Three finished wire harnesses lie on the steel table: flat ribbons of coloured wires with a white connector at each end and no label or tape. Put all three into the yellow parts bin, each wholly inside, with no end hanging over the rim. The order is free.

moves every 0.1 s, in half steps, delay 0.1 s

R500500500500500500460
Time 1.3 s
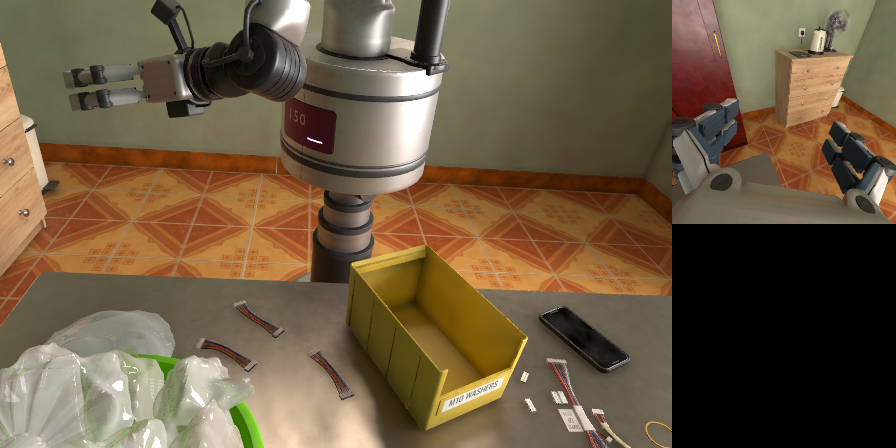C533 R426560419412529537543517589120e494474439

R503512503494502492460
R506528508484506481460
R514548510469512469460
R525560507456518457460
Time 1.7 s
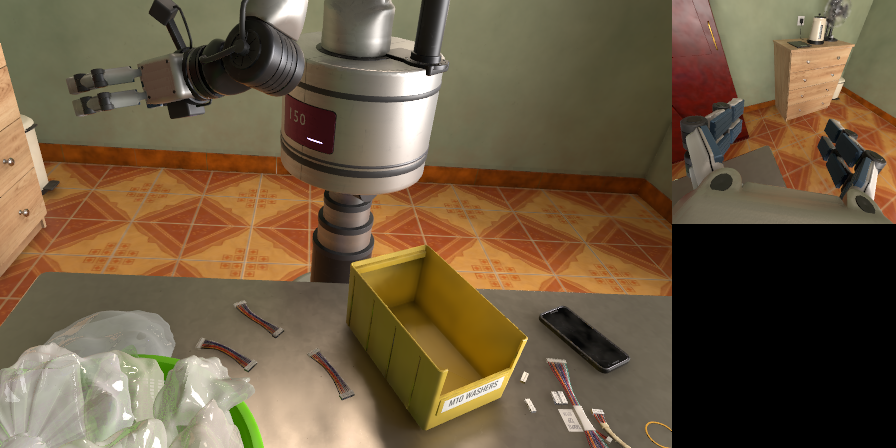C533 R427564419415538537547519586106e494472440

R543564493448522453460
R558562476444522452460
R573568466446524455467
R580576465450526456500
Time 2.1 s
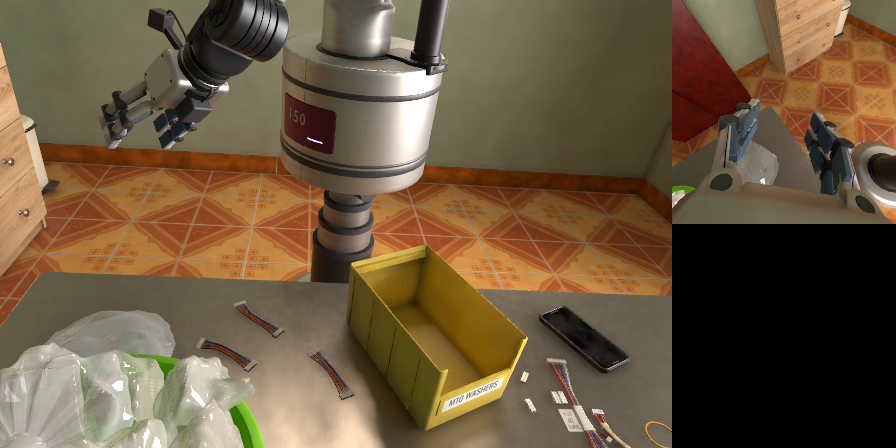C533 R435576417437572529565529570069e492465446

R583586468454534457500
R580588472456540457500
R573584474458548462500
R563576480460556464500
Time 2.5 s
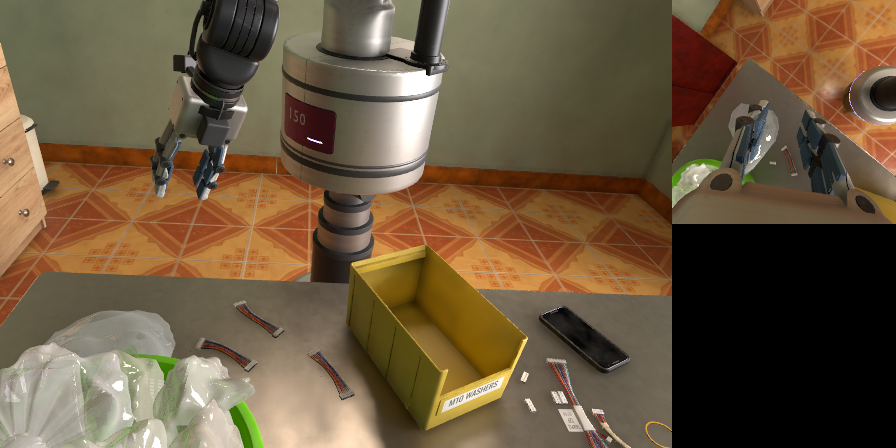C533 R451592411465593514586526543050e490465447

R551570487465562468500
R537562491470566471500
R527558499478570475500
R519554507483572477500
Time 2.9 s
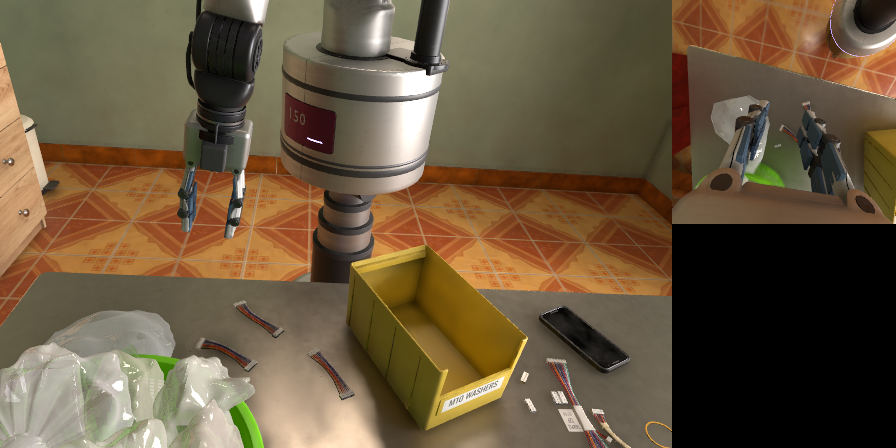C533 R460605408488599502599512499050e485469445

R515554514489574478500
R511550520493576480500
R512548524499576479500
R514546526502574478500
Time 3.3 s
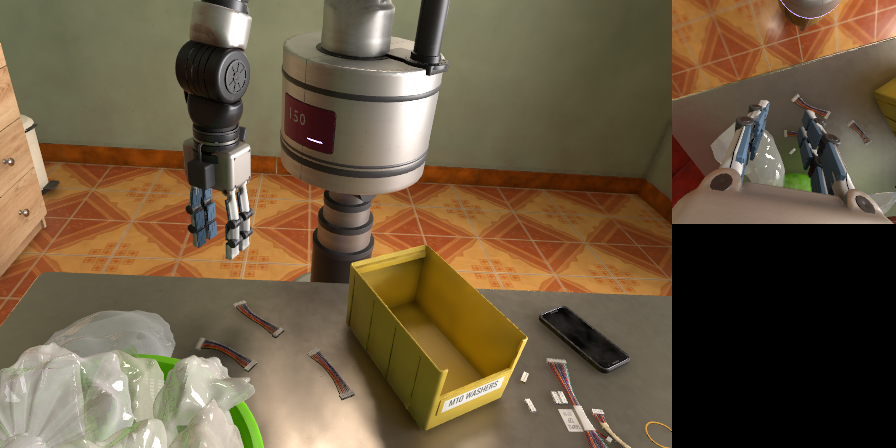C533 R463615411501600498587498451050e479476443

R516544525505574474500
R520542524507572473500
R526536519508570471500
R529534514508570469500
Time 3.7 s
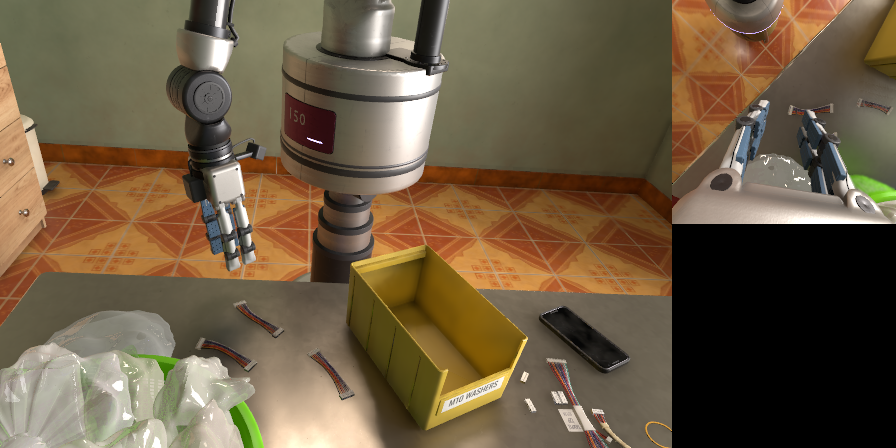C533 R466624416517599497552489415050e472483443

R531528502507570467500
R531524494507570465500
R530516481504568462500
R526510472503566459500
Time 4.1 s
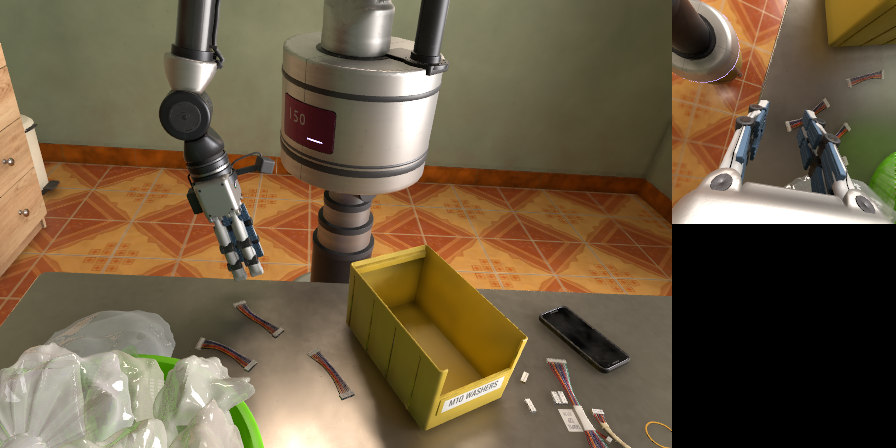C533 R472629416536593490505487401050e466490443

R521506460499566458500
R517506451495564457500
R515508444493560457500
R511514445492552461500
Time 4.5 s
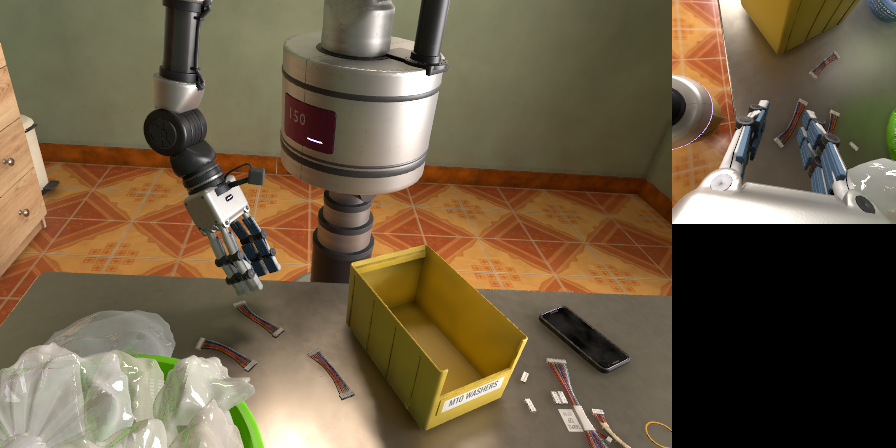C533 R477630408551580470459492409050e459499445

R510520455492540467500
R513524468494526478500
R511520482495514486500
R506510491
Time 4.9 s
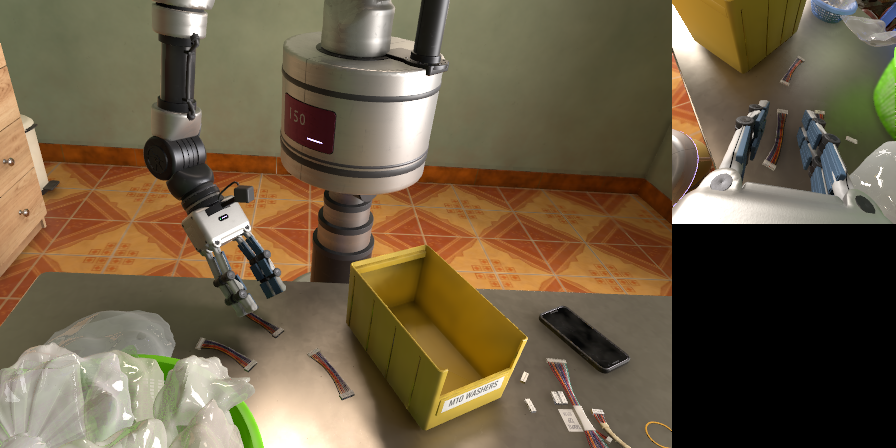C533 R479634400557568454438499422050e456510445

hold
hold
R502500501500500500486
R500504500
R499508502
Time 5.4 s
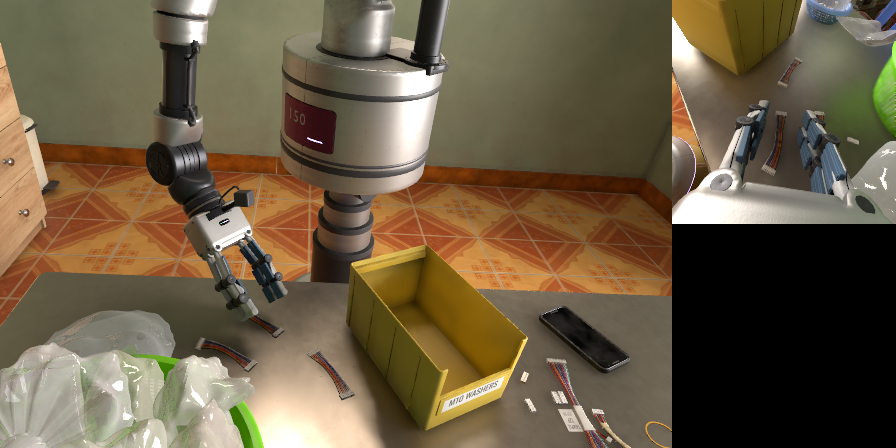C533 R479635400557567452436499423050e455512445

R499512502
R498512501502500501500
R498512499
R498512499
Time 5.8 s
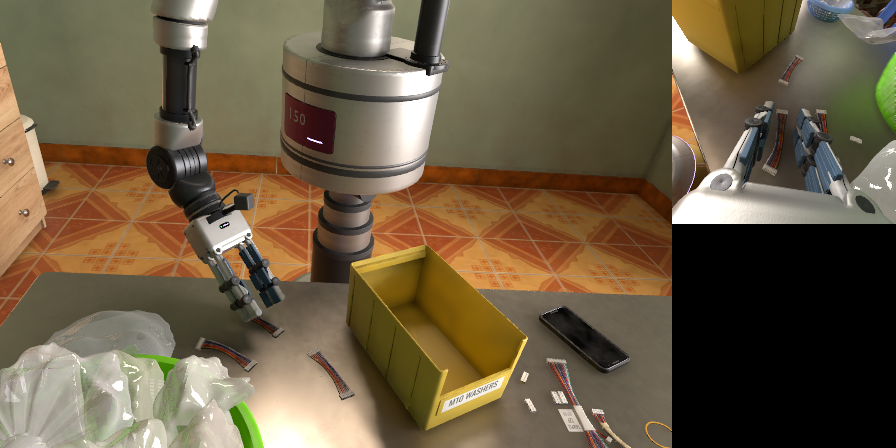C533 R479637400557567453436500423036e455514445

R500512500
R500512500
R500512500
R500512500
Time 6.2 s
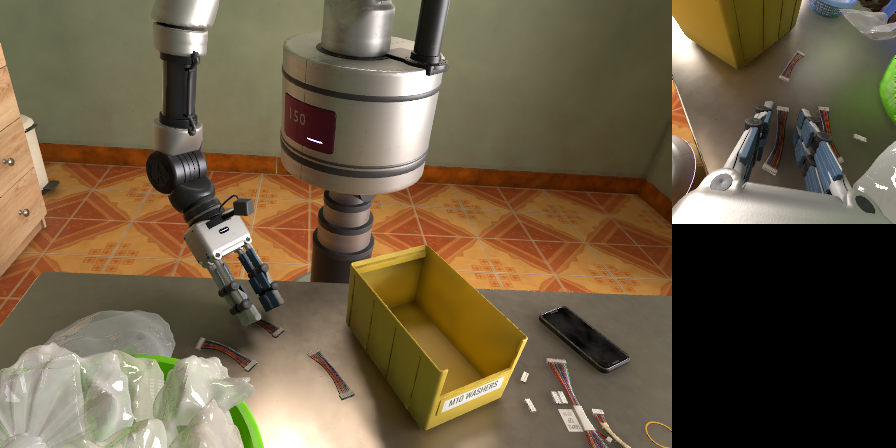C533 R479639400557567453436500423036e455516445

R500512500
R500512500
R500500500
hold
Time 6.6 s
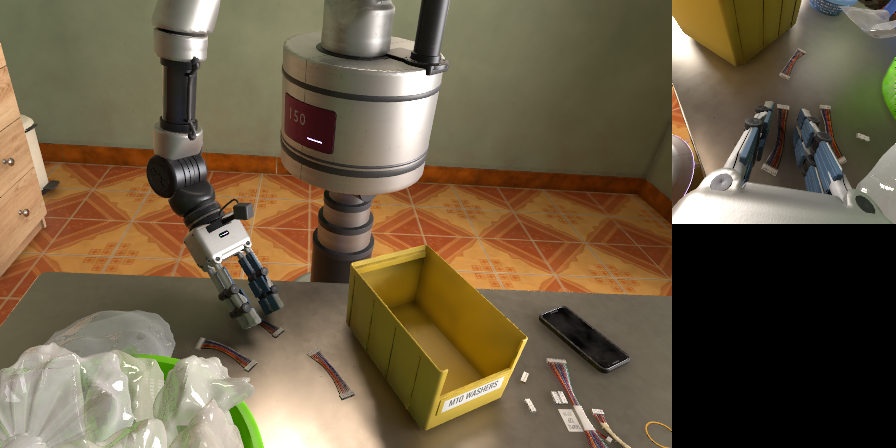C533 R479641400557567453436500423036e455518445

hold
hold
hold
hold
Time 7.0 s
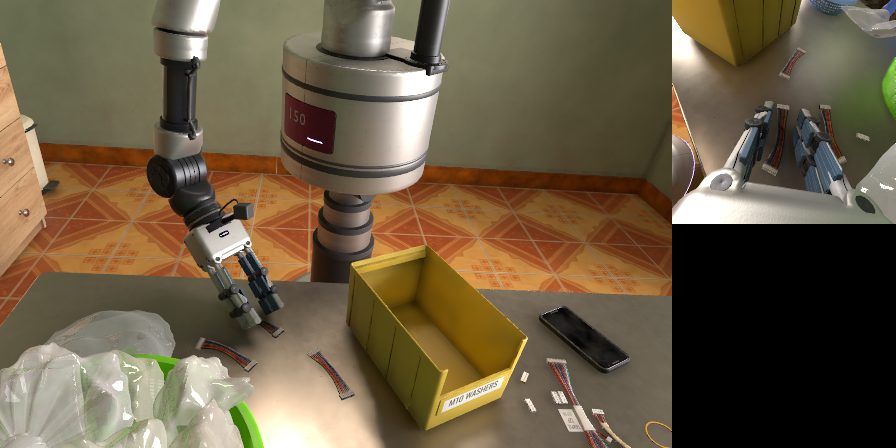C533 R479641400557567453436500423036e455518445

hold
R500502500
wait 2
R500502500500500500490
R500502500500500500490
R500502500500500500490
R500502500500500500479
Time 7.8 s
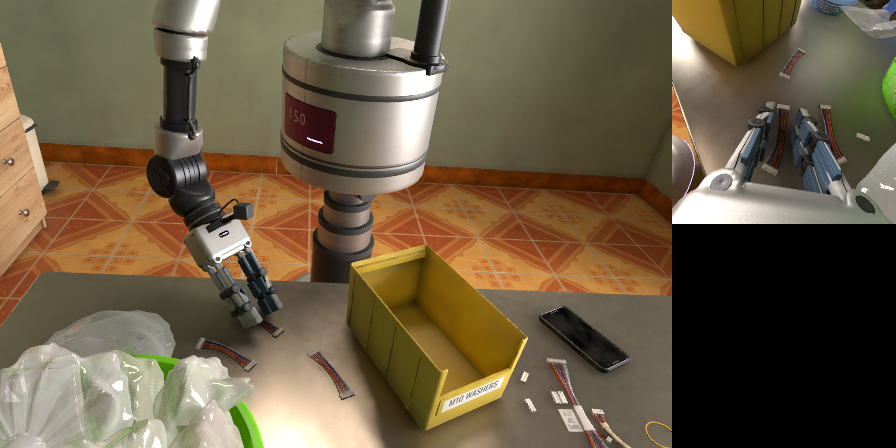C533 R479641400557567453436500423028e455518445

hold
hold
hold
hold
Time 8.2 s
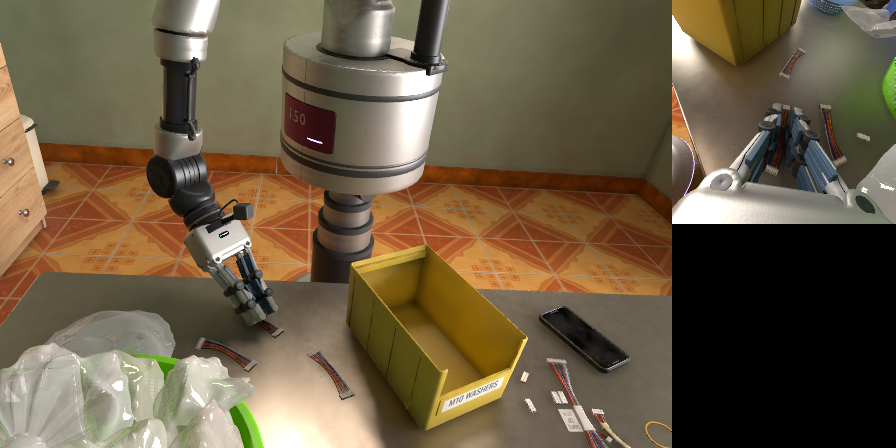C533 R479641400557567453436500423013e455518445

R502490501500502500500
R502474501
R505448497502504501500
R510422494503508503500
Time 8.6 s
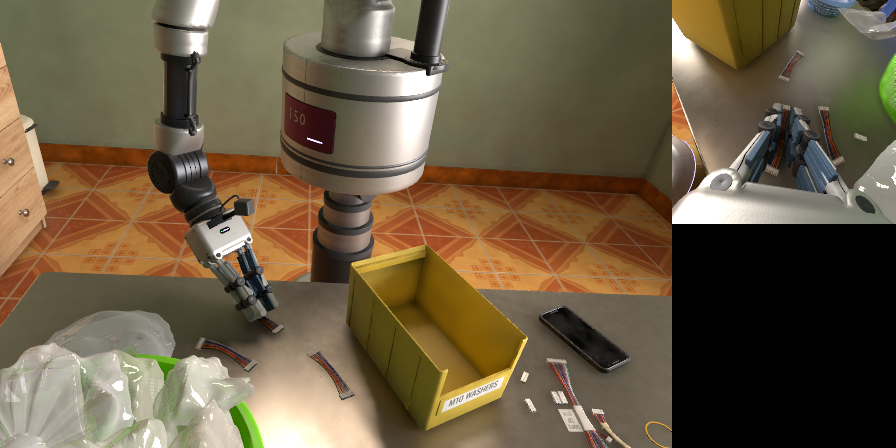C533 R479638400557567452436500424013e455516445

R526404488505512503500
R543400485505514503500
R562404477506514502500
R576414473508516502500
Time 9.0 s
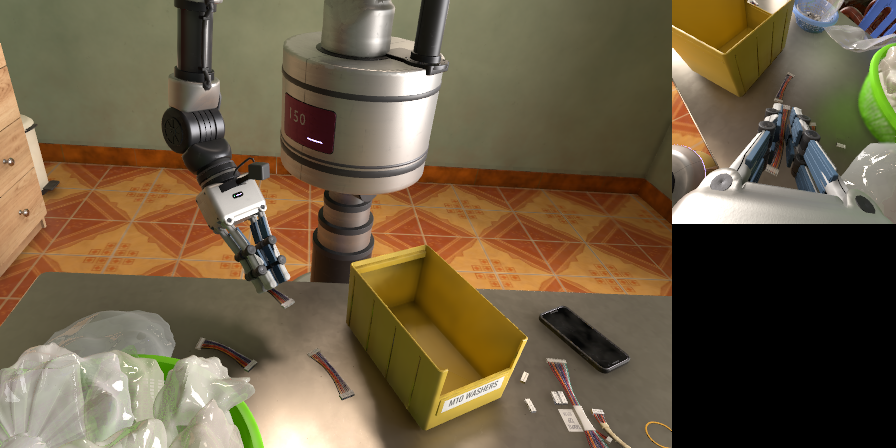C533 R485620398551570450429501429013e461497444

R587426467508516502500
R596438466506516502500
R601446463506516502500
R605454462506516502500
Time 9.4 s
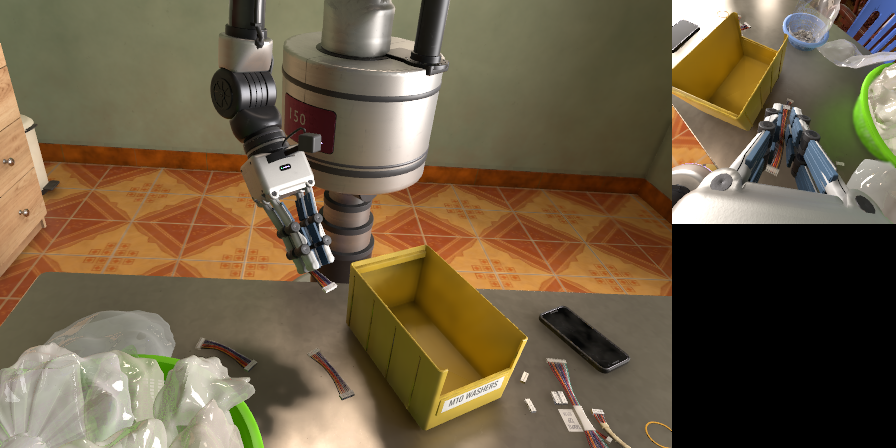C533 R502606391544573448422503438013e478480441

R608462460506514502500
R610470461506514500500
R610478461506516500500
R612484460506516502500
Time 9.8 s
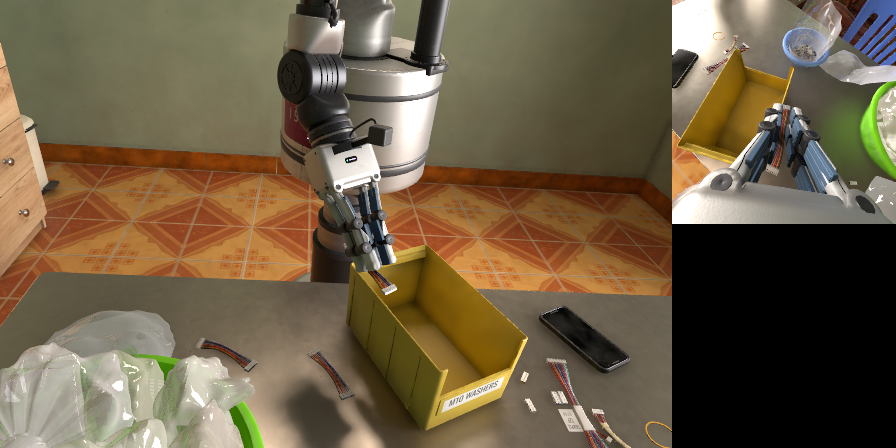C533 R522599384538576447416505446013e499471439

R612492461504514501500
R607498462504512501500
R591508468504508501500
R571514475502506501500
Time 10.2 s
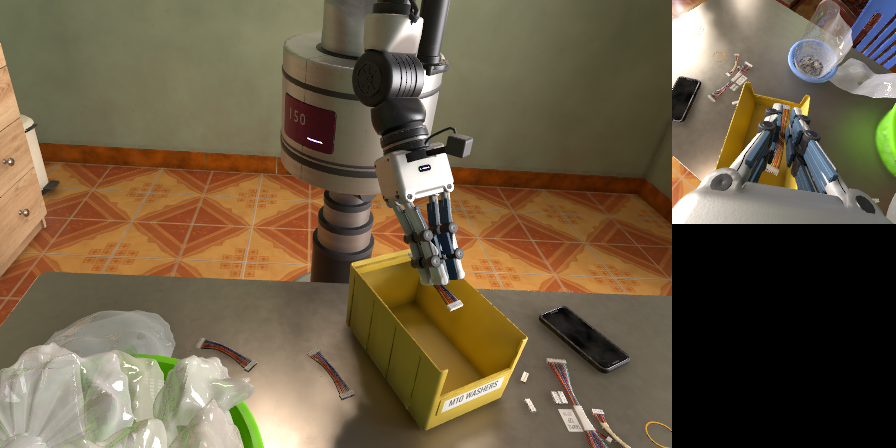C533 R544598377532578447411505454013e519470439

R543516485
R519508493
hold
hold
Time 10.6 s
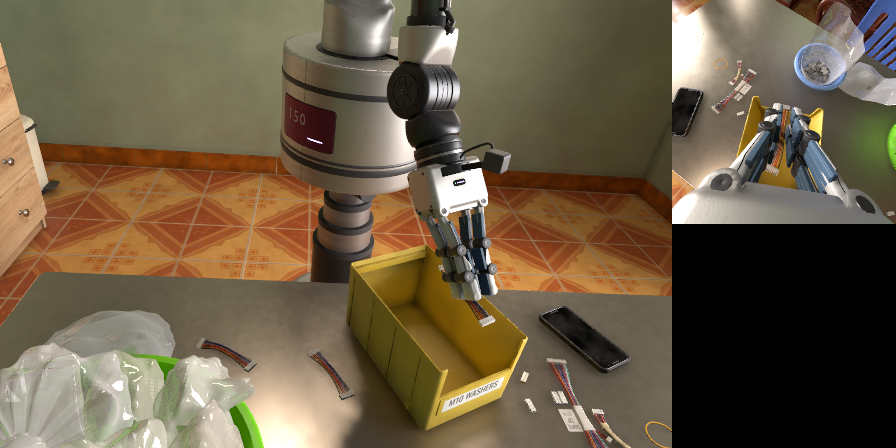C533 R552600374531579447410505456013e527473438

hold
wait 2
R498500499
hold
hold
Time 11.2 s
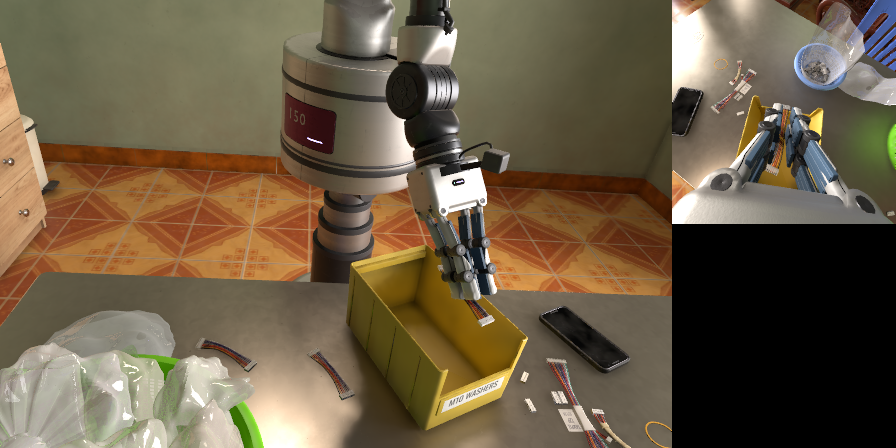C533 R551600374531579447410505456013e526473438

hold
R495524503
R492550506
R492582506500502500500
R495598503
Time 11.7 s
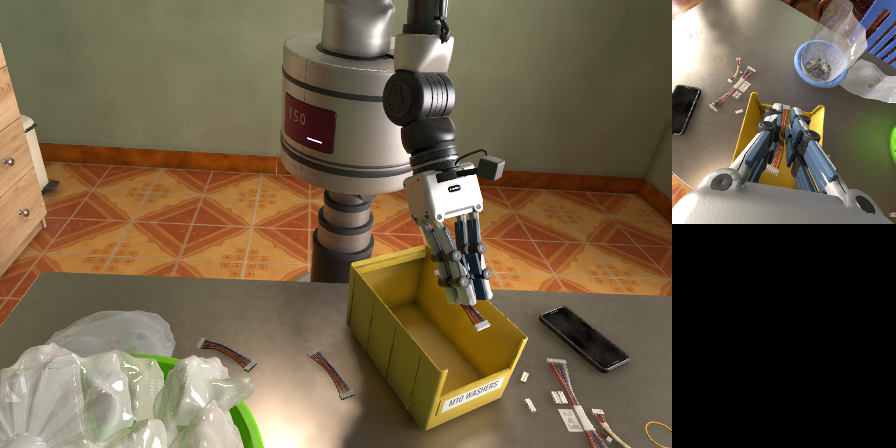C533 R550604374531579447410505456013e526476435

R497612503500502500500
R498612501
R498600501
R499582502
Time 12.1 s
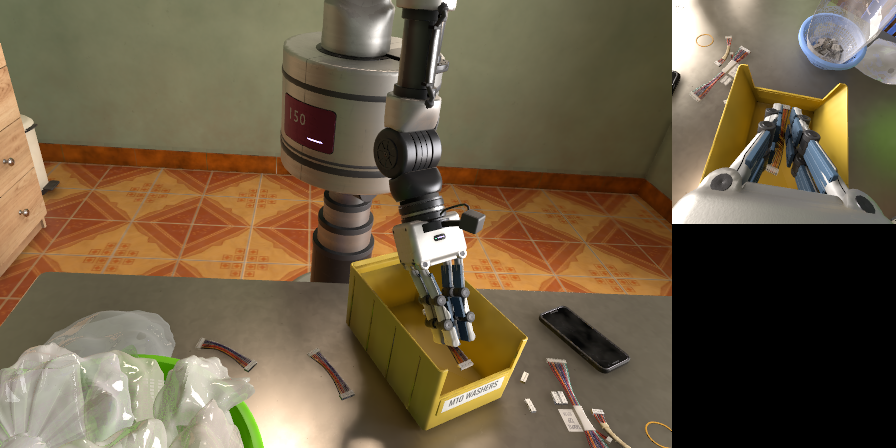C533 R550625375530579446410506457013e527494428

R500554500
R500534500
hold
hold
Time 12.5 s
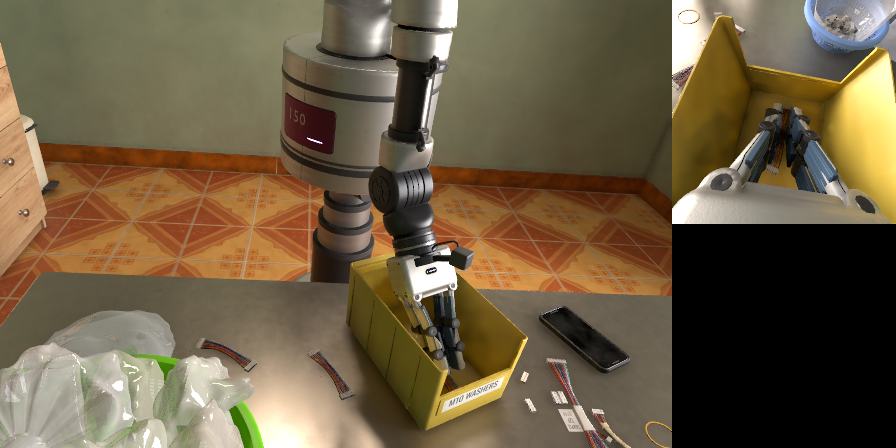C533 R550637375530579446410505457013e528506425

R500500500
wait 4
R502500501
hold
hold
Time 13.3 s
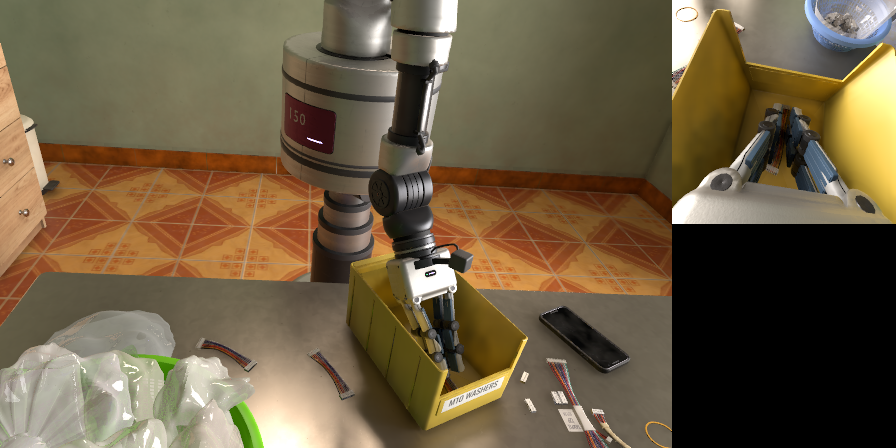C533 R550638375530579446410505457013e528506425

hold
R500500500500500500537
hold
hold
hold
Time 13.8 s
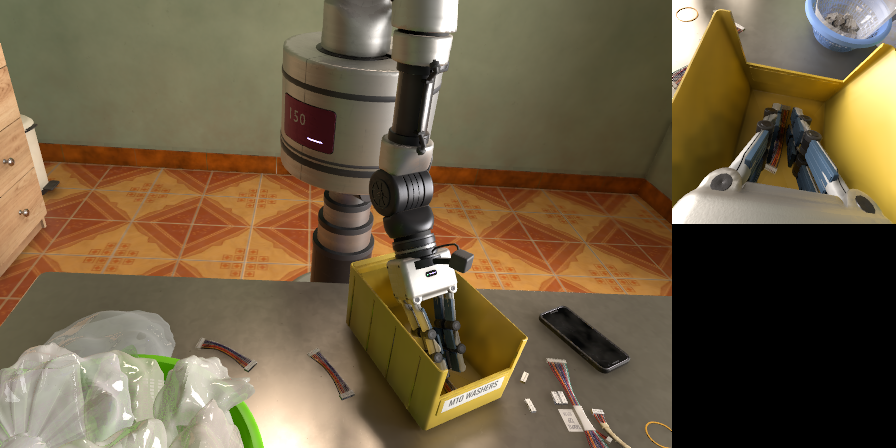C533 R550638375530579446410505457019e528506425

hold
hold
hold
hold
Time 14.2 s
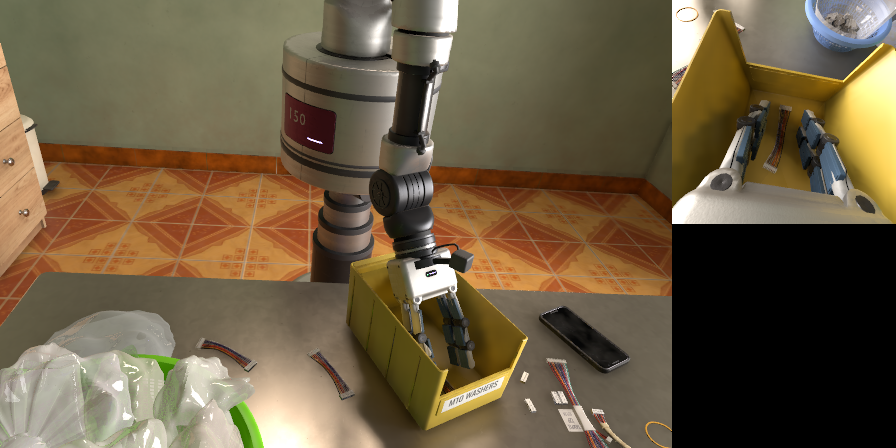C533 R550638375530579446410505457051e528506425

R500496500
R500476500
R500450500
R502418499498498499500
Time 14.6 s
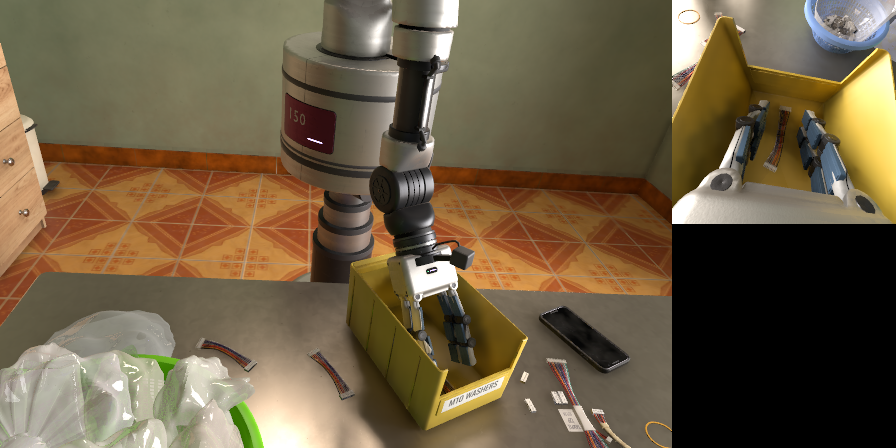C533 R550635375530579446410505457050e528505425

R501398496494494500500
R494388490488492499500
R481388487484490498500
R463392482482490497500
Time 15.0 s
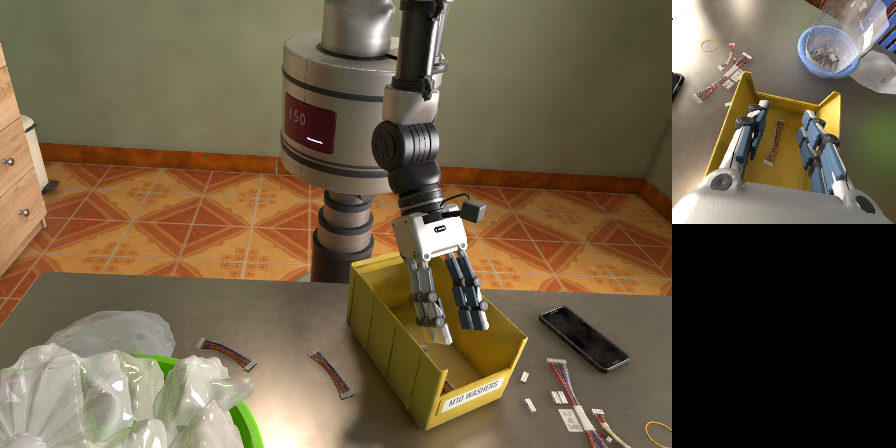C533 R549616374533576443412503453050e526489429

R445402479482494499500
R427414479484498500500
R413430479484502500500
R402458480487504501500
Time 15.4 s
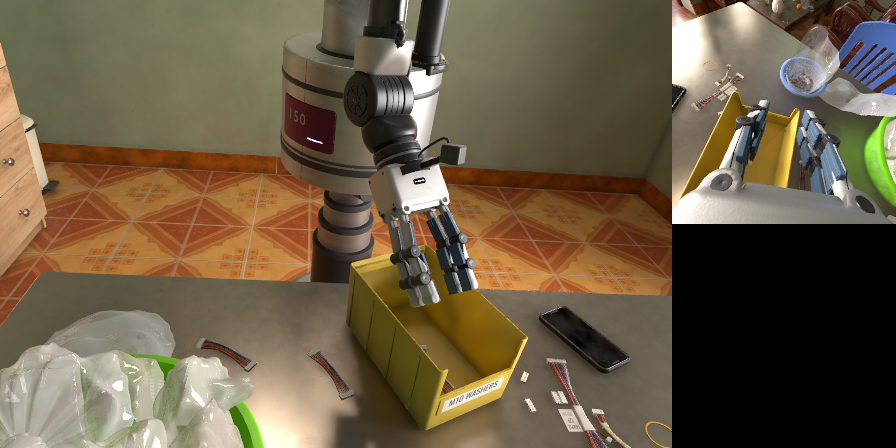C533 R538597370535568436413498450050e517476435

R394486484489506501500
R401526492
R412562504498504499500
R435590510501498496500
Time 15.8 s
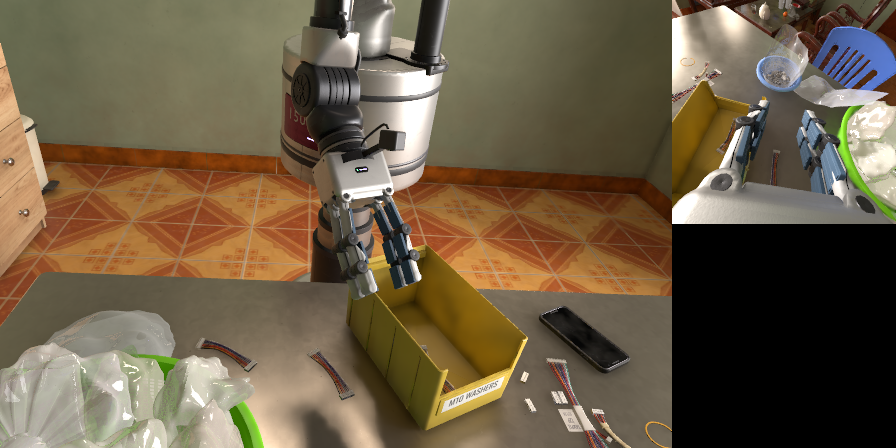C533 R519596368533565431412495453050e503475436

R457604515503494497500
R476610519503490497500
R488610522501490496500
R495602517501492496500
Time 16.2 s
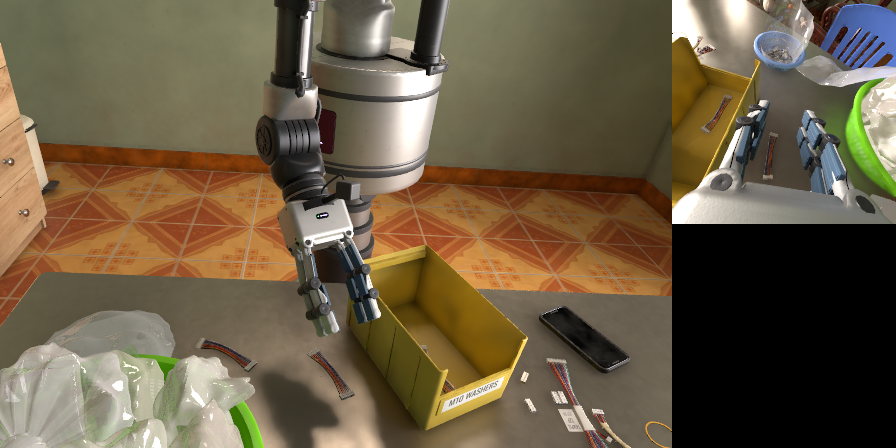C533 R511616371538565434414498449050e492492430

R496590514501494498500
R498568508500496500500
R500546506500496500500
R499522502
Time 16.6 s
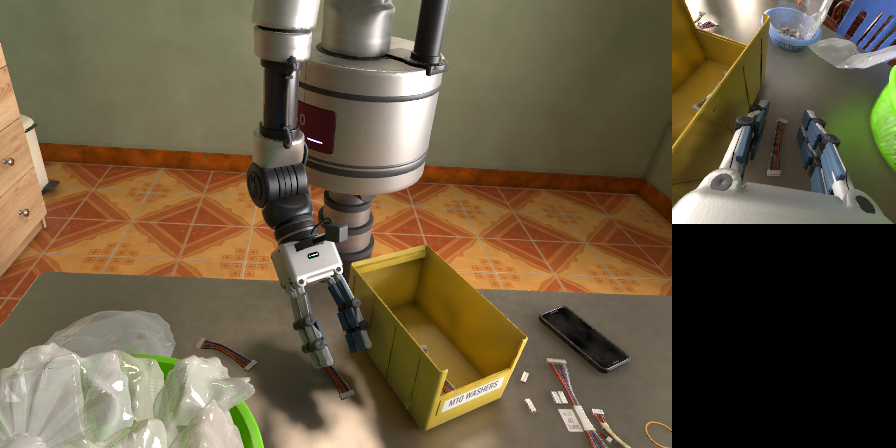C533 R511632373542564435416499445050e488509427

hold
hold
hold
R499506504502502501486
R496514507
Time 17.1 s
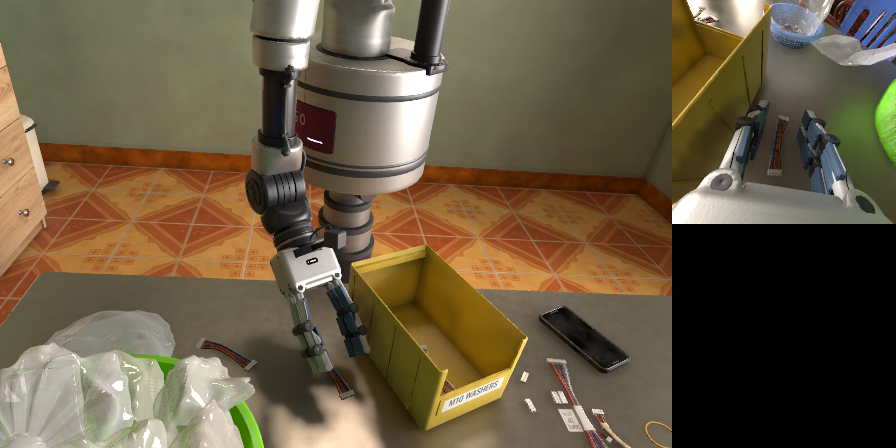C533 R511634373542564436417499445050e487512427

R496522507
R497526505500502500500
R498524501
R499520502
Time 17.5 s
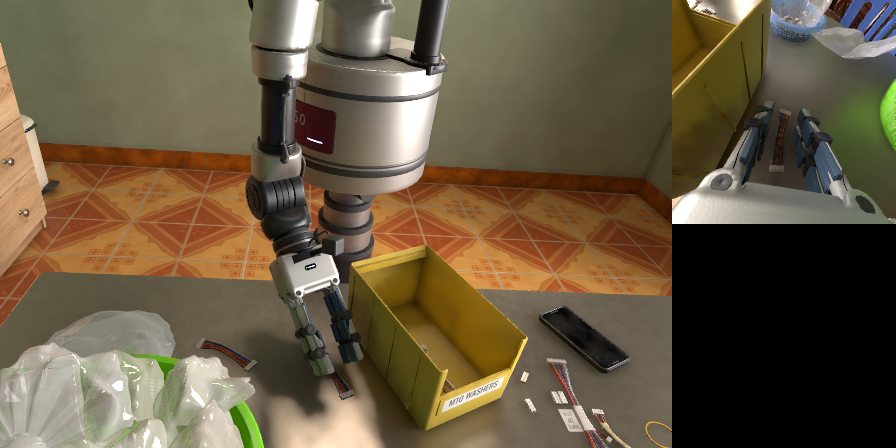C533 R510638375541565436416500446036e487515427

R500512500
R500508500
hold
R500502500
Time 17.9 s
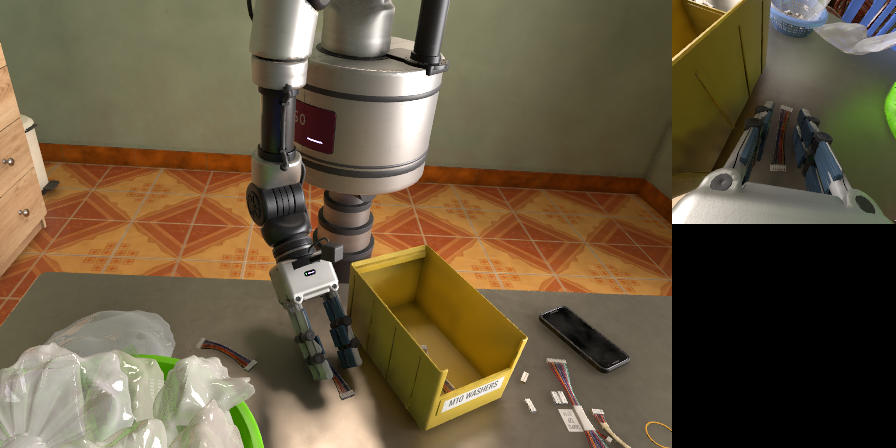C533 R510641375541565436416500446036e487518427

hold
hold
R500502500500500500475
hold
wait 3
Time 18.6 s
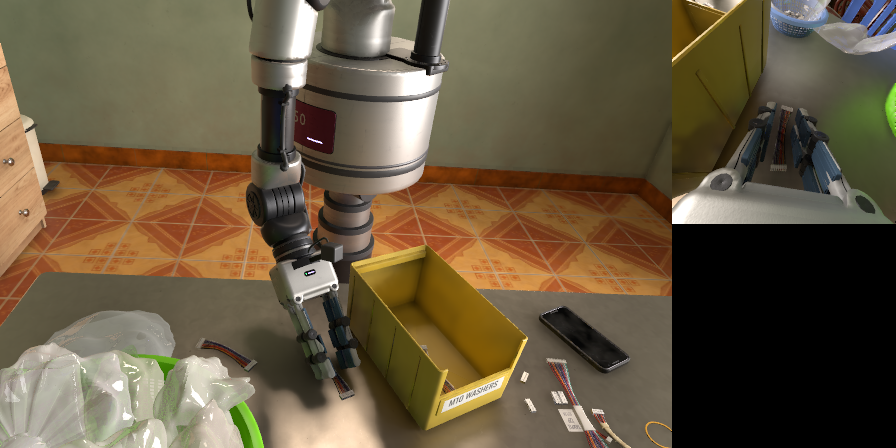C533 R510641375541564436416500446026e487518427

hold
hold
hold
R500492500
R500476500
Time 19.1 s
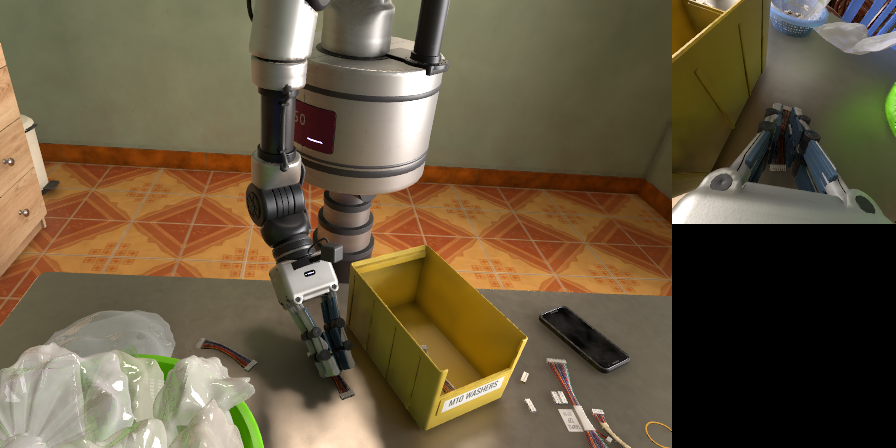C533 R510641375541565436416500446013e487518427

R500450500
R500424500502500501500
R502404499504502501500
R507394498508504502500
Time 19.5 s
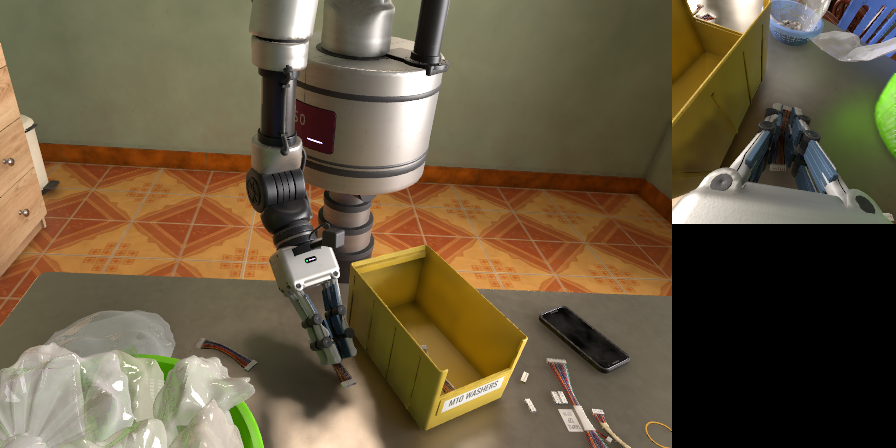C533 R510633375541565436416500446013e487510427

R517392498510506501500
R529390499512506501500
R549402501514506504500
R570418500514508504500
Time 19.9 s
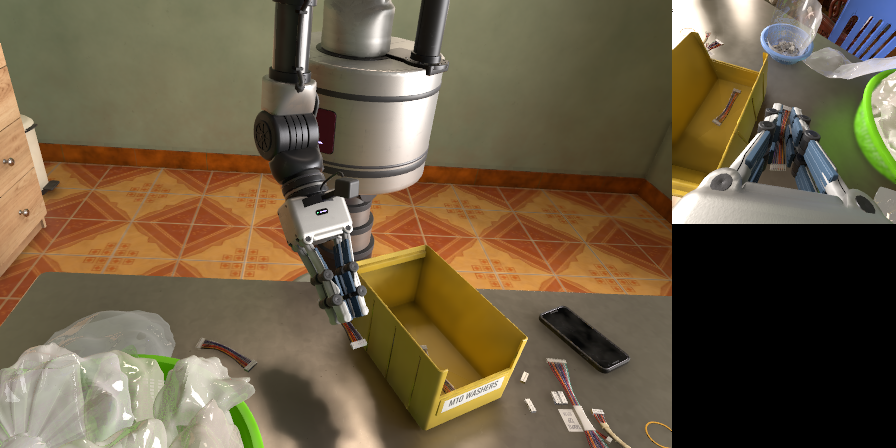C533 R513612375538569438414502449013e493487432

R591440499512508503500
R606464499512508501500
R610486498512506503500
R608500500510506503500
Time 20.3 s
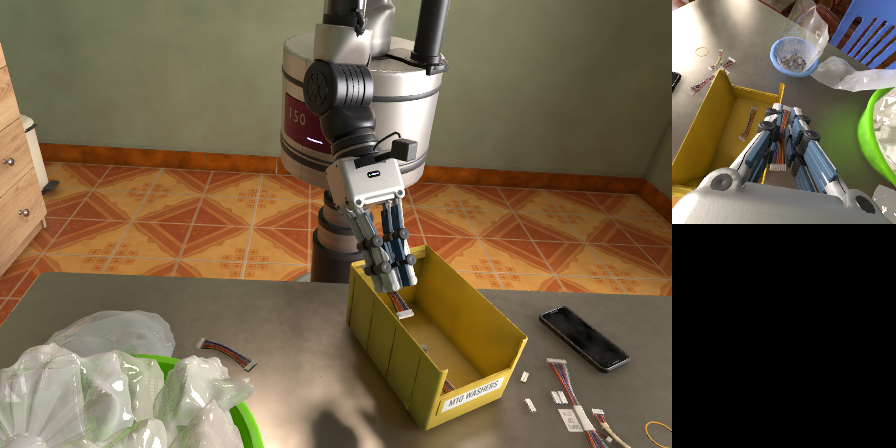C533 R528599375533575443411504454013e509473437

R593506500508504502500
R572506501
R548504500502502499500
R523502500
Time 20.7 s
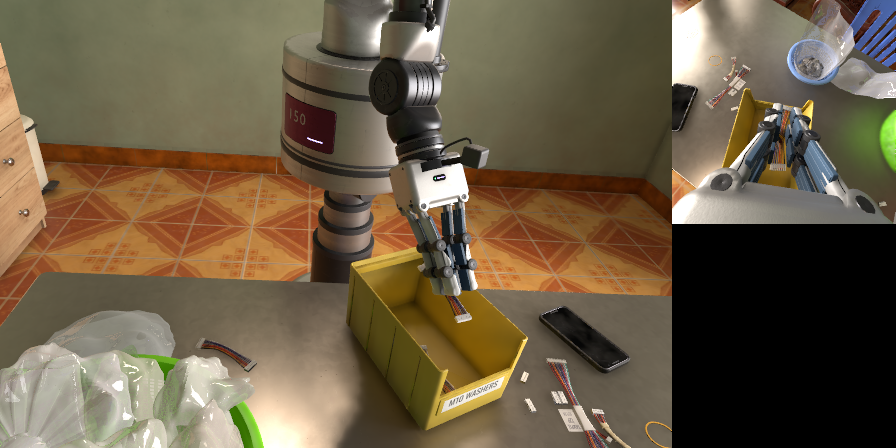C533 R547600375530579446410505457013e524472438

hold
hold
hold
hold
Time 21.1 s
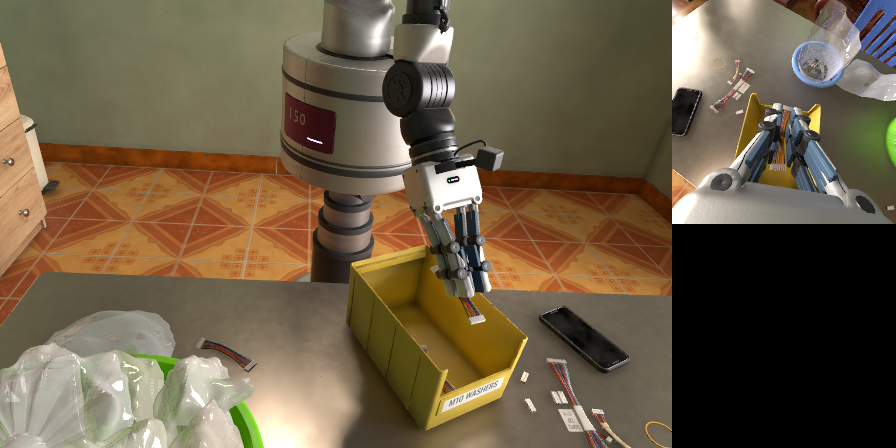C533 R550600375530579446409506458013e526472438

R498522501500498500500
R497548503499496502500
R497582505
R499598502500496500500
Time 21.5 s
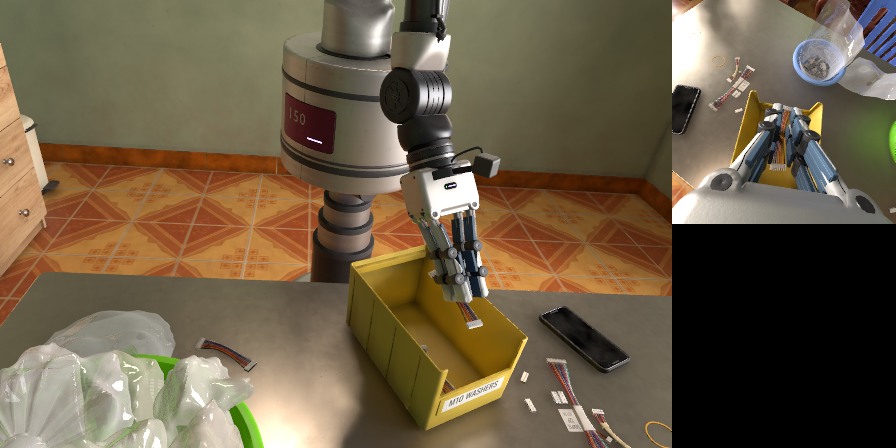C533 R549604375531579446410505457013e526476436

R499610504500496500500
R498606499
R498596501
R498578501
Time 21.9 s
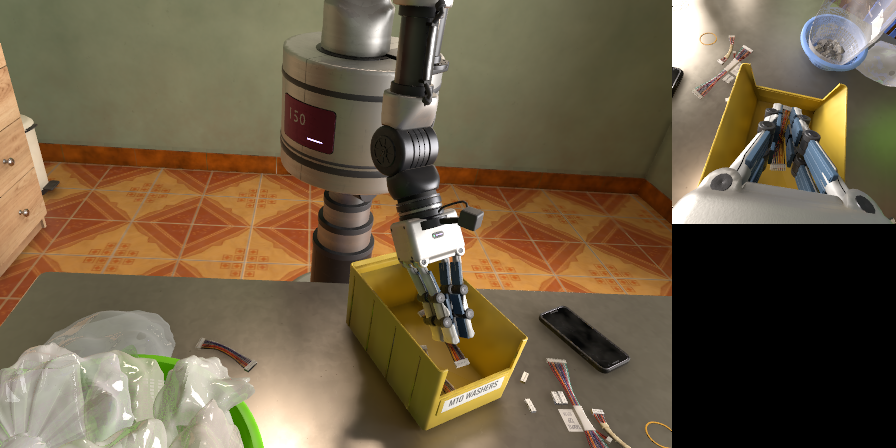C533 R549624375532579447411505454013e526493428

R499554502
R500532500
R500514500
hold
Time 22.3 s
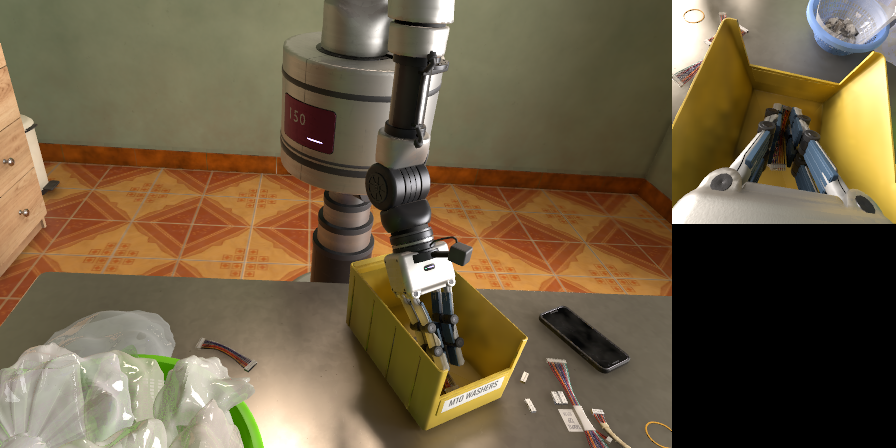C533 R549636375532579447411505455013e526504425

hold
hold
R500500500500500500537
hold
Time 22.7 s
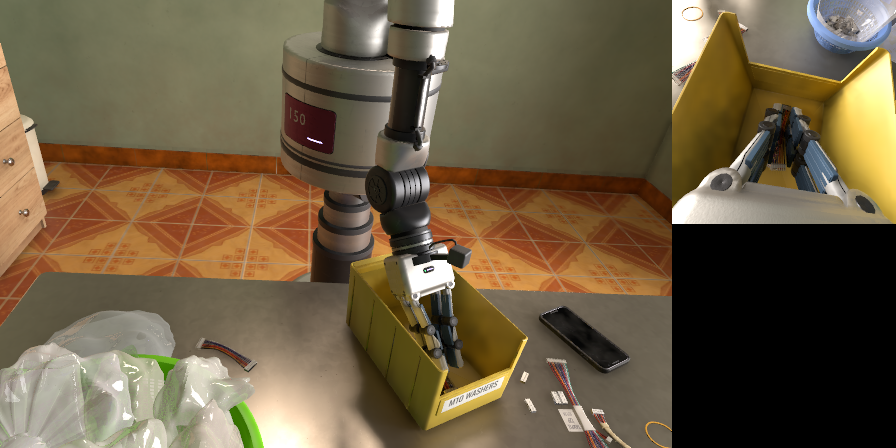C533 R549636376532579447411505455013e526505425

hold
hold
hold
hold
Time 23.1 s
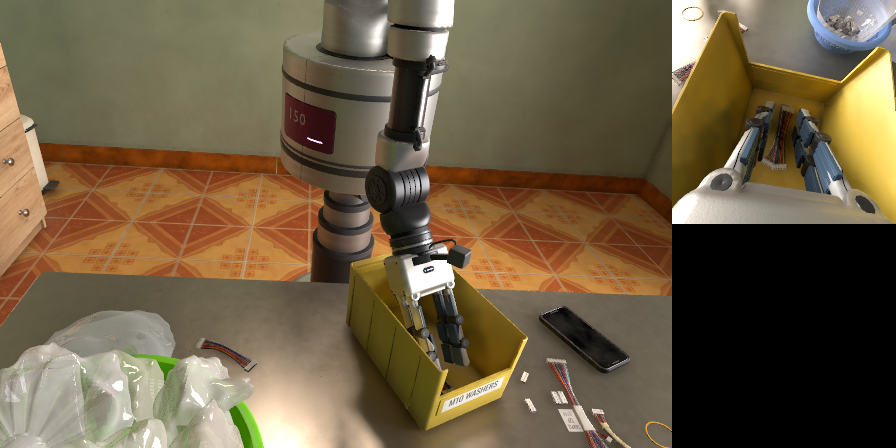C533 R549636376532579447411505455039e526505425

hold
hold
R500486500
R501464498
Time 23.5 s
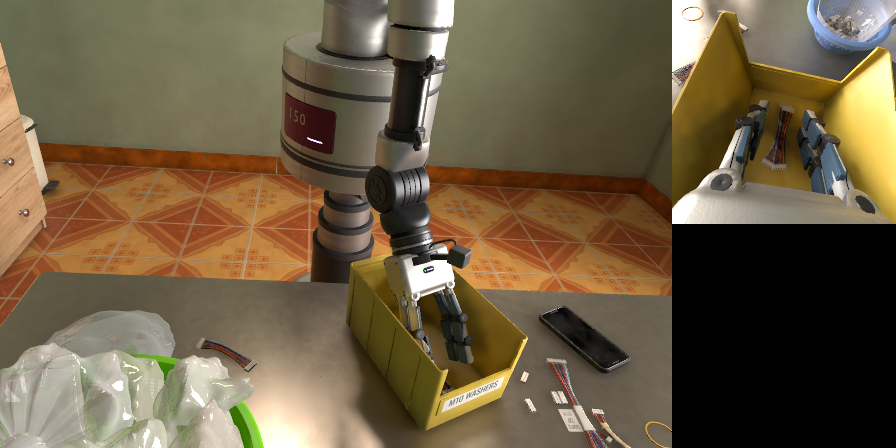C533 R549636376532579447411505455050e526505425

R501432498
R500406500
R498388501500498500500
R492382500500494500500
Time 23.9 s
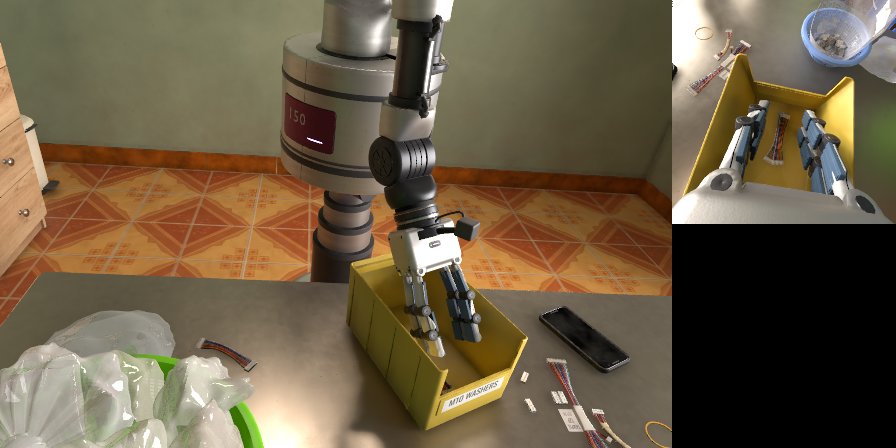C533 R549622375532579447411505455050e526494427

R475388500499490502500
R451400499499488502500
R423424500500486500500
R401450500498486499500
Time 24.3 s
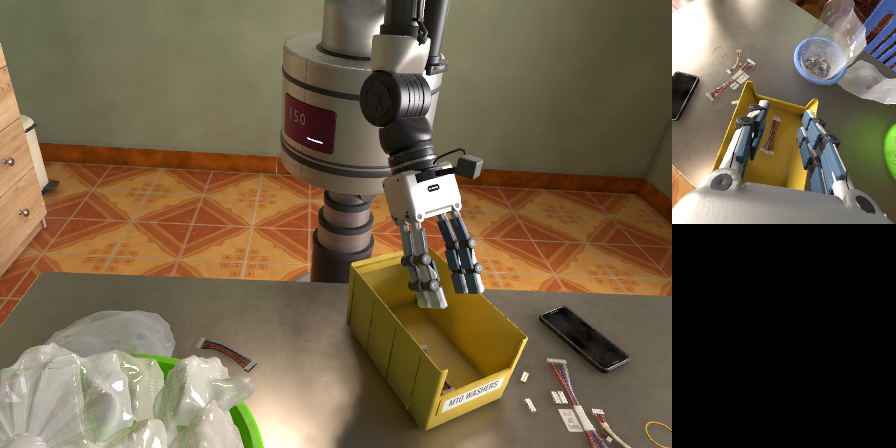C533 R543601375534579448414504449050e521475435

R388478501498486499500
R384500502498486501500
R385518503498488501500
R385532503498488501500
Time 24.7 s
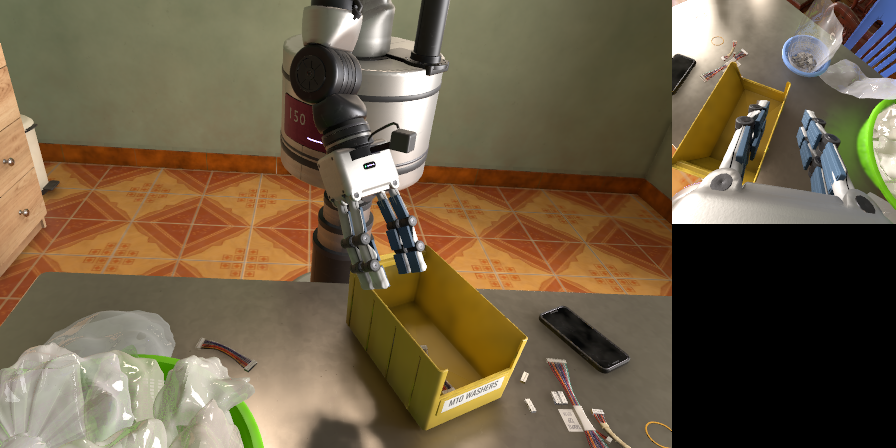C533 R522597376539578451419503441050e504471439

R390544502498488501500
R392552500498486501500
R400560502498486501500
R402566501498488501500
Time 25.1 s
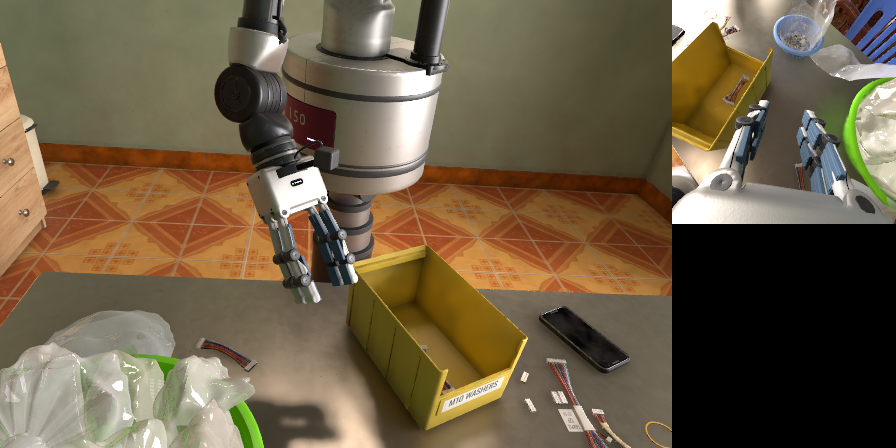C533 R501606376543577453425502434050e487480437

R408574502500488500500
R415582500499490502500
R429586502498490501500
R446584502498494501500
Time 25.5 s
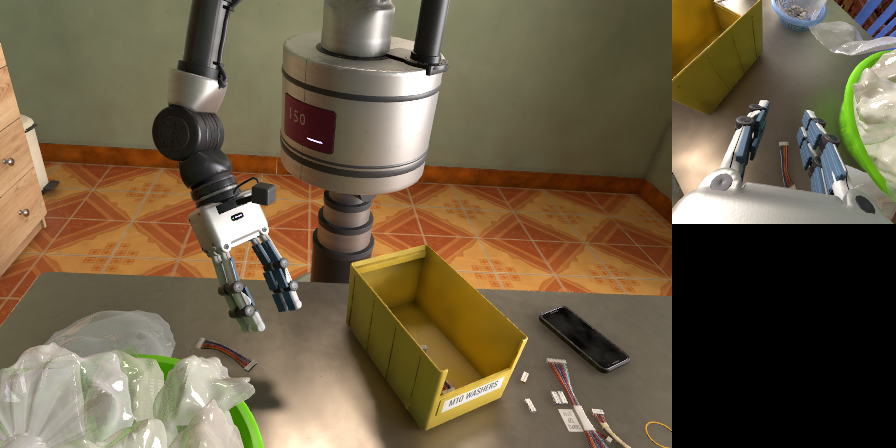C533 R483621376546577456430501428050e473496437

R462572502498496499500
R477554500
R488532499499500502500
hold
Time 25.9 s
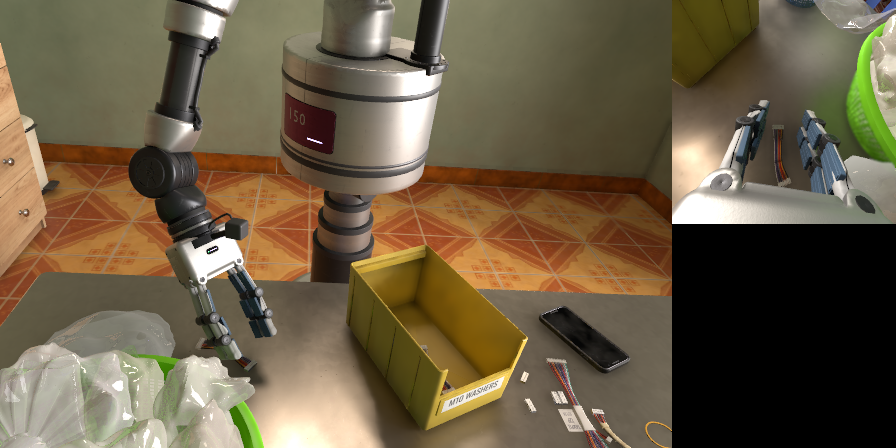C533 R477634377548576457433501426050e467511437

hold
hold
R501506502500496500486
R503514505500492500500
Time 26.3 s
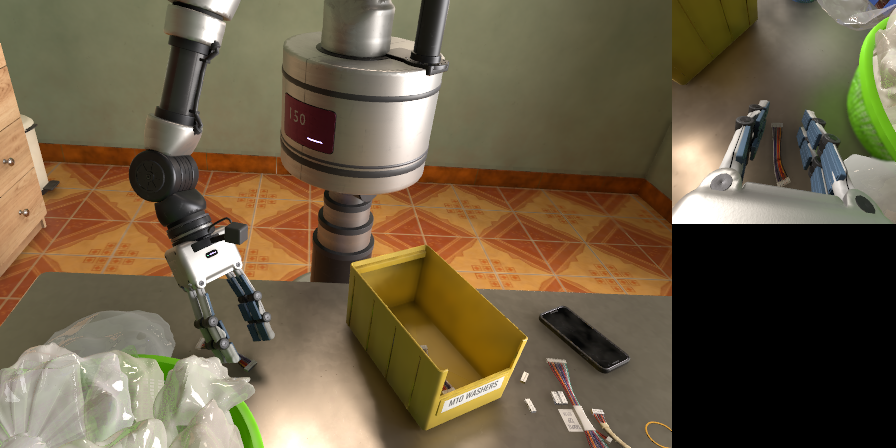C533 R476634376547577457433500426050e466513437

R502522507500490500500
R501524504500490500500
R501524502500492500500
R500520500
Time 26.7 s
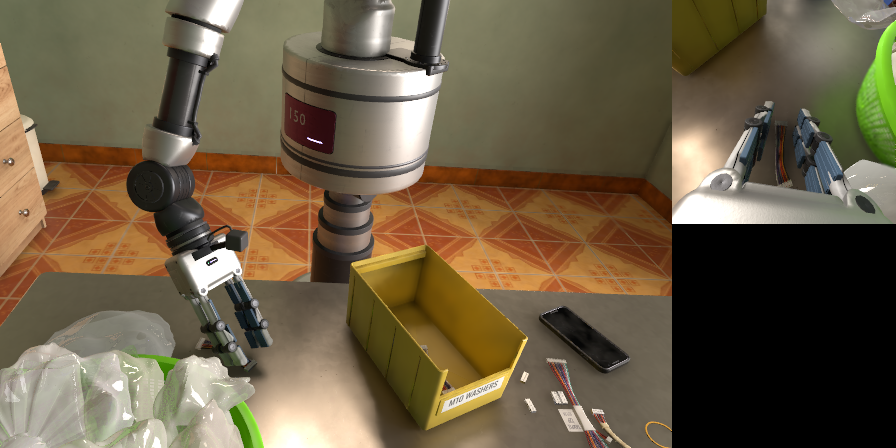C533 R477638377550577460438500422036e466517437

R500514500
R500508500
R500504500
hold
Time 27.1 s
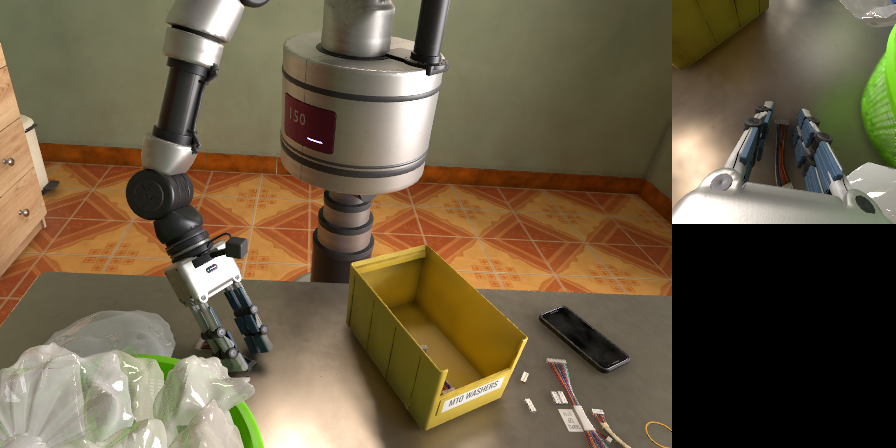C533 R477641377551577460438500421036e466520437

hold
R500502500500500500490
R500502500500500500490
R500502500500500500490
R500502500500500500483
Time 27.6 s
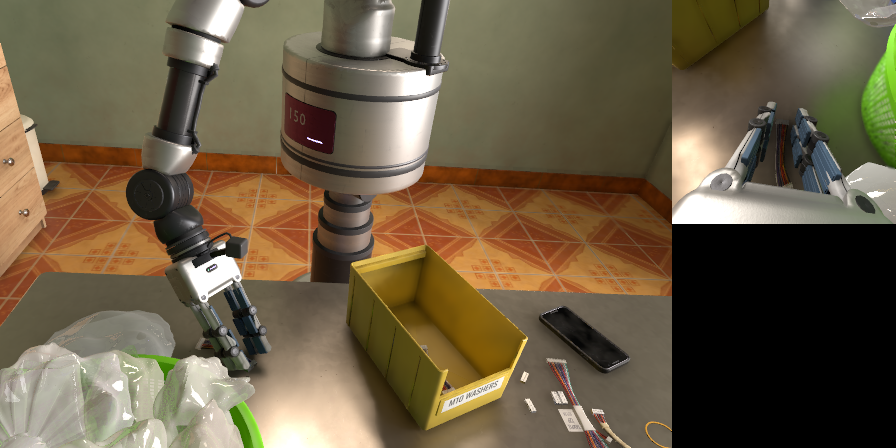C533 R477641377551577460438500421026e466520437

hold
hold
hold
hold
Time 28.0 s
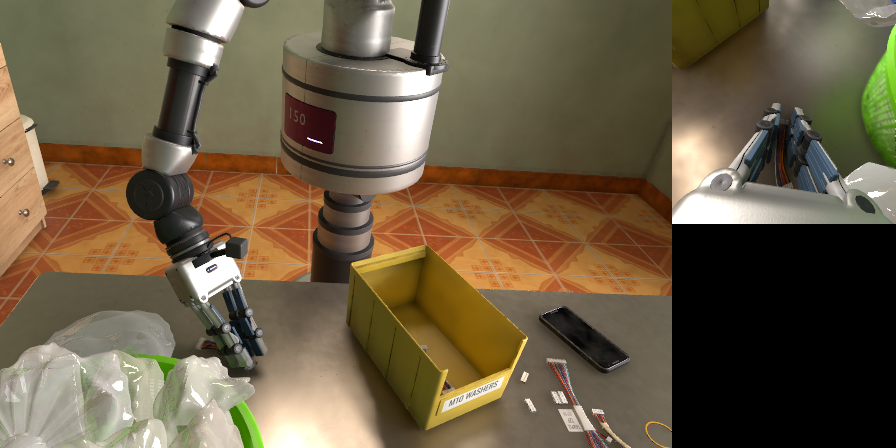C533 R477641377551577460438500421017e466520437

R500492500
R500476500
R504450499500504500500
R511424499502508501500
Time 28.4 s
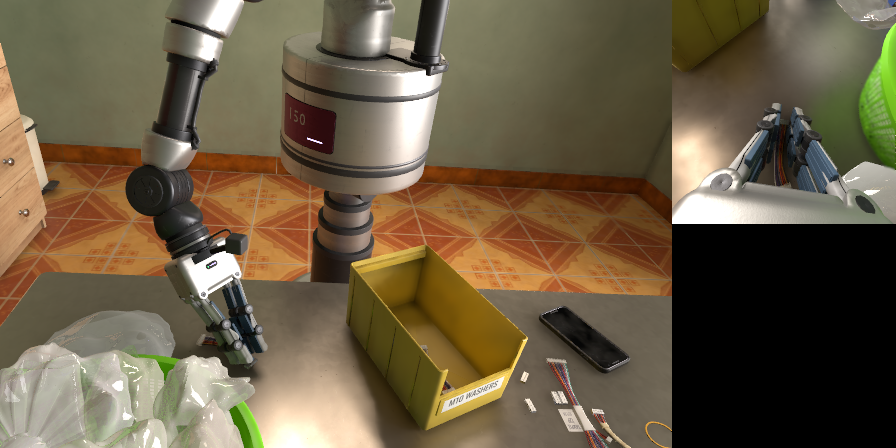C533 R477638377550577460438500421016e466518437

R525408498502512501500
R542402497502516499500
R561406498502516499500
R573414497504516499500
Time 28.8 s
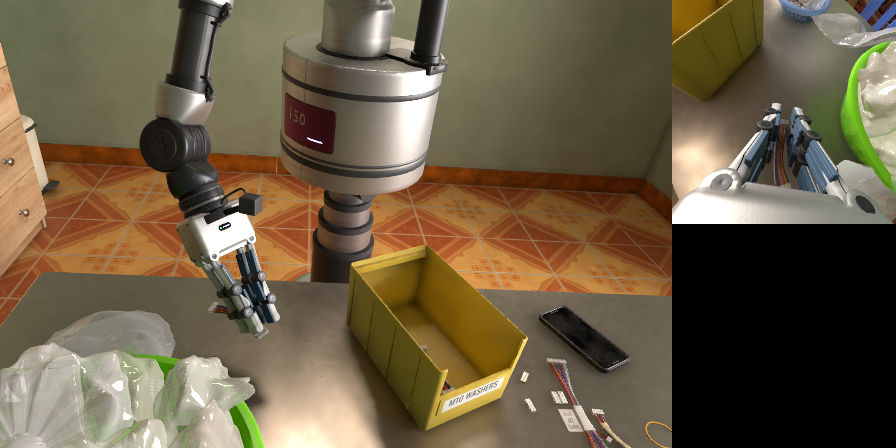C533 R482621377546577456431501428016e470501437

R585424498504516499500
R596436497502516499500
R602448498502516499500
R606456497502516499500
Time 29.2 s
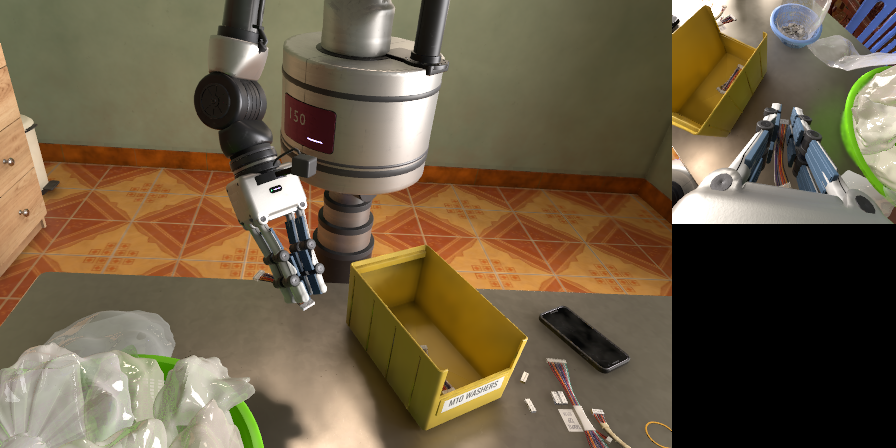C533 R499607377541578453424502436016e483483437

R609464496502516499500
R611470496501516498500
R615478497501516498500
R615486497502516499500
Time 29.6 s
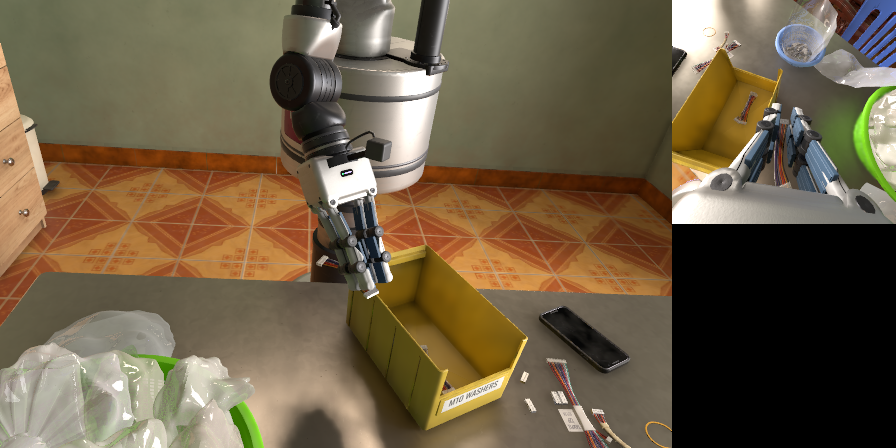C533 R520600376537578450417503445016e499474438

R612494499502514499500
R608500498502512499500
R592510498501510498500
R571516496
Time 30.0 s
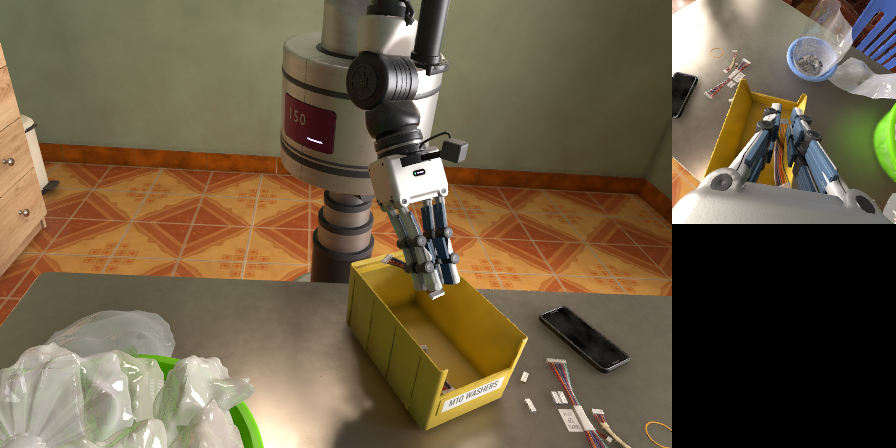C533 R542599376532579448412505452016e517471438

R544518499
R519510499500502500500
R504502501
hold
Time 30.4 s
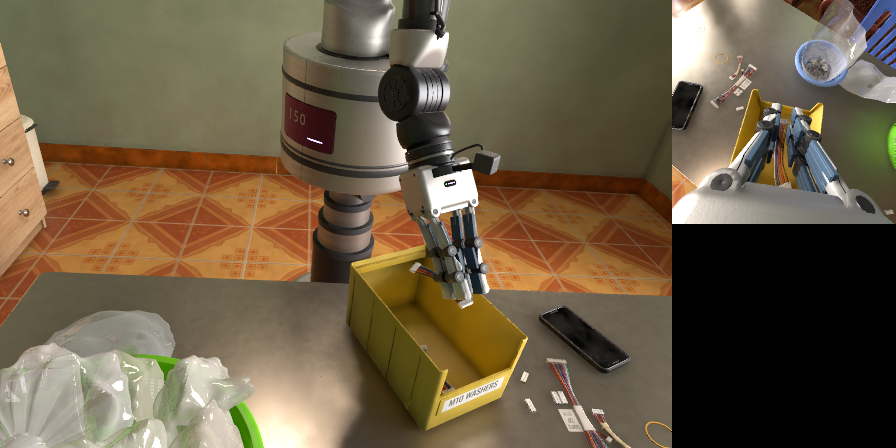C533 R549602376531579447411505455016e525474437

hold
R501522496
R502546494501502498500
R502578494
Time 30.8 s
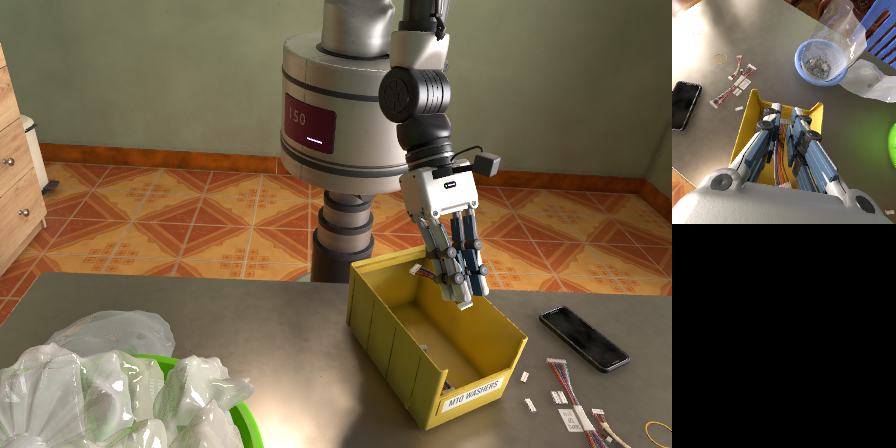C533 R549604375531579447411505455016e525474437

R501594496500504500500
R501604498
R502604501
R500592500
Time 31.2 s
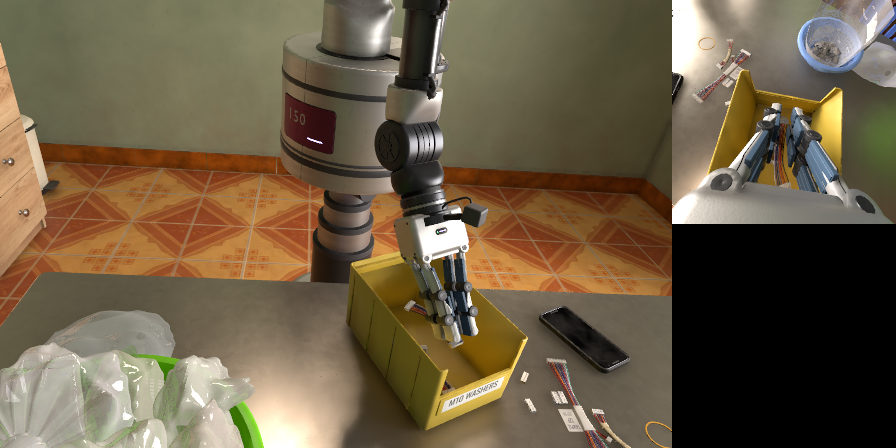C533 R550622374530579447410505457016e527489429

R499576502
R500552500
R499532502
R500514500
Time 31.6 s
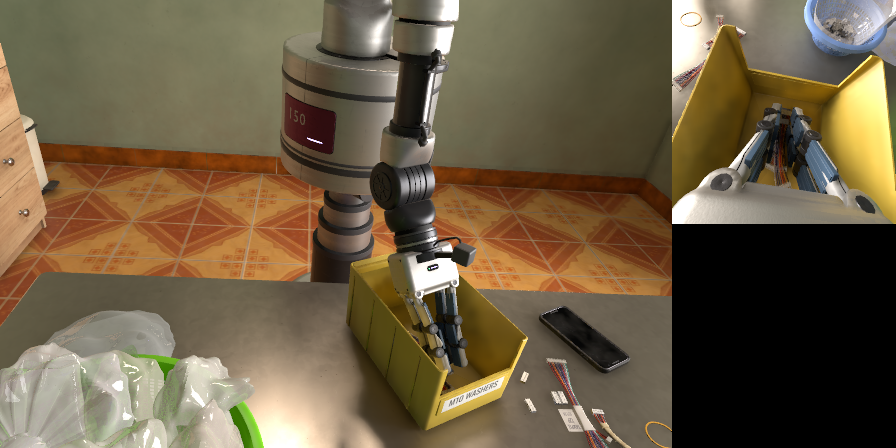C533 R550635374530579447410505457016e528503425

hold
hold
hold
R500500500500500500534
hold
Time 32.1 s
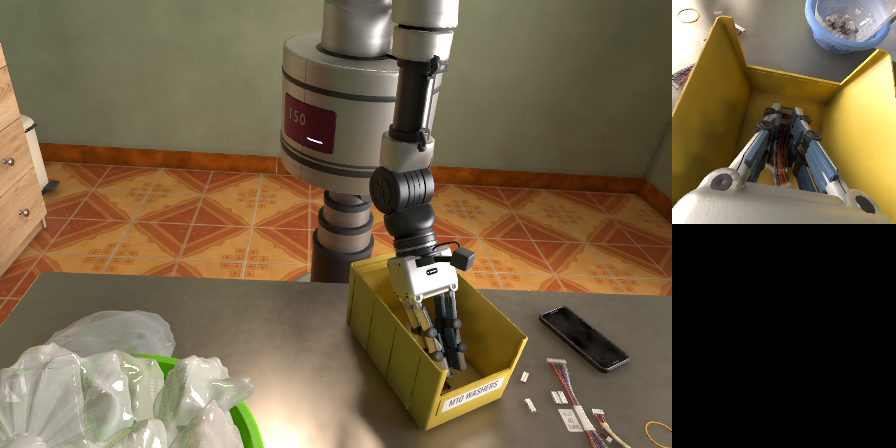C533 R550636375530579447410505457016e528505425

hold
hold
hold
hold
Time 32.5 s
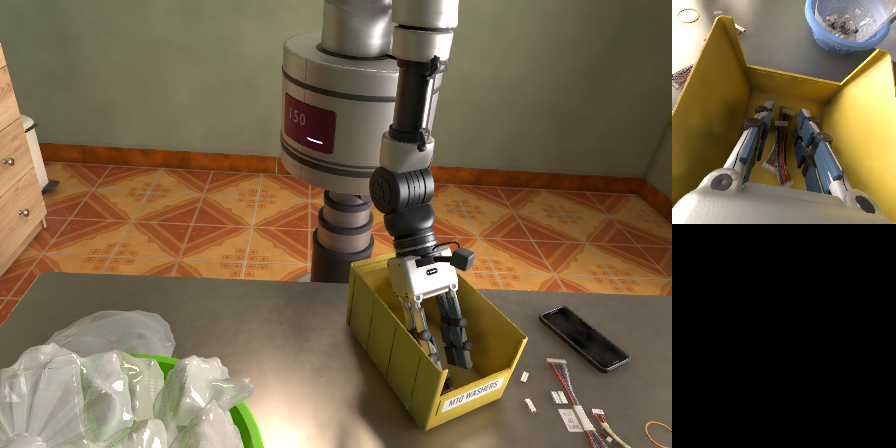C533 R550636375530579447410505457041e528505425

hold
hold
R500486500
R500464500
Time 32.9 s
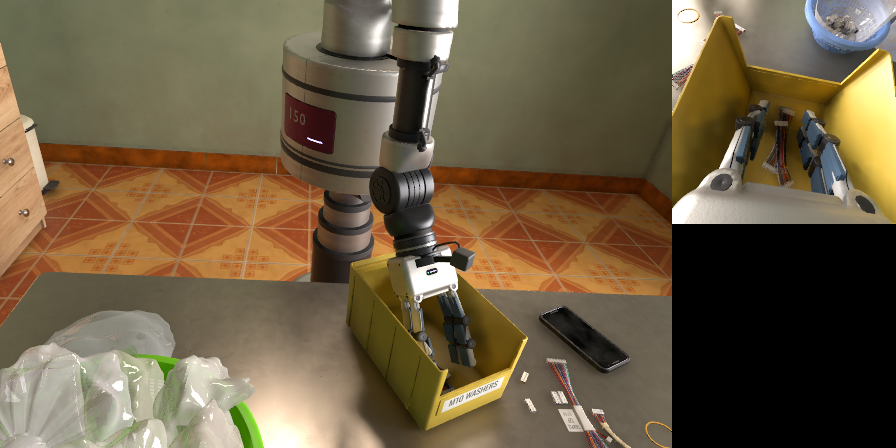C533 R550636375530579447410505457050e528505425

R500434500
R500408500
R499390502
R499386504
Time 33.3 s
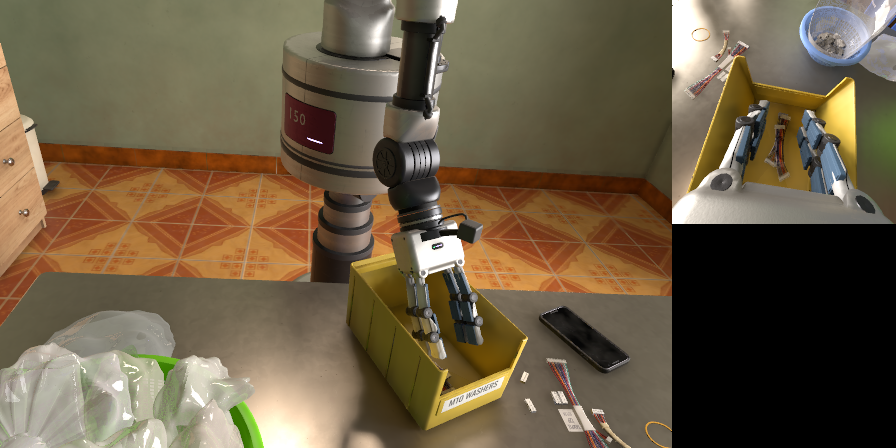C533 R550623375530579446410505457050e527495428

R496386507
R493386511
R490392516
R486406523
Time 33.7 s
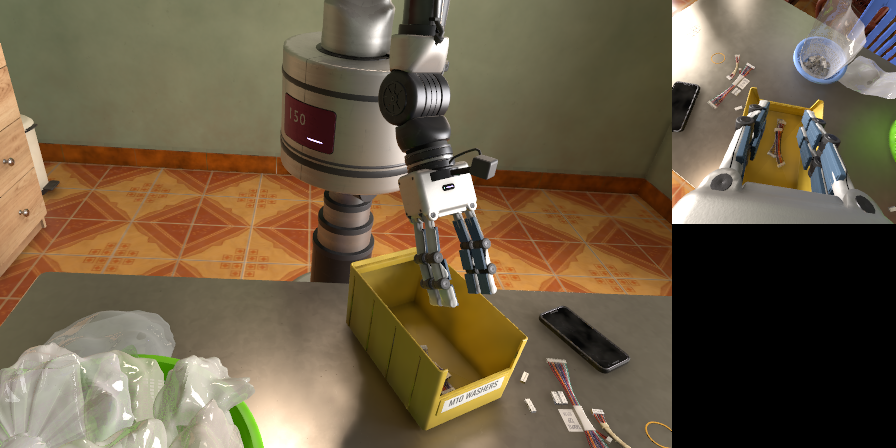C533 R549600376530579446410505457050e526475436

R486428523
R489450520
R492472514
R496488507
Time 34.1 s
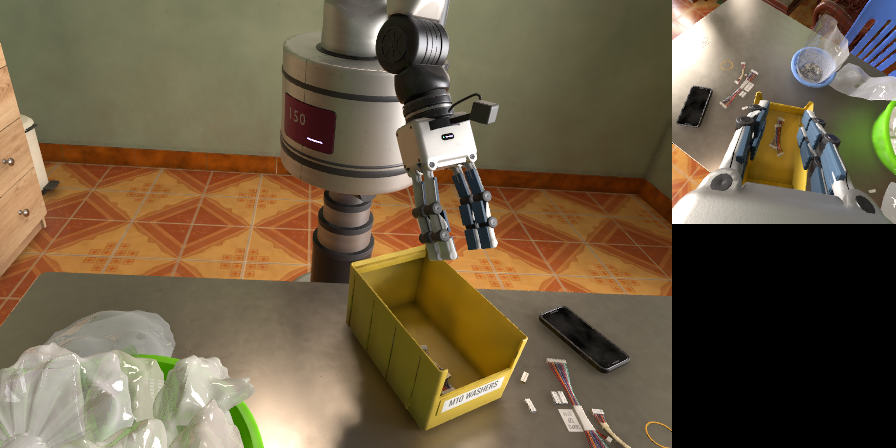C533 R546587381530579446410505457050e523461446

hold
hold
hold
hold
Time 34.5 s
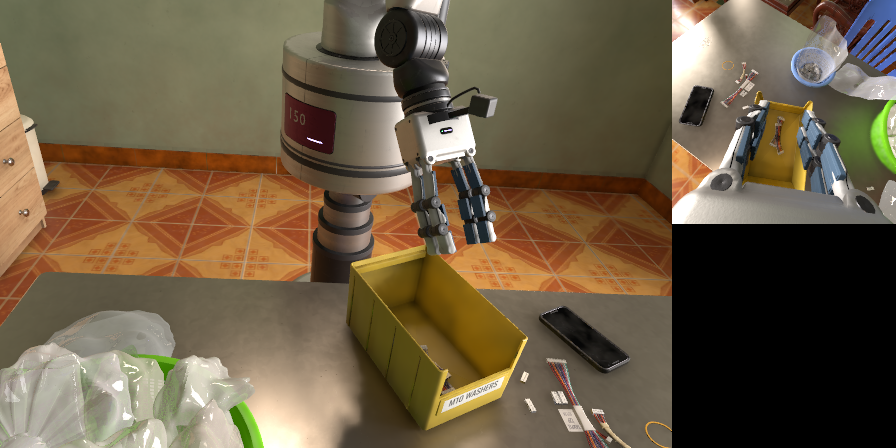C533 R546586381530579447410505457050e522460447

hold
hold
hold
hold
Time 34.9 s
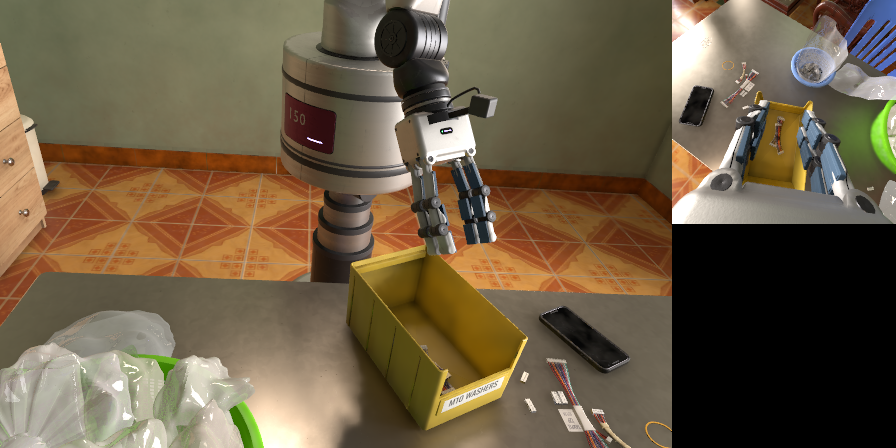C533 R546586381530579447410505457050e522460447

done
